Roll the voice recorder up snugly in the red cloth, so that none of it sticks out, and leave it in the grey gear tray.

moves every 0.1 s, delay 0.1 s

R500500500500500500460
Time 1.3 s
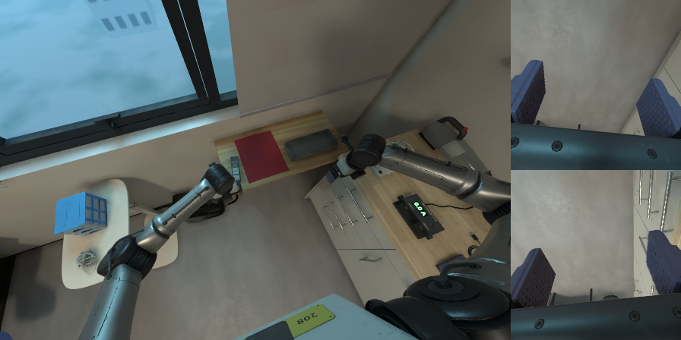C566 R584657317500600500594500533094e647594266 L472676302500600500594500533094e415634244

R491496502499500499460 L495495504501500500500
R477489505497499499460 L488488511502501501500
R461482509495499498500 L479479520503501501500
R450476511493498497500 L473472526504502501500
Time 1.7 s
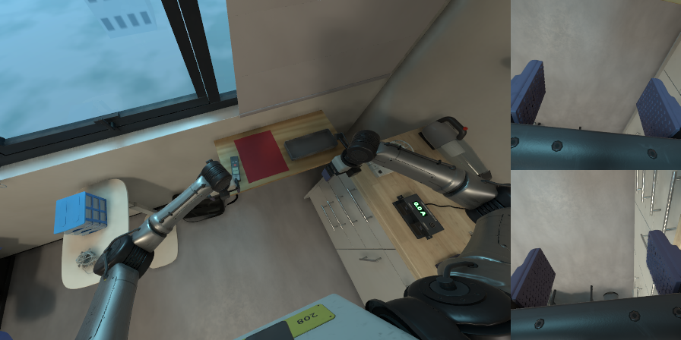C566 R575653319502600496594500534086e640604272 L467671306499600503595500532094e412630245

R443473513492498497460 L469468529505502502500
R441472513492498497460e445517549 L467466530505502502500
R442472513492498497460e449493552 L468466530505502501500
R443472513492498497468e451478551 L468467531506502501500
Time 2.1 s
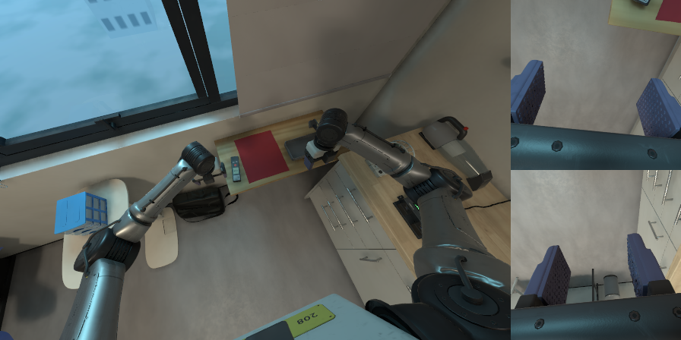C566 R553642323506599486593500537054e623614287 L455658318497600509596500529094e408623249

R443472513492498497500e449470548 L468467530506502502500
R442471513493498497500e446464544 L467466530505502502500
R443471513493498497500e445460538 L468467529505502502500
R444472513493498497500e446457531 L470469528505502502500
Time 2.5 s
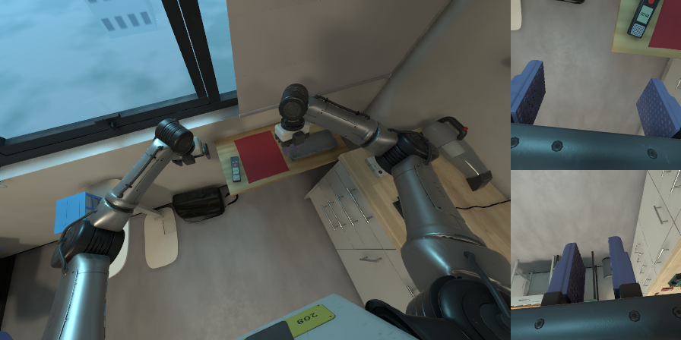C566 R528630329512596474592499540027e600602308 L441644331496598517596500526094e403613253

R452476511494499498500e452458523 L475474523505502501500
R463481508495499499500e464464514 L482480518504501501500
R479489504e476477508 L490489510
R492496502499500500500 L497496504
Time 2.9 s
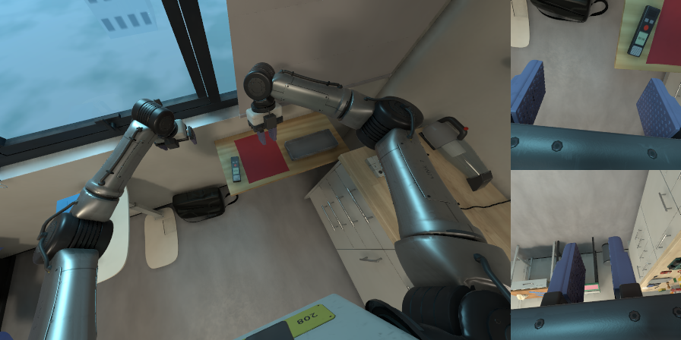C566 R509620333516593466591500542027e579584318 L431633340494597523597500524094e401605256

hold
hold
L500500500
B500495497
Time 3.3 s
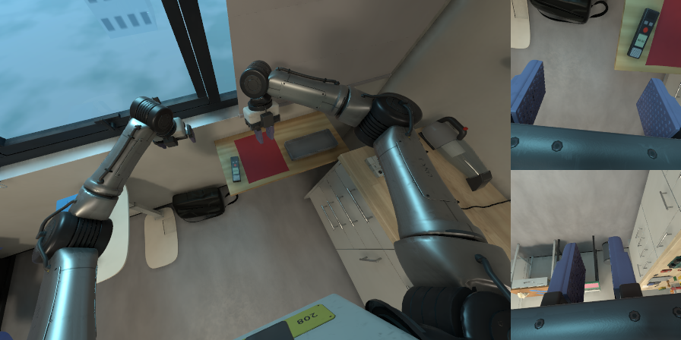C566 R509620334516593466591500541027e577582319 L431633341494597523597500524094e401604257

B500482490
B500466482
B501454476
B501451473
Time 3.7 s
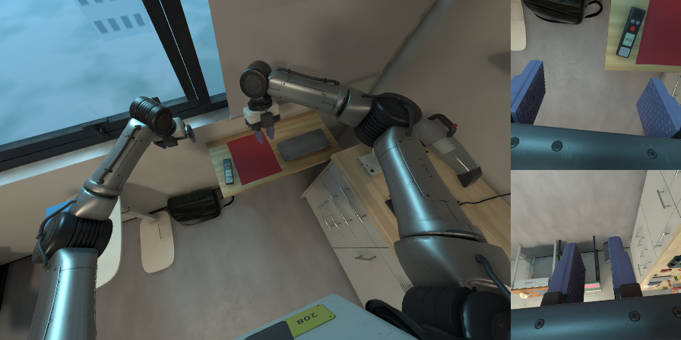C566 R509620334515593466591500541027e577582319 L431633341494597523597500524094e401604257

B502456476
B503468483
B501485492
hold
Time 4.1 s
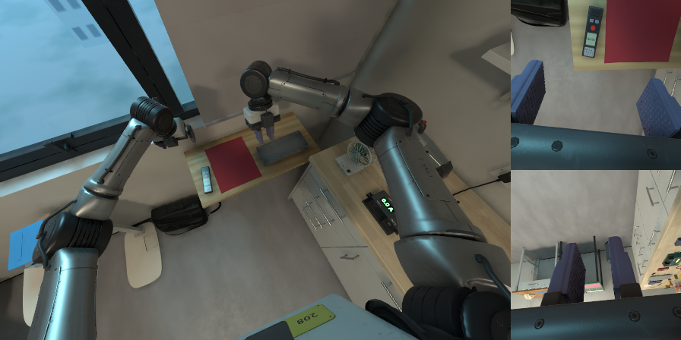C566 R509620334515593466591500541027e576582318 L431633341494597523597500524094e400604256

hold
hold
hold
hold
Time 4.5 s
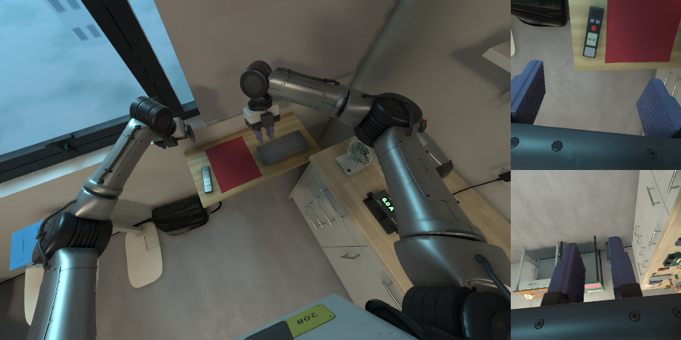C566 R509620334515593466591500541027e577582319 L431633341494597523597500524094e401604257

hold
hold
R500501500 L500501500
R500505500e500505500 L500505500e500505500
R500509500e500509500 L500509500e500509500
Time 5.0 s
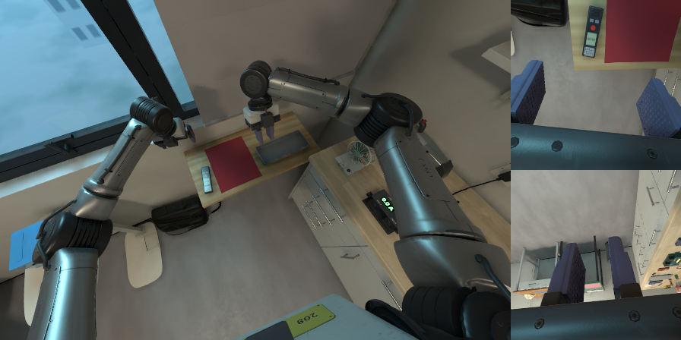C566 R509620334515593466591500541027e577583319 L431633341494597523597500524094e401605257

R500512500e500513500 L500512500e500513500
R500515500e500515500 L500515500e500515500
R500519500e500518500 L500519500e500518500
R500522499e500521500 L500522500e500521499
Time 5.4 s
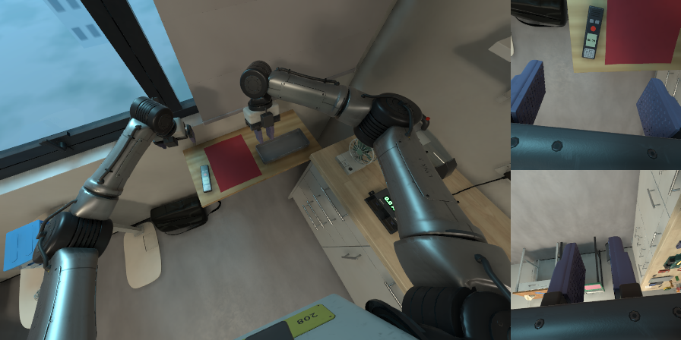C566 R509620334515593466591500541027e577582319 L431633341494597523597500524094e401604257

R500525500e500523500 L500525500e500523499
R500524500e500523500 L500524500e500523500
R500524500e500523500 L500524500e500523499
R500522500e500522500 L500522500e500522500
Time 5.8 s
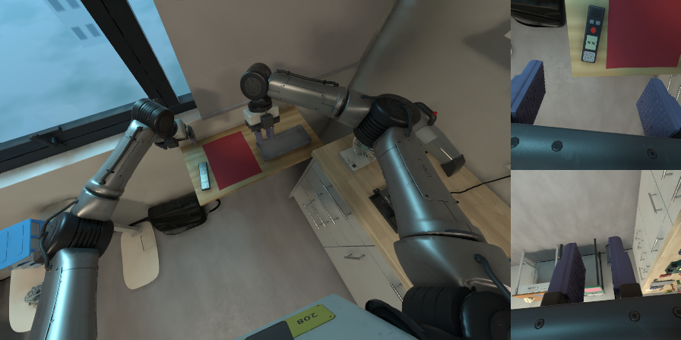C566 R509622334515593466591500541027e577584319 L431635341494597523597500524094e401606256

R500522500e500522500 L500522500e500522500
R500521500e500522500 L500521500e500522500
R500521500e500522500 L500521500e500522500
R500522500e500522500 L500521500e500522500
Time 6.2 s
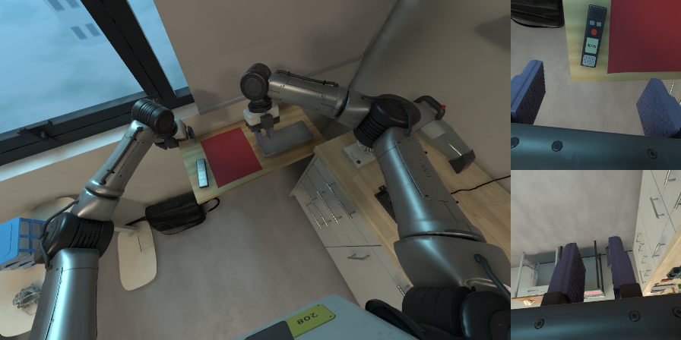C566 R509622334515593466591500541027e577583319 L431635341494597523597500524094e401605256

R500522500e500522500 L500522500e500522500
R500521500e500521500 L500521500e500521500
R500521500e500521500 L500521500e500521500
R500521500e500521500 L500521500e500521500
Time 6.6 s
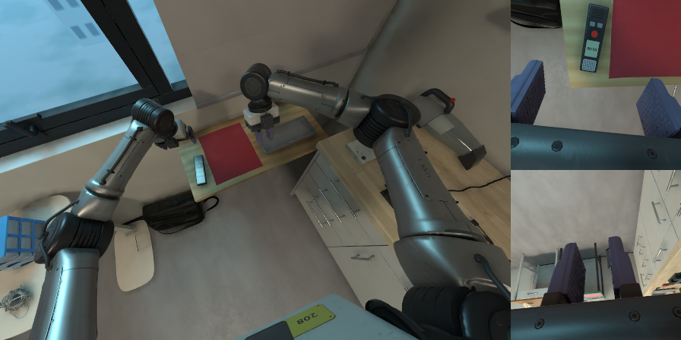C566 R509622334515593466591500541027e577583319 L431635341494597523597500524094e401605257

R500520500e500520500 L500520500e500520500
R500519500e500520500 L500519500e500519500
R500519500e500519500 L500519500e500519500
R500519500e500519500 L500519500e500519500
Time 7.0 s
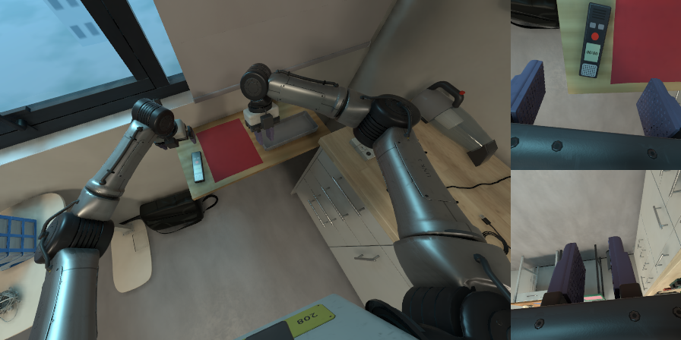C566 R509622334515593466591500541027e577584319 L431635341494597523597500524094e401606256

R500519500e500519500 L500519500e500519500
R500519500e500519500 L500519500e500519500
R500519500e500519500 L500519500e500519500
R500518500e500519500 L500518500e500519500
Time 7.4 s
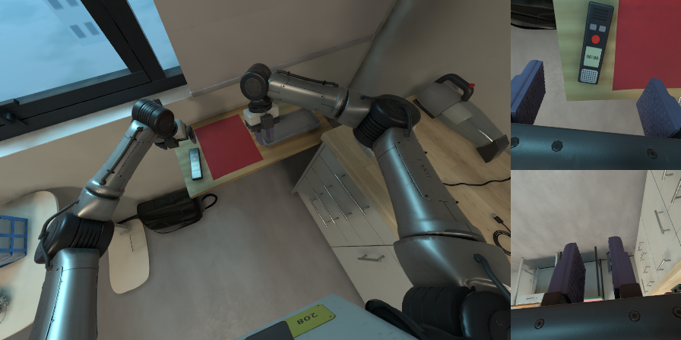C566 R509622334515593466591500541027e577584319 L431635341494597523597500524094e401606256

R500519500e500519500 L500519500e500520500
R500521500e500520500 L500520500e500520500
R500521500e500520500 L500521500e500520500
R500520500e500520500 L500520500e500520500
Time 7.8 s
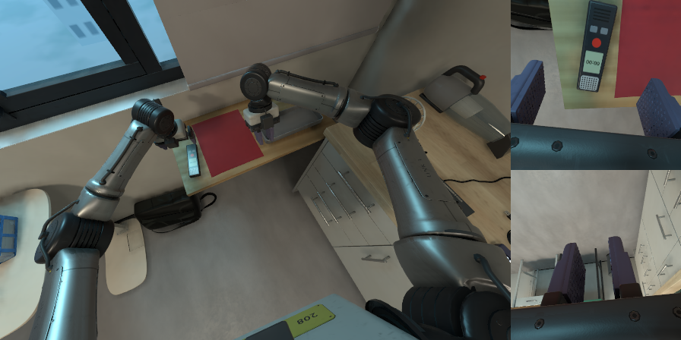C566 R509622334515593466591500541027e577584319 L431635341494597523597500524094e401606256

R500519500e500520500 L500519500e499520500
R500520500e500521500 L500520500e500521500
R500520500e500520500 L500520500e500521500
R500521500e500521500 L500521500e500521500
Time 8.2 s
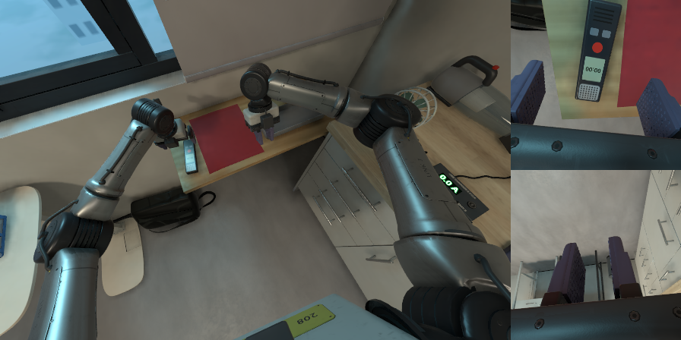C566 R508622334515593466591500541027e577584319 L431634341494597523597500524094e401606257

R500521500e500522500 L500522500e500521500
R500520500e500521500 L500520500e500520500
R500517500e500518500 L500517500e499519500
R500513500e500516500 L500513500e499516501
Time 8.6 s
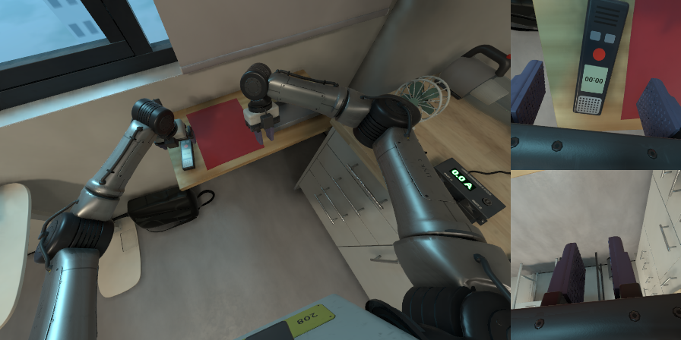C566 R509621334515593466591500541027e577584319 L431634341494597523597500524094e401606257

R500509500e500511500 L500510500e499512500
R500506500e500506500 L500505500e500506500
hold
hold
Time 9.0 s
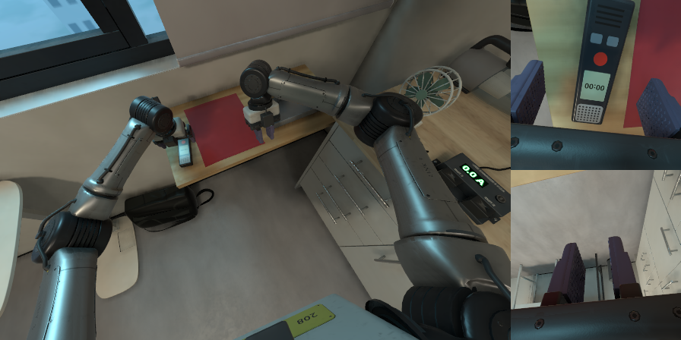C566 R509620334515593466591500541027e577582319 L431633341494597523597500524094e401604257

hold
L501513501500501500460
R500500500 L503524502500501500460
L503528501500500500460
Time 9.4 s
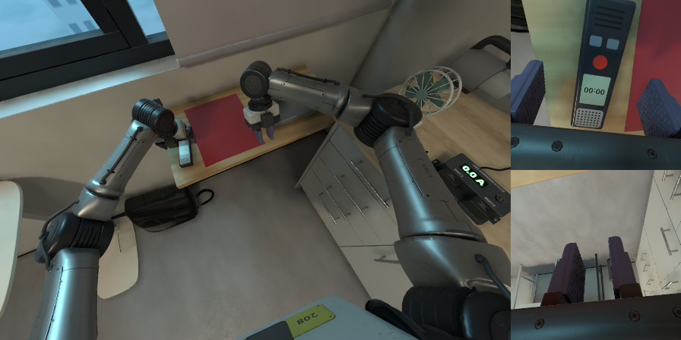C566 R509620334515593466591500541027e577582319 L432638341494597523597500523093e402606256

L501524501500500500460
L500514500500500500460
L500504500500500500462
hold
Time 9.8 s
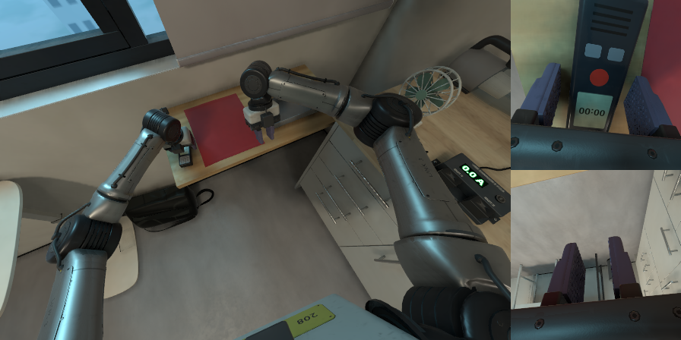C566 R509620334515593466591500541027e577582319 L432644341494597523597500524061e403609256

hold
hold
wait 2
L500498500
L502485501500503500500
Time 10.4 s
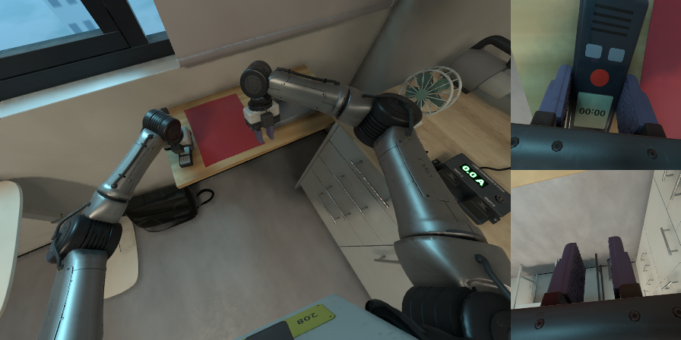C566 R509620334515593466591500541027e577582319 L432644341494597523597500524046e403609256

L506471504500507500500
L512472509501515500500
L519481513500524500500
L526491516500530500500
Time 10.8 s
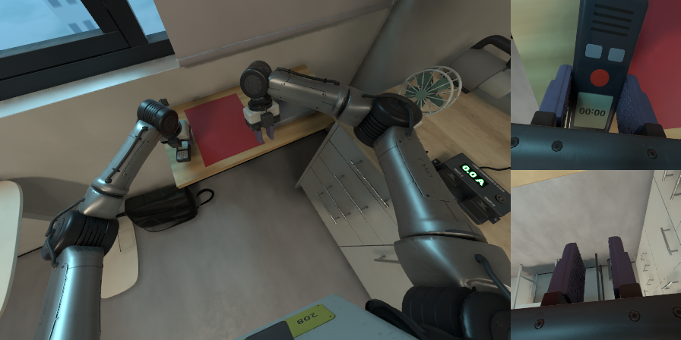C566 R509620334515593466591500541027e577582319 L435636343497597524599500512046e404605258

L531497518500532500500
L533500520500533500500
L534500521500534500500
L534500521501534500500
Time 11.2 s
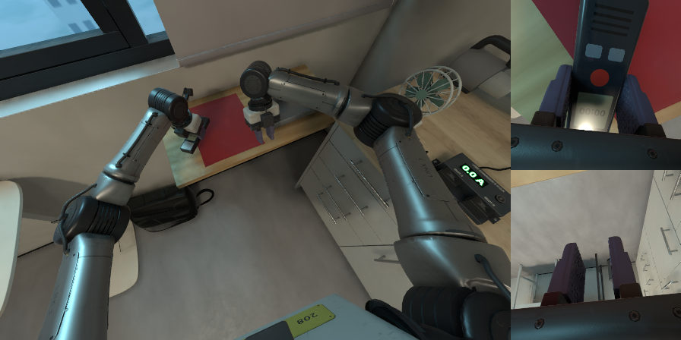C566 R509620334515593466591500541027e577582319 L447634351508597522594500465046e412601266

L534500520501534500500
L530501517500534500500
L526503515500532500500
L522512513501524500500
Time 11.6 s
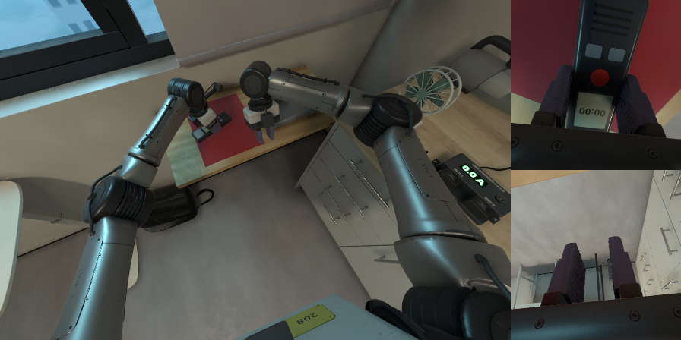C566 R509620334515593466591500541027e577582319 L462634359519597515564500423046e428595274

L519520512501515500500
L512522507500508500500
L505518502
L499511500
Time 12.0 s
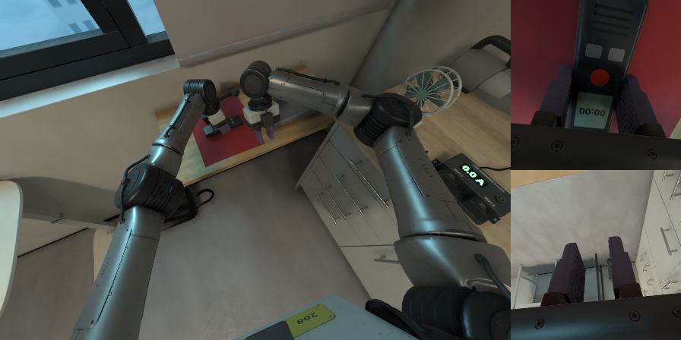C566 R509620334515593466591500541027e577582319 L470641364523597510541500409046e445591279

hold
hold
hold
L500500501500500500512
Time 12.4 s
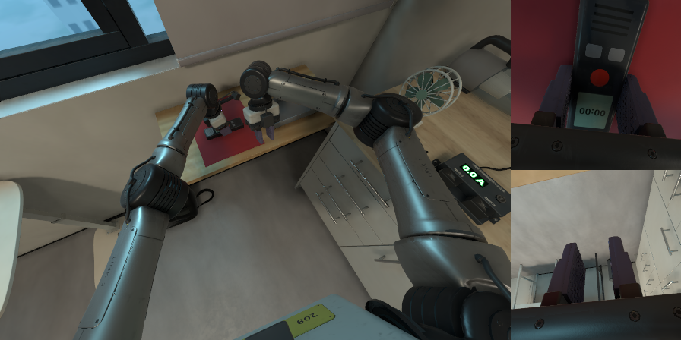C566 R509620334515593466591500541027e577582319 L470644364522597510541500409046e447592279

hold
L500500500
hold
hold
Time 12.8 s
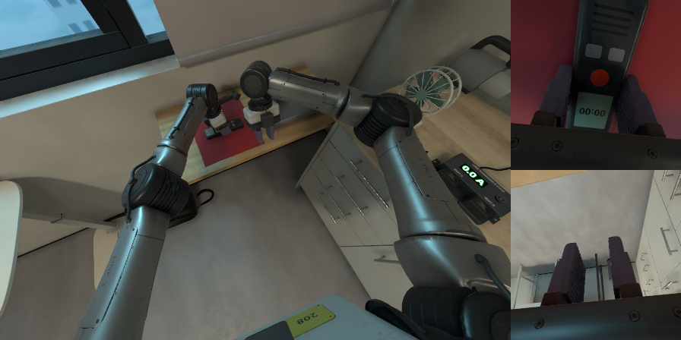C566 R509620334515593466591500541027e577582319 L470644364522597510541500409048e447592279

hold
R500501501 L500498500
R500503502501500501500 L500486500
R499506502503500501500e503496500 L500474499500498500500
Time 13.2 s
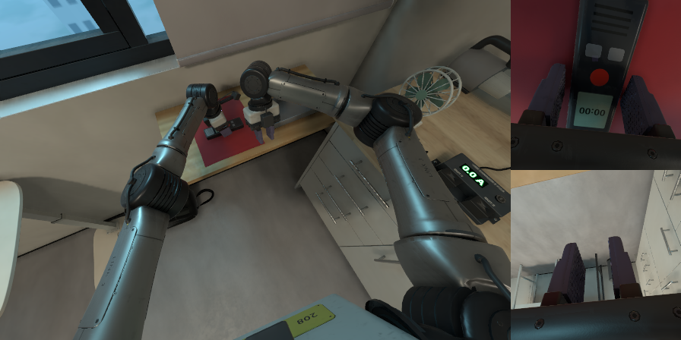C566 R509620334515593466591500541027e577582319 L470644364522597510541500409058e447592279

R498508504505500502500e505493500 L498474492498490501500
R498510505506500503500e504495500 L495481482497481501500e460508491
R499513505506500503500 L493492472496473501500
R498514505507500503500 L492500466494468502500
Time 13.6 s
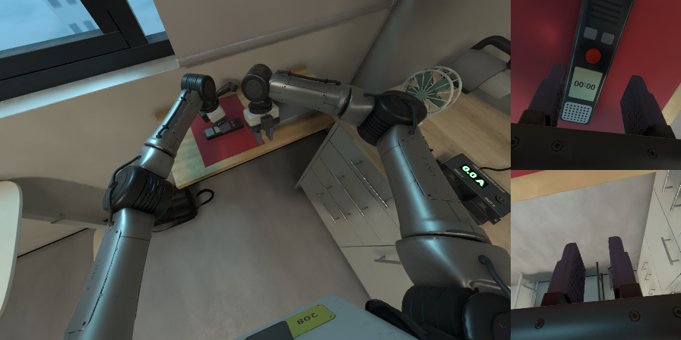C566 R508624336512596473591500541027e579581319 L468633359519598512559499419058e431594275

R498515506507500503500 L492503465493466502500
R499515507507500503500 L492504466494465501500
R499514508508500503500 L492504466494465501500
R498514507508500504500 L491503466494465502500
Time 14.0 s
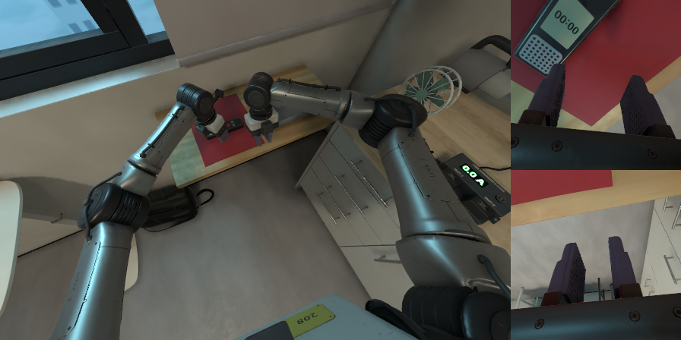C566 R507631339508598484591500542027e581584318 L465634344510599511591495459058e418602268

R498514506507500504500 L492503465493465502500e483513486
R498513506507500503500 L492504466493465502500e484511487
R498511506506500503500 L493503471494466502500e483501490
R498509505505500503500e503508498 L495504476494468502500e483492493
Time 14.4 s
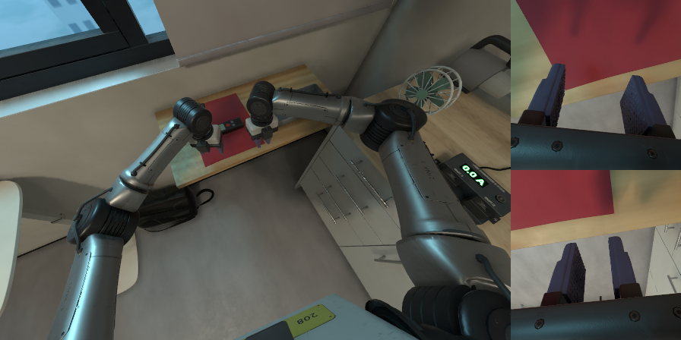C566 R507636341503600493591500542027e582585318 L462635331503600506600496504058e413606263

R499507504504500502500 L496510482495476501500e488496494
R499506502503500501500 L497516486497484501500
R500503501 L499512492
L500504497499498500500
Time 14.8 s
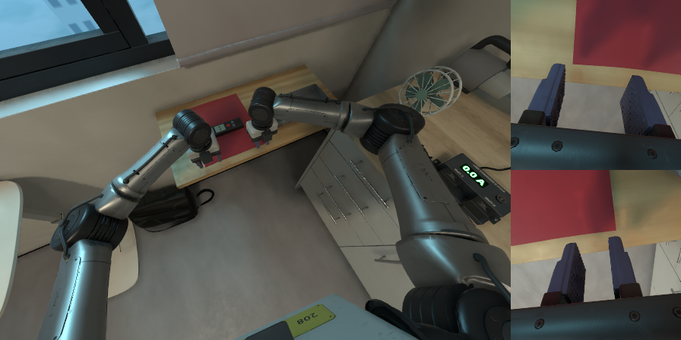C566 R506639343500600499591500542027e583588317 L460639322500600501592500540058e408606260

hold
hold
hold
hold
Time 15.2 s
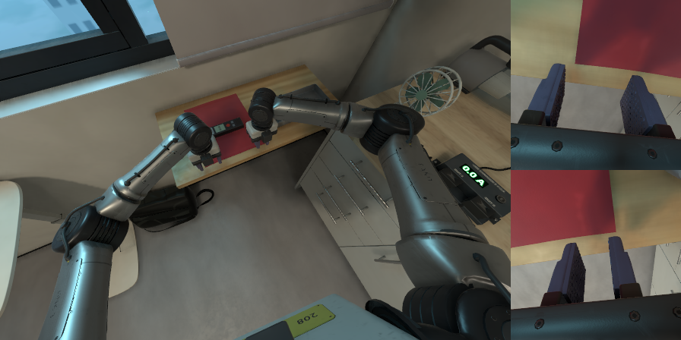C566 R506640343500600500591500542027e583588317 L460640322500600500591500541058e407607260

hold
R500500499
hold
hold
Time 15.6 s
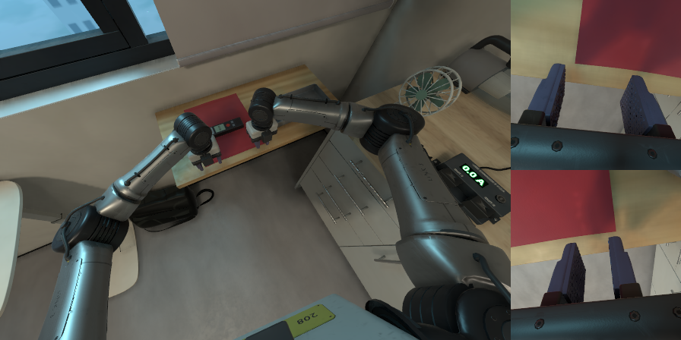C566 R506640343500600500591500542027e583588317 L460640321500600500591500541058e407607260

hold
R500505501 L500505500500500500469
R500510501 L500510500
R500512499 L500512500
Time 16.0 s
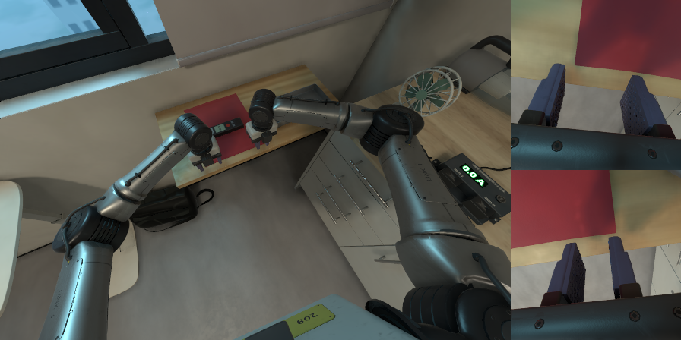C566 R506641343500600500591500542027e583589317 L460641321500600500591500541058e407607260

R500511499 L500511500
R500509500 L500509500
R500506501 L500506500
R500505500 L500505500
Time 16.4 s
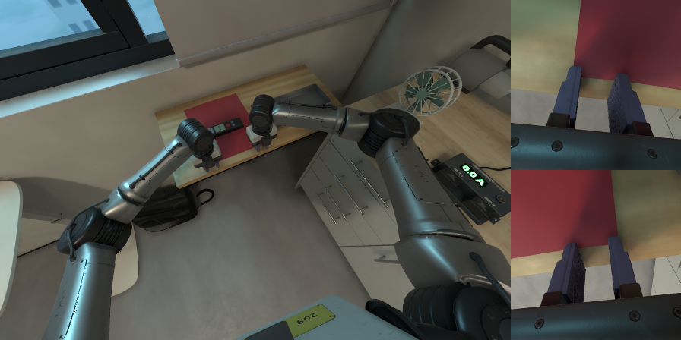C566 R506646343500600500591500542027e583591316 L460646321500600500591500541027e408609259

R500504500 L500505500
R500504500
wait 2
R499504498500500500490 L501504500500500500490
R497503497500500500490 L503504501500500500490
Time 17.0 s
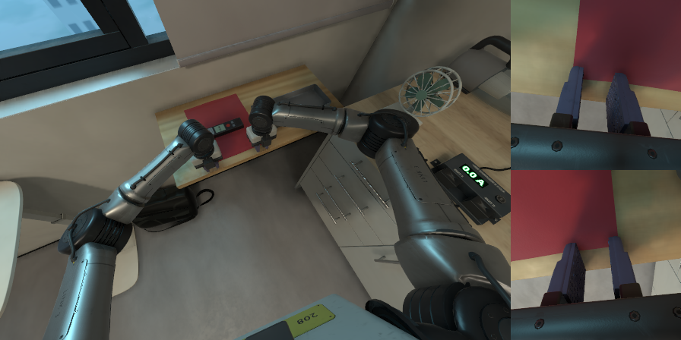C566 R506646343500600500591500542027e583592316 L460646322500600500591500541027e408610259

R495503496500500500490 L506504502499500500490
R494503495499500500490 L506504501499500500490
R495503496499500499491 L506504500500500500492
R497503496500500499491 L505504500500500500492
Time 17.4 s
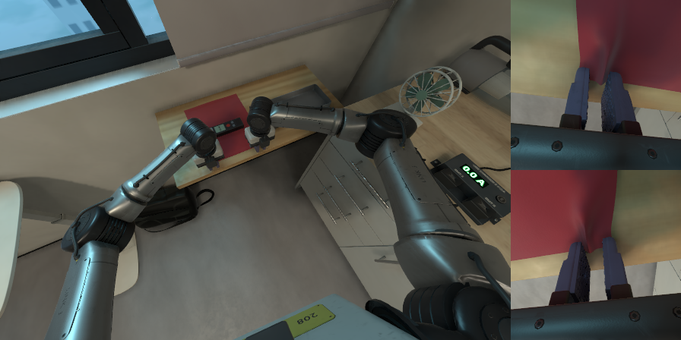C566 R504646342499600500591500542017e582592316 L461646323500600500591500541017e410609260

R499503497500500500491 L504504499499500499492
R501503498499500500495
L501504499499500500495
hold
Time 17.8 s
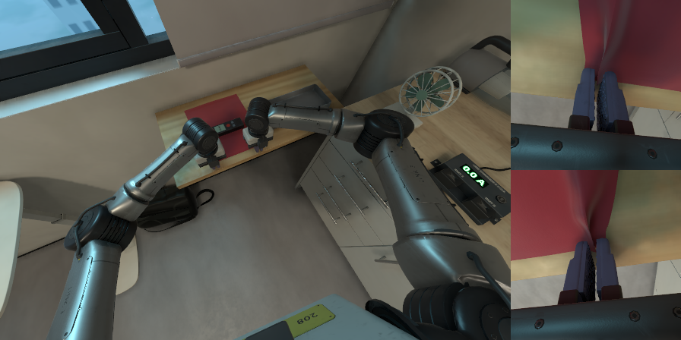C566 R503646341500600500591500542006e581592316 L463646323500600500591500542007e411609260

hold
R501503499500500499495
hold
hold
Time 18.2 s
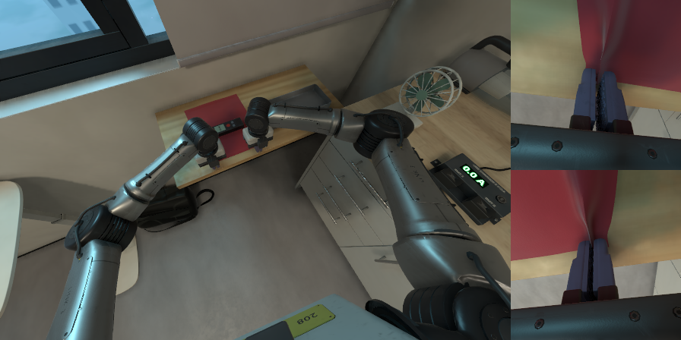C566 R503646341500600500591500542002e581592316 L463646323500600500591500541003e411609260

hold
R506501487 L506502487
R511498474 L512499475
R515496465 L517496466
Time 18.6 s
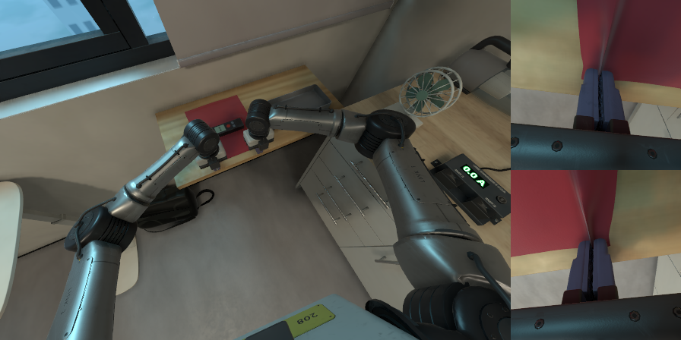C566 R504646338500600501591500542002e582592316 L464646320500600500591500542002e411610260

R516493463 L518494464e491499494
R516490464 L518490465500500500500e487487499
R515486467e519493496 L516486467e487480502
R511479476e513488499 L511479475e491477506
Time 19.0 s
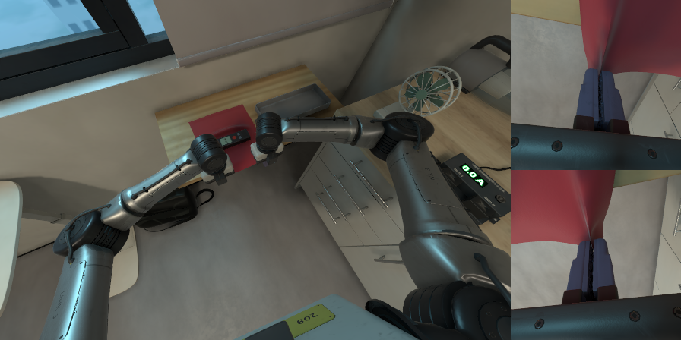C566 R511641321500600501591500542002e593591314 L473642303500600501591500542002e405607258

R505472489 L505472488e493471509
R496471509 L496470508e496471510
R488473525 L489473525
R484482533 L485481534
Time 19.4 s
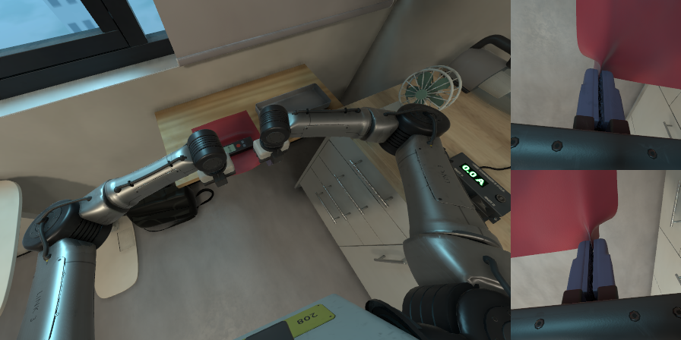C566 R511629323500600500591500542002e592585315 L472630305500600500591500542002e403596262

R483490536 L483489536
R483497537503500502500 L483497537503500501500
R483503538506500503500 L483502538506500502500
R484512536509500504500 L483512536509500504500
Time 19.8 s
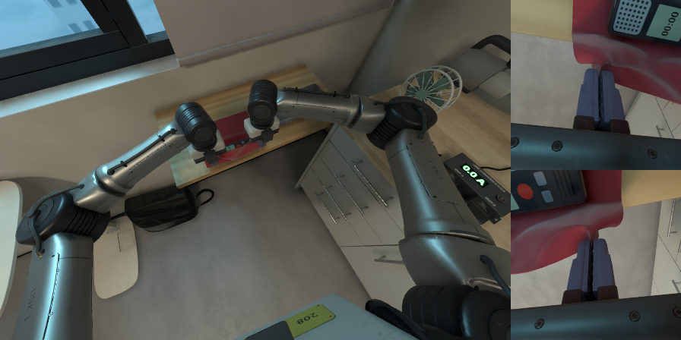C566 R504627337499600502591500542002e585583317 L465627319499600502591500542002e405593264

R485521532510500504500 L485520532510500505500
R490525521508500504500 L490525522509500504500
R495523511506500503500e498508499 L495524512506500503500e501507498
R498515505 L498515504
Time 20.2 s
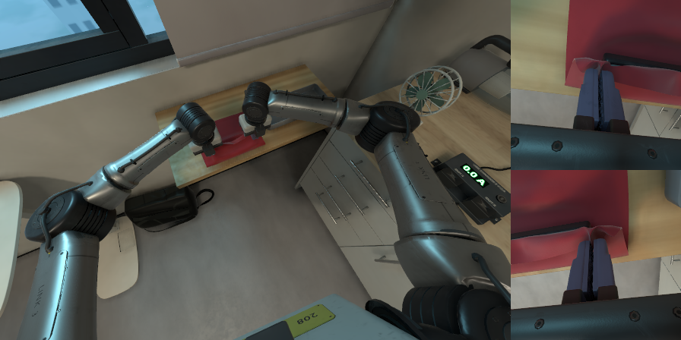C566 R499635348494599513591500541002e580587318 L460636331493599514591500542002e407594265

R499505502
hold
hold
hold
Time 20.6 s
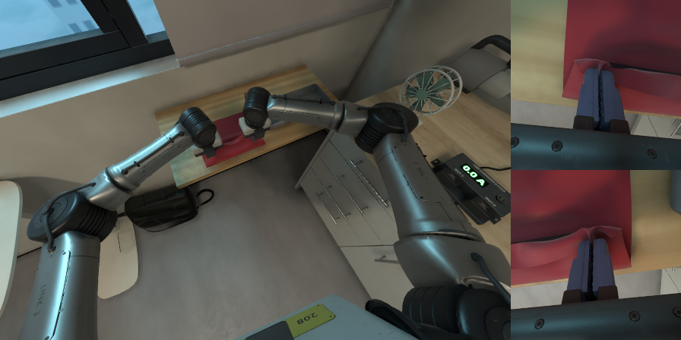C566 R498638349493599515591500541002e580588318 L459638331493599515591500542002e407595265

R500501500500500500525 L500500500500500500525
R500500500
L500500501
hold
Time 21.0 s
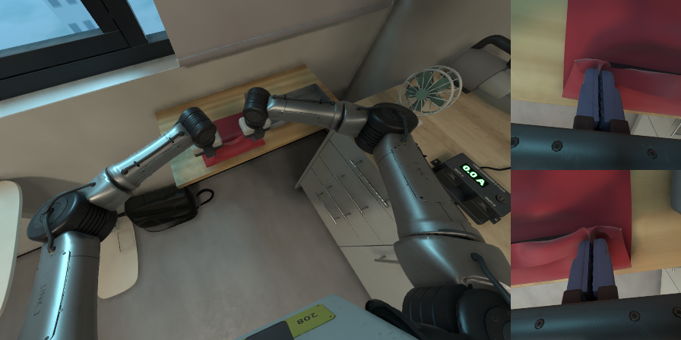C566 R498638349493599515591500541002e580588318 L459638331493599515591500542007e407595265

hold
hold
hold
hold
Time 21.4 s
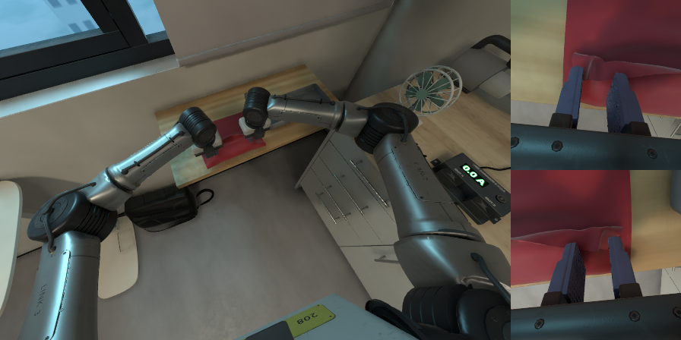C566 R498638349493599515591500541027e580588318 L460638332493599515591500542027e407595265

R499499502501500500500 L499499501501500500500
R496494511502500501500 L495493510502500501500
R491488522504500502500 L489488522504500502500
R487489534507500503500 L483489533507500503500
R485494542509500504500 L477494539509500504500
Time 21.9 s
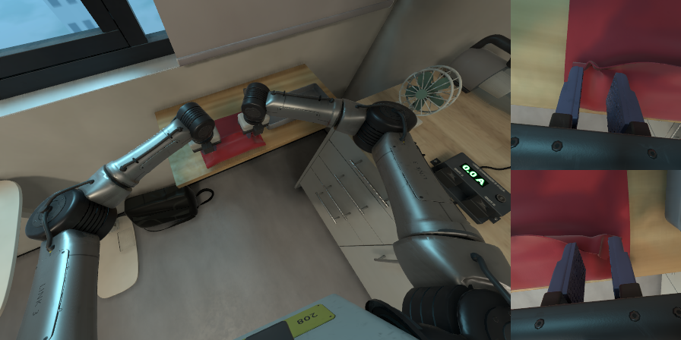C566 R497635354492598519591500541027e578587318 L457635336491598518591500542027e408593266

R485500545511500505500 L474500541511500505500
R486505547512500506500e480502501 L473505541512500505500e509496506
R487512545511500505500e479504500 L475511540511500505500e512499505
R488516539510500504500 L477515536510500505500e514503506
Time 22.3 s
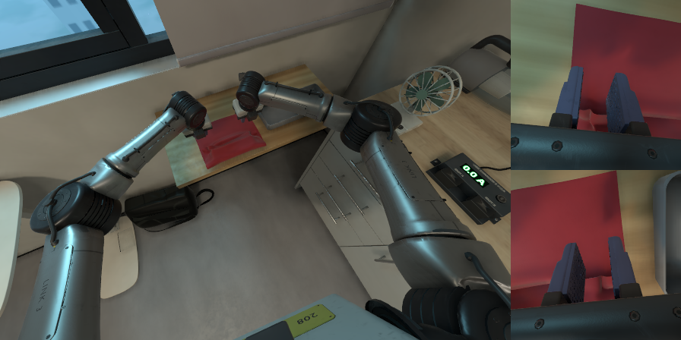C566 R490635373485593533591500541027e569587319 L447635354485593533591500542027e412591268

R491519528507500503500 L484519526507501503500
R494519517504500502500 L490519516
R496515509 L496516509502500501500
R498510505 L498510506
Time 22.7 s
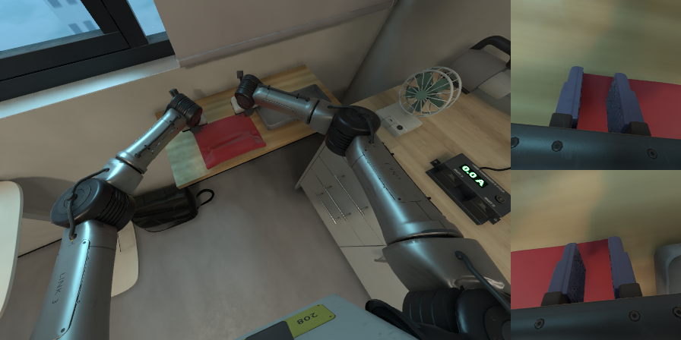C566 R486642386481589542591500541027e560591318 L439642366481589541591500541027e418593271

L499505503
R500504500
hold
hold
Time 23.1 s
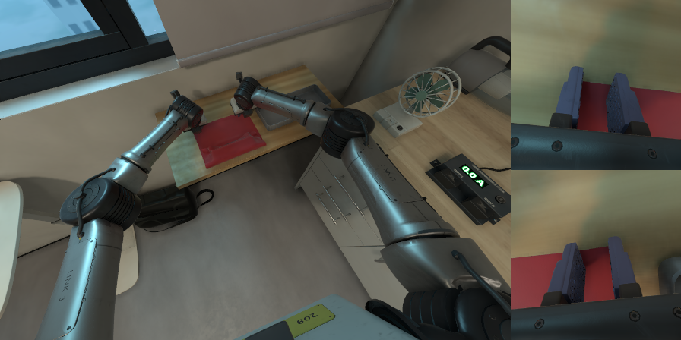C566 R486644387481588543591500541027e558592317 L439644367480588543591500541027e420594271

R499504498500500500490 L502504499500500500490
R497503497500500500490 L503504500500500500490
R495503496500500500490 L505504501500500500490
R494503496500500500490 L507504501
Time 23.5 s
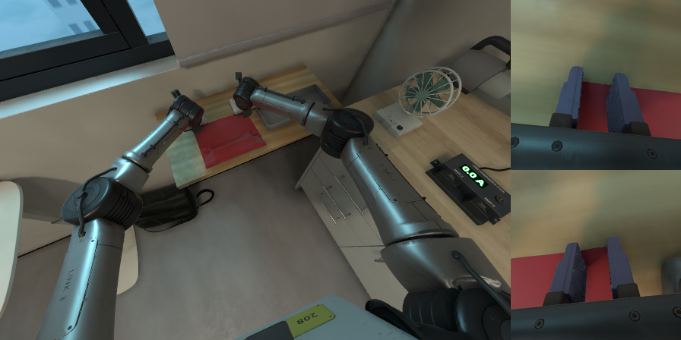C566 R485644387481588543591500541020e558592317 L439644368480588543591500541027e420594271

R495503496500500500492 L507504501
R496503496499500500492 L505504500499500499490
R498503497499500500492 L503504499499500499491
R500503498500500500495 L502504498500500500491
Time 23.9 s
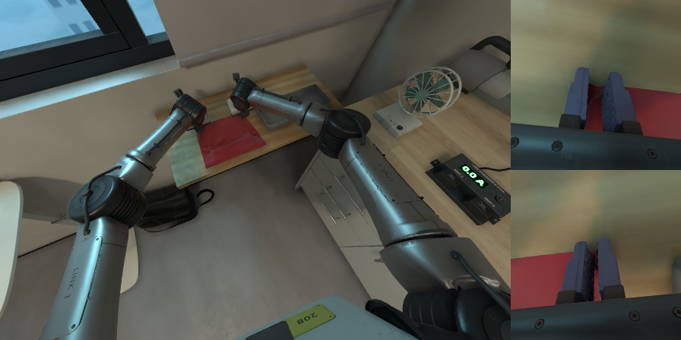C566 R482644386481588543591500542008e556592317 L441644369481588543591500541017e423594272

L502504498500500500491
hold
L501504499500500499495
hold
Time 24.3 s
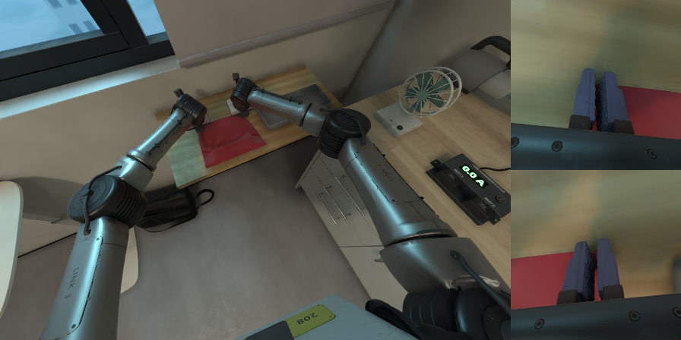C566 R482644386481588543591499542004e556592317 L442644369480588543591500541007e423594273

hold
hold
hold
R501490497 L502491497
R501475495 L504476494
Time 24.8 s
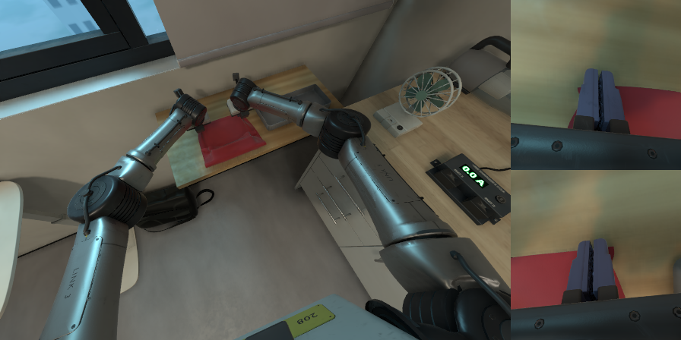C566 R482644386481588543591499542002e557591317 L442644369481588543591500541002e422594272

R504464489500500501500 L507465488501499501500
R507462482501500501500 L510462482e478482494
R512465473e533483503 L513466473
R515471466501500501500e534485502 L516471466501500500500
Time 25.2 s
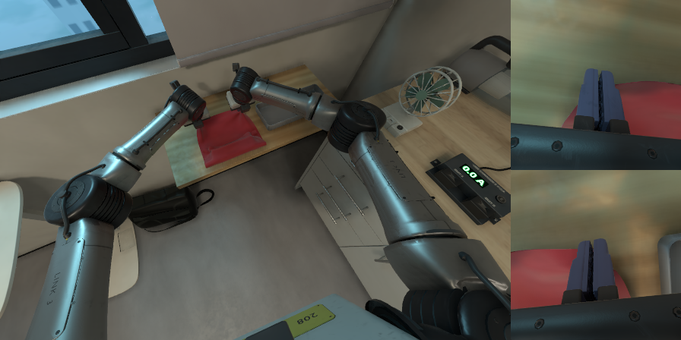C566 R484630381480588544591500541002e563586319 L445631364480587544591500542002e416588271

R518478462502500501500e537490499 L517477462501500501500
R519483460e535494497 L518482460501500501500
R519488458501500501500e532495496 L519488458501500501500
R519494457501500501500 L520493457502500501500
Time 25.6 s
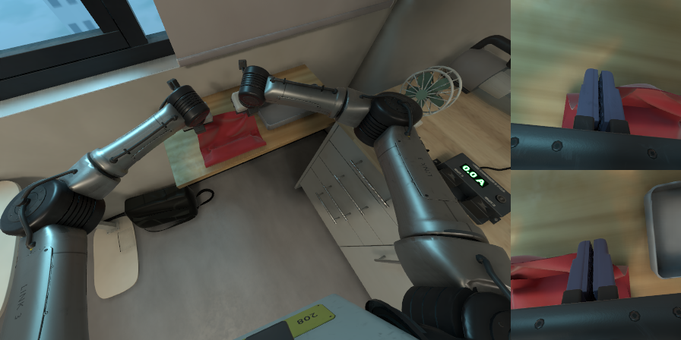C566 R491619366479586546591500542002e579581319 L452620348479586546591500541002e406584267

R520502457502500501500 L520501457502500501500
R520510458503500501500 L520509458502500501500
R518519462502500501500 L518519461502500501500
R516527466502500501500 L516527465502500501500
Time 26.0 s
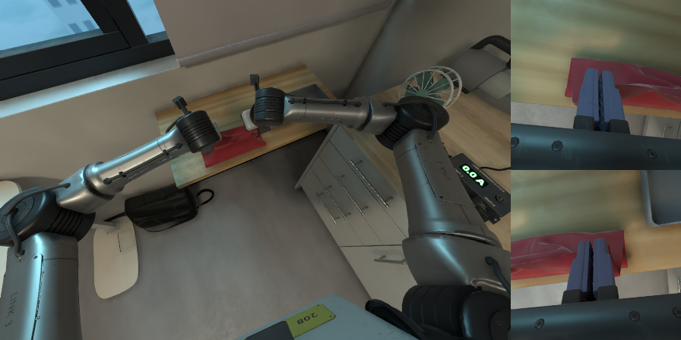C566 R499619347477584550591500542002e591583316 L460619330478584550591500541002e402587263

R513535472e514517492 L513535472502500501500e501520495
R510538478501500500500e509517493 L510538478e502520495
R505533487e505516494 L506533487e503518496
R502525495 L502525494500500500500
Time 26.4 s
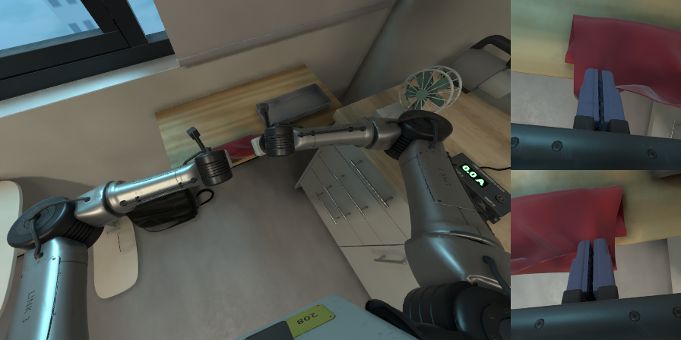C566 R505633335477582552591500542002e598590312 L466633317477582552591500541002e402595261

R500514499 L500514499
L500505500
hold
hold
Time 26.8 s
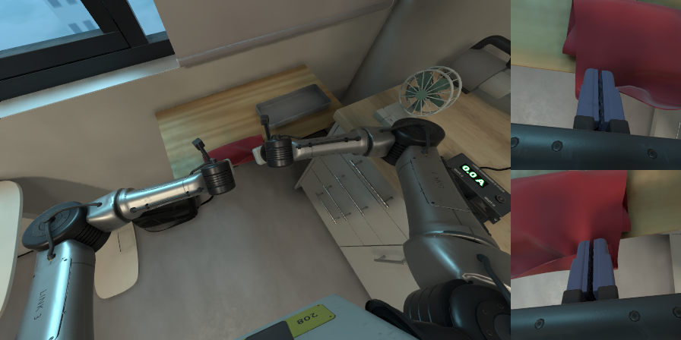C566 R506640334477582552591500542002e598594311 L466640316477582552591500541002e402599260

hold
R500499500500500501540 L500499500500500500525
R500499500500500501540
R501499500500500500540 L500499500
R501497499500499499540 L500497500
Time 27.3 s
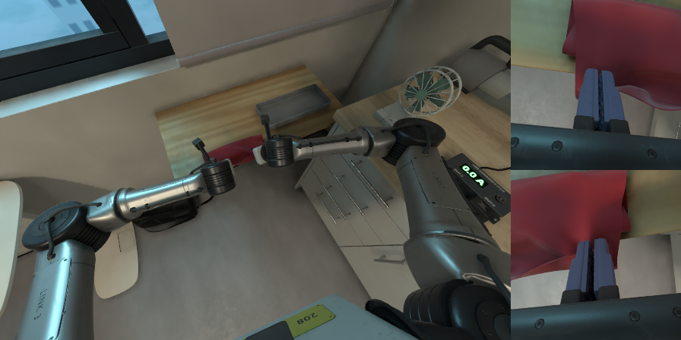C566 R506639334476582552591500542012e598594311 L467640316477582552591500541004e402599260

R499486499499495498540 L500488500
R497476500499490496540 L498479499
R492474501498482492540 L491474496497500499500
R486479501496476489540 L482475491494500498500
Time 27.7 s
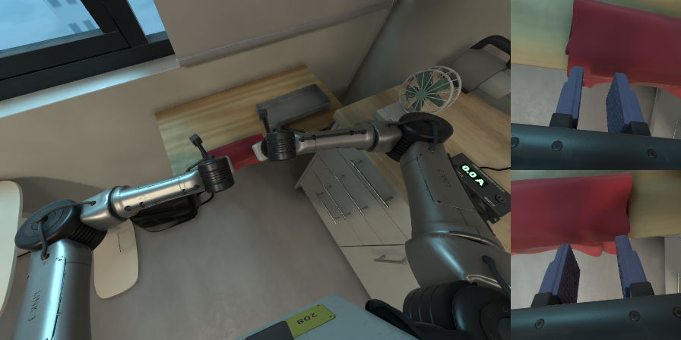C566 R504631333474585547583495555048e598588313 L465632315477583551591500541027e400596260

R482487500495471488540e485478509 L473481485490500496500e475485485
R481495500495469488537e482481509 L466488480487499494500e471487478
R481499500495468487500 L463492478486500494500e469490473
R480501500495467486500 L464493479487500494500
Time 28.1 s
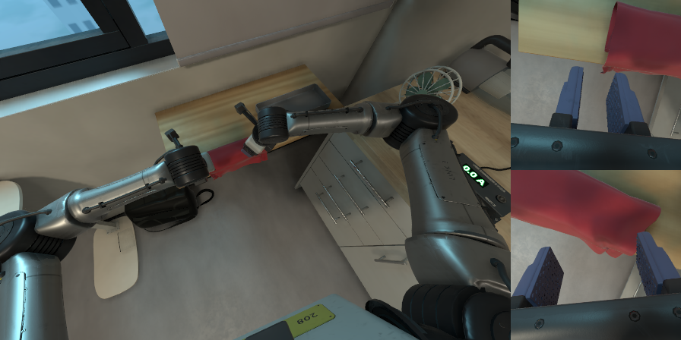C566 R498628334473592530554488583079e593581316 L454626308483591538591500542027e392591254

R479501501495467486500 L470494483489500495500
R480500502495467486500 L479496488492500496500
R482501502495468487500 L489498494495500498500
R484502501495468487500
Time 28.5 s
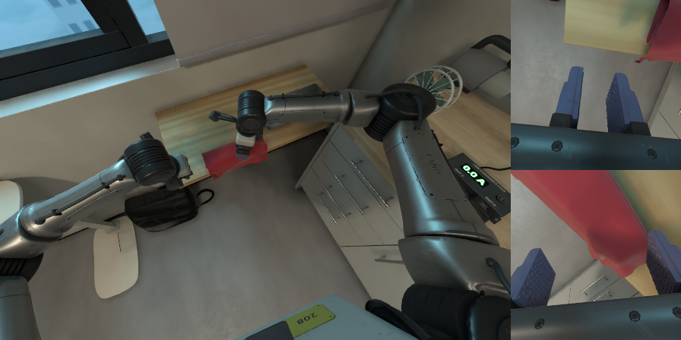C566 R488628334485598509499490600094e576576320 L442623302489597524591500541027e381588243

R486505502496470487500
R486508503496474489500
R488516505497482493500
R491521505499491496500
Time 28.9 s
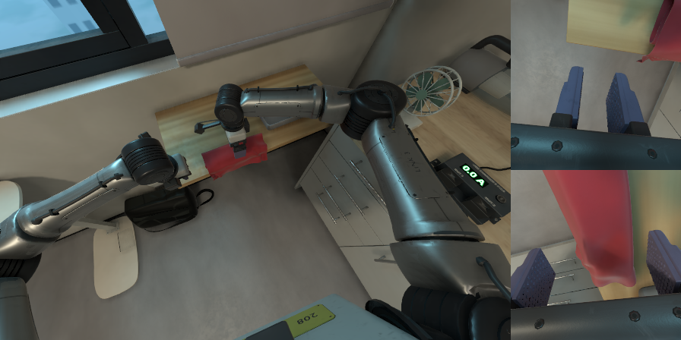C566 R482631335498600500463499593094e565576320 L442623302489597523591500541027e381588243

R496515503
R499504501
hold
hold
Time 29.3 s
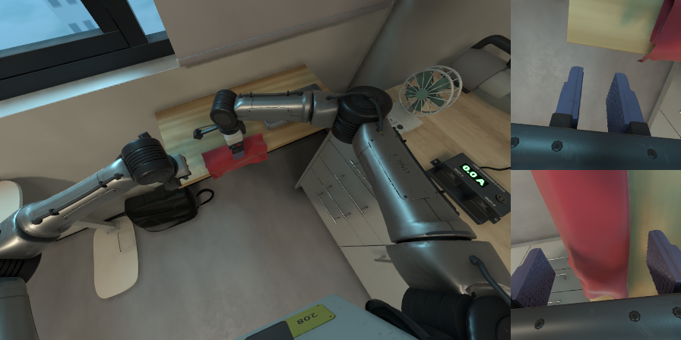C566 R481636337500600500459500591094e560579320 L442623302489597523591500541027e381588243

hold
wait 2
L499500500
hold
hold
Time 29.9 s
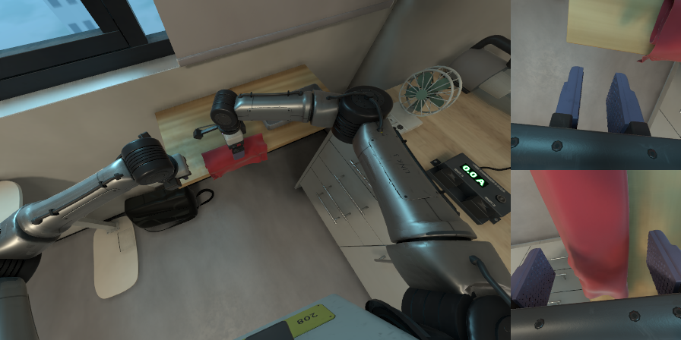C566 R481636337500600500459500591094e560579320 L442623302489597523591500541027e381588243

hold
R500510501500500500460e497501500
R499519502500501500460
R499522501500501500460
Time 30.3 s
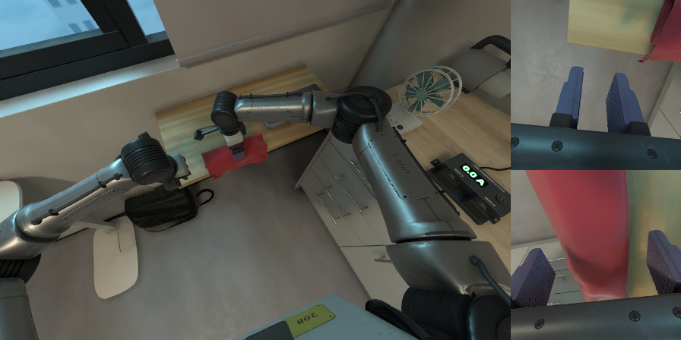C566 R480640337500600500459500591094e559580320 L442623302489597523591500541027e381588243

R500519500
R500511500500500500460
R500504500500500500462
hold
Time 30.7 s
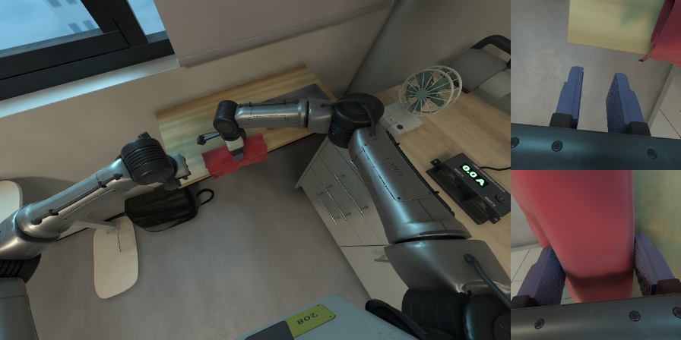C566 R480645337500600500460500591064e559583319 L442623302489597523591500541027e381588243

hold
hold
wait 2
R500498500
R500487500
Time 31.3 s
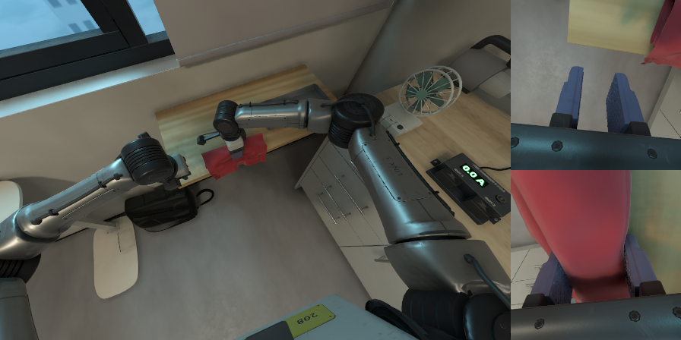C566 R480645337500600500460500591050e559583319 L442623302489597523591500541027e381588243

R500473501
R500461501
R501454503
R506452510e506473502 Le500499500
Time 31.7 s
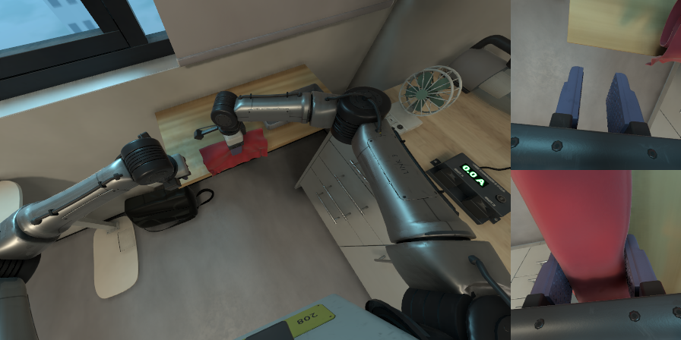C566 R480635337500600500460500591050e560578320 L442623302489597523591500541027e381588243

R511454518501500500500e508474501
R517466531505500503500e515482501
R522480541510500505500e523489500
R527492546511500505500e526495499
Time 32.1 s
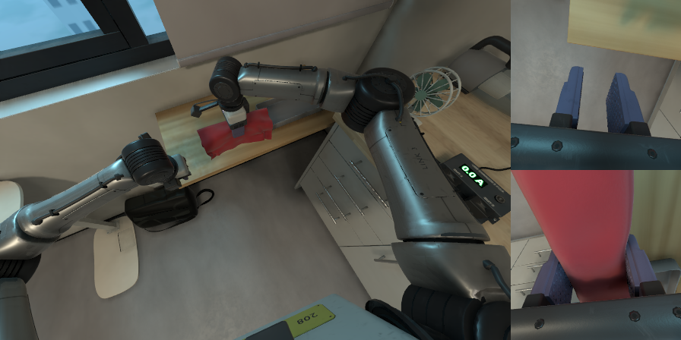C566 R485617345498600503459496591050e564569320 L442624302489597523591500541027e381588243

R528498548511500505500
R527501550510500504500
R527501550510500504500
R527501549510500505500
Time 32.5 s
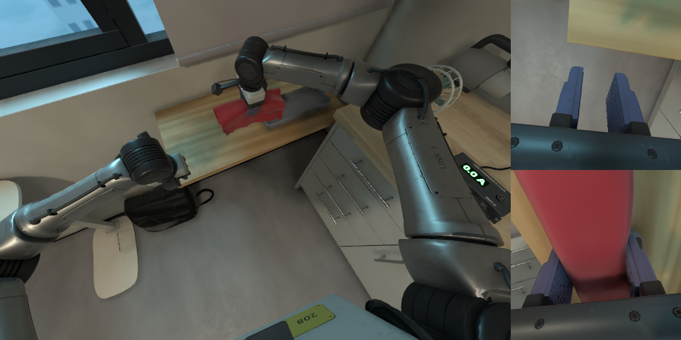C566 R497614366491598519460479589050e574567320 L442623302489597523591500541027e381588243

R528501549511500505500
R528501549511500504500e509503499
R528502549510500504500e505503499 L500500500
R527501549510500505500
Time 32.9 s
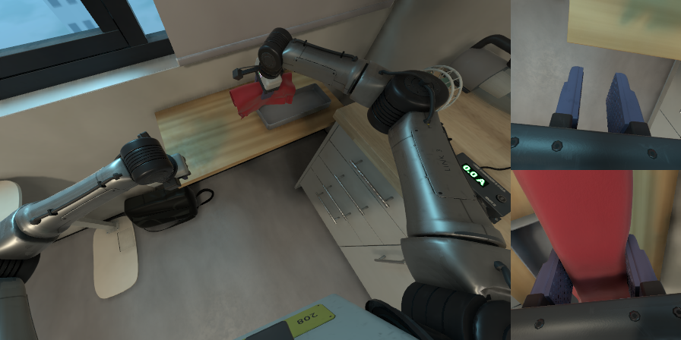C566 R510615390484592536462461584050e579570320 L442623301489597523591500541027e381588243

R527501548510500505500
R527501548510500504500
R526501547510500504500
R521500540509500504500
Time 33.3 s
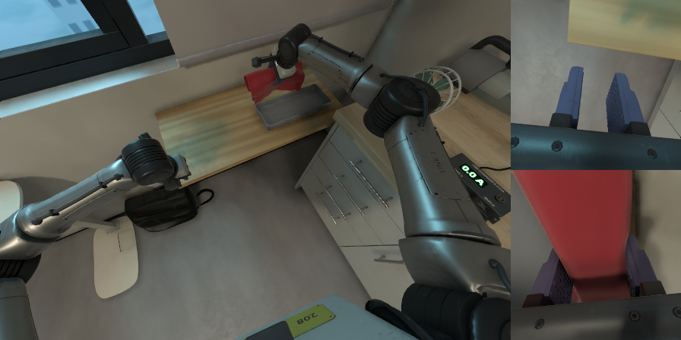C566 R521616409479586546464449578050e577574320 L442624301489597523591500541027e381588243

R516501531507500503500
R508500517
hold
hold
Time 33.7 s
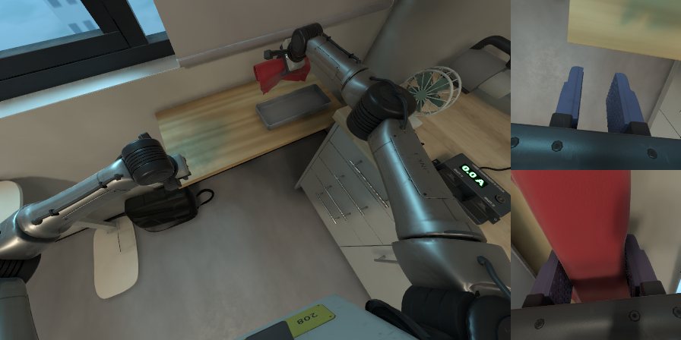C566 R529616422475580555467440573050e569576320 L442624301489597523591500541027e381588243

hold
hold
hold
R499500500
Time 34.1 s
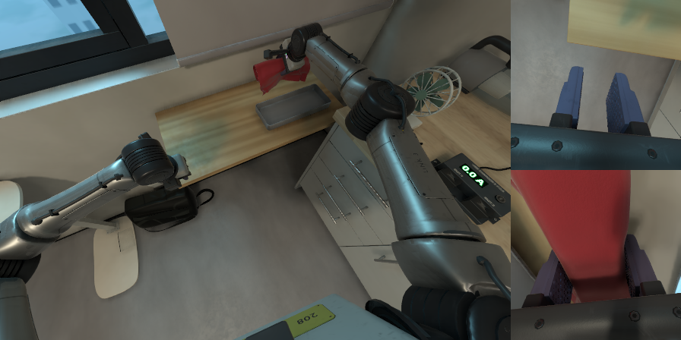C566 R529616422475580555467440573050e569576320 L442624301489597523591500541027e381588243

R499500501
hold
hold
hold
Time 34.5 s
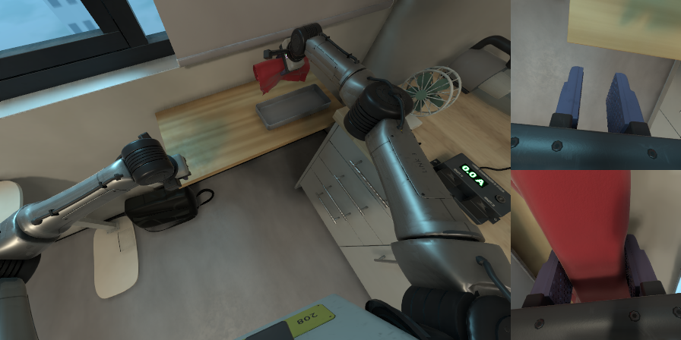C566 R528616422475580555467440573050e568576320 L442624301489597523591500541027e381588243

R501512499
R501524498
R502529495
R503527492498500499500
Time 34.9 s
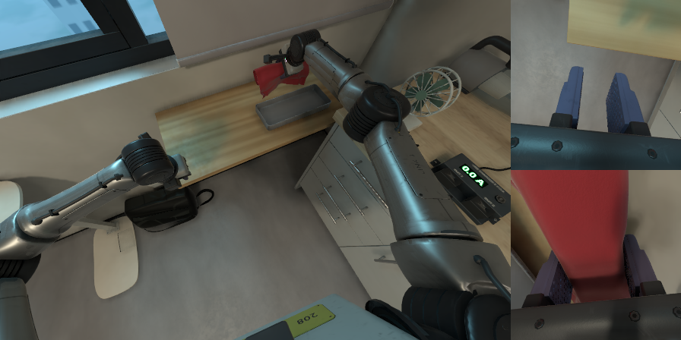C566 R529622422475580555467440573050e569579320 L442624302489597523591500541027e381588243

R506520489492500496500
R506512486486500494500
R506506484484500493500
R508505482483500492500
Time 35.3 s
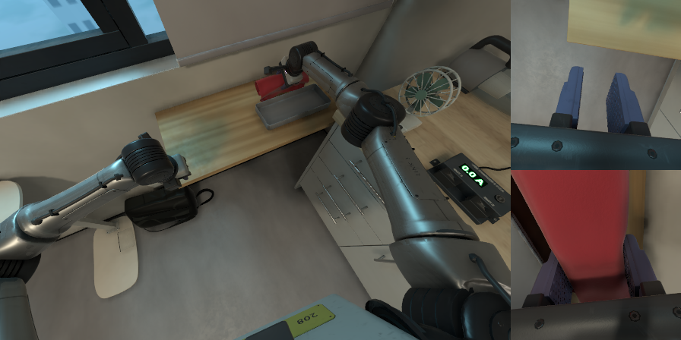C566 R531631417479587545464450579050e568582320 L442624301489597523591500541027e381588243

R510505478483500492500
R512505475484500492500
R514506472484500492500e512496500
R514507471485500493500e516497501
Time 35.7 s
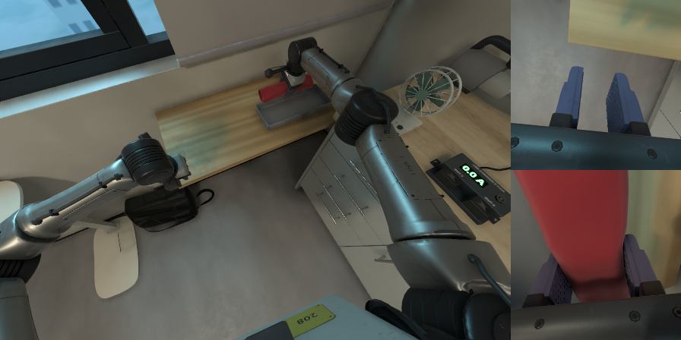C566 R536634406491598520459479589050e566580320 L442624301489597523591500541027e381588243

R512508476488500495500
R508510482491500497500
R506513486493500497500
R505514488495500498500
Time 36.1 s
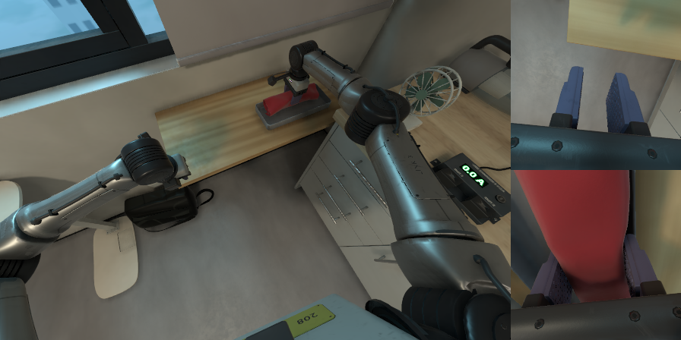C566 R540638397498600503459496591050e571582320 L442623301489597523591500541027e381588243

R505513489
R506510489
R504506493
hold
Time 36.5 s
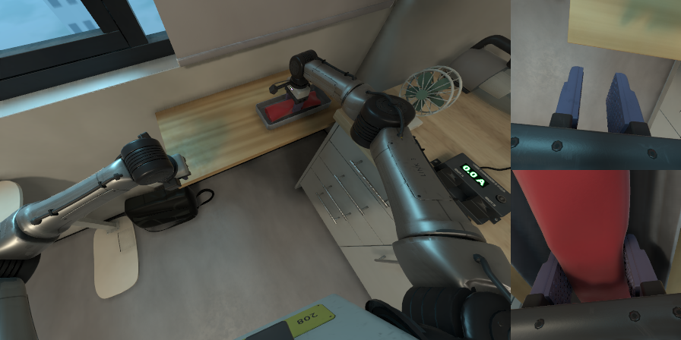C566 R542643392500600500459500591050e577584319 L442623301489597523591500541027e381588243

hold
hold
hold
R500501500500500500514
hold
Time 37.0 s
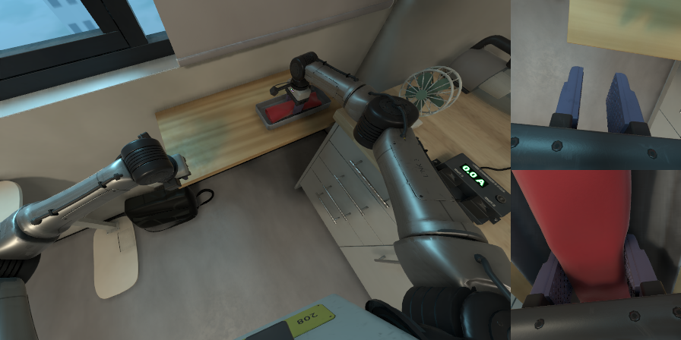C566 R542643392500600500459500591050e577584319 L442624302489597523591500541027e381588243

hold
hold
hold
hold
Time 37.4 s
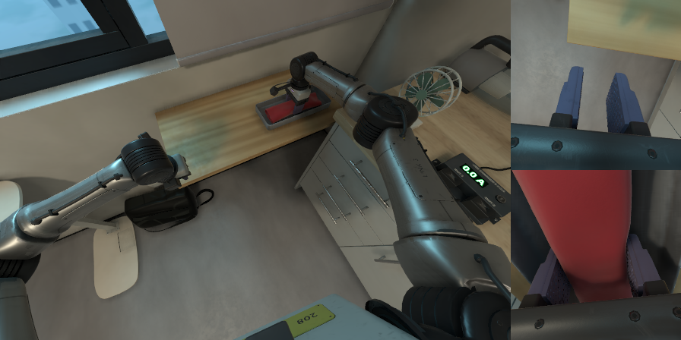C566 R542643392500600500459500591063e577584319 L442624301489597523591500541027e381588243

R500498500
R500490500
R501480500
R501470500
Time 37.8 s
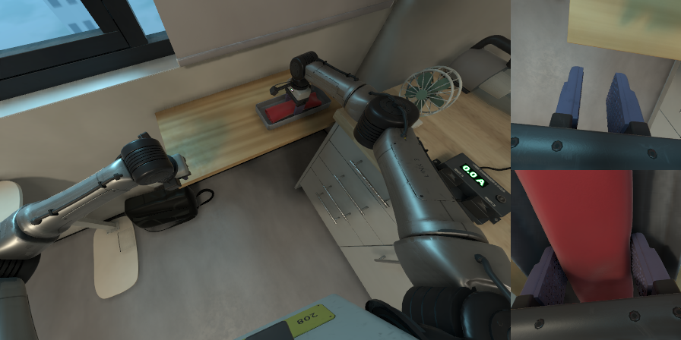C566 R542642391500600500459500591064e577583319 L442623301489597523591500541027e381588243

R502462497
R505456489e523475499
R509455481
R510462480
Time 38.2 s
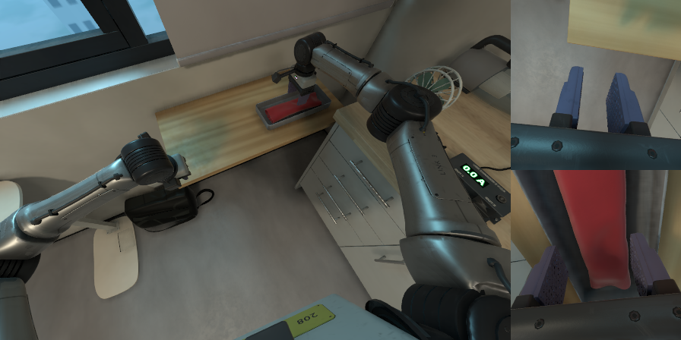C566 R543626389500600500459500591064e584575318 L442623302489597523591500541027e381588243

R508472483
R504485490
hold
hold
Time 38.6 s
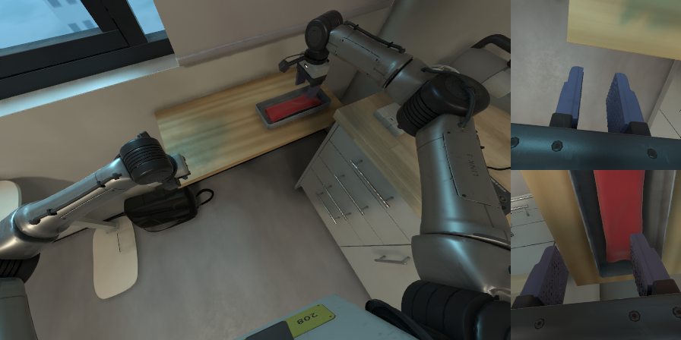C566 R546613382500600500459500591064e594568316 L442623302489597523591500541027e381588243

hold
hold
hold
hold
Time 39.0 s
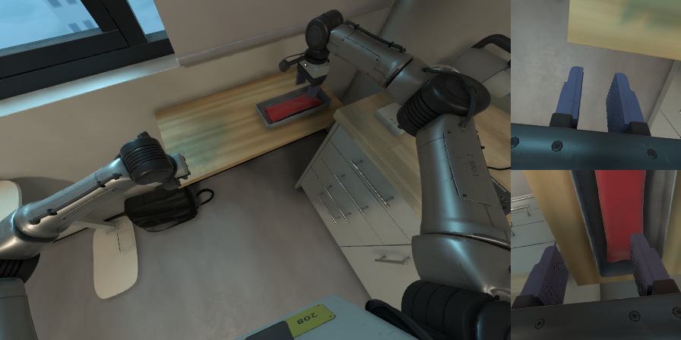C566 R546613382500600500459500591064e594568316 L442623301489597523591500541027e381588243

hold
hold
hold
hold
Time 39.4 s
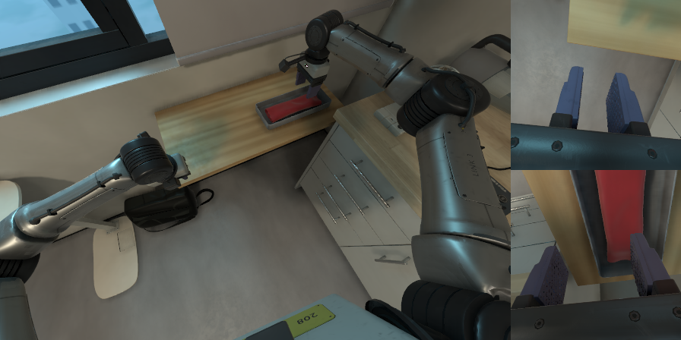C566 R546613382500600500459500591064e594568316 L442623301489597523591500541027e381588243

done
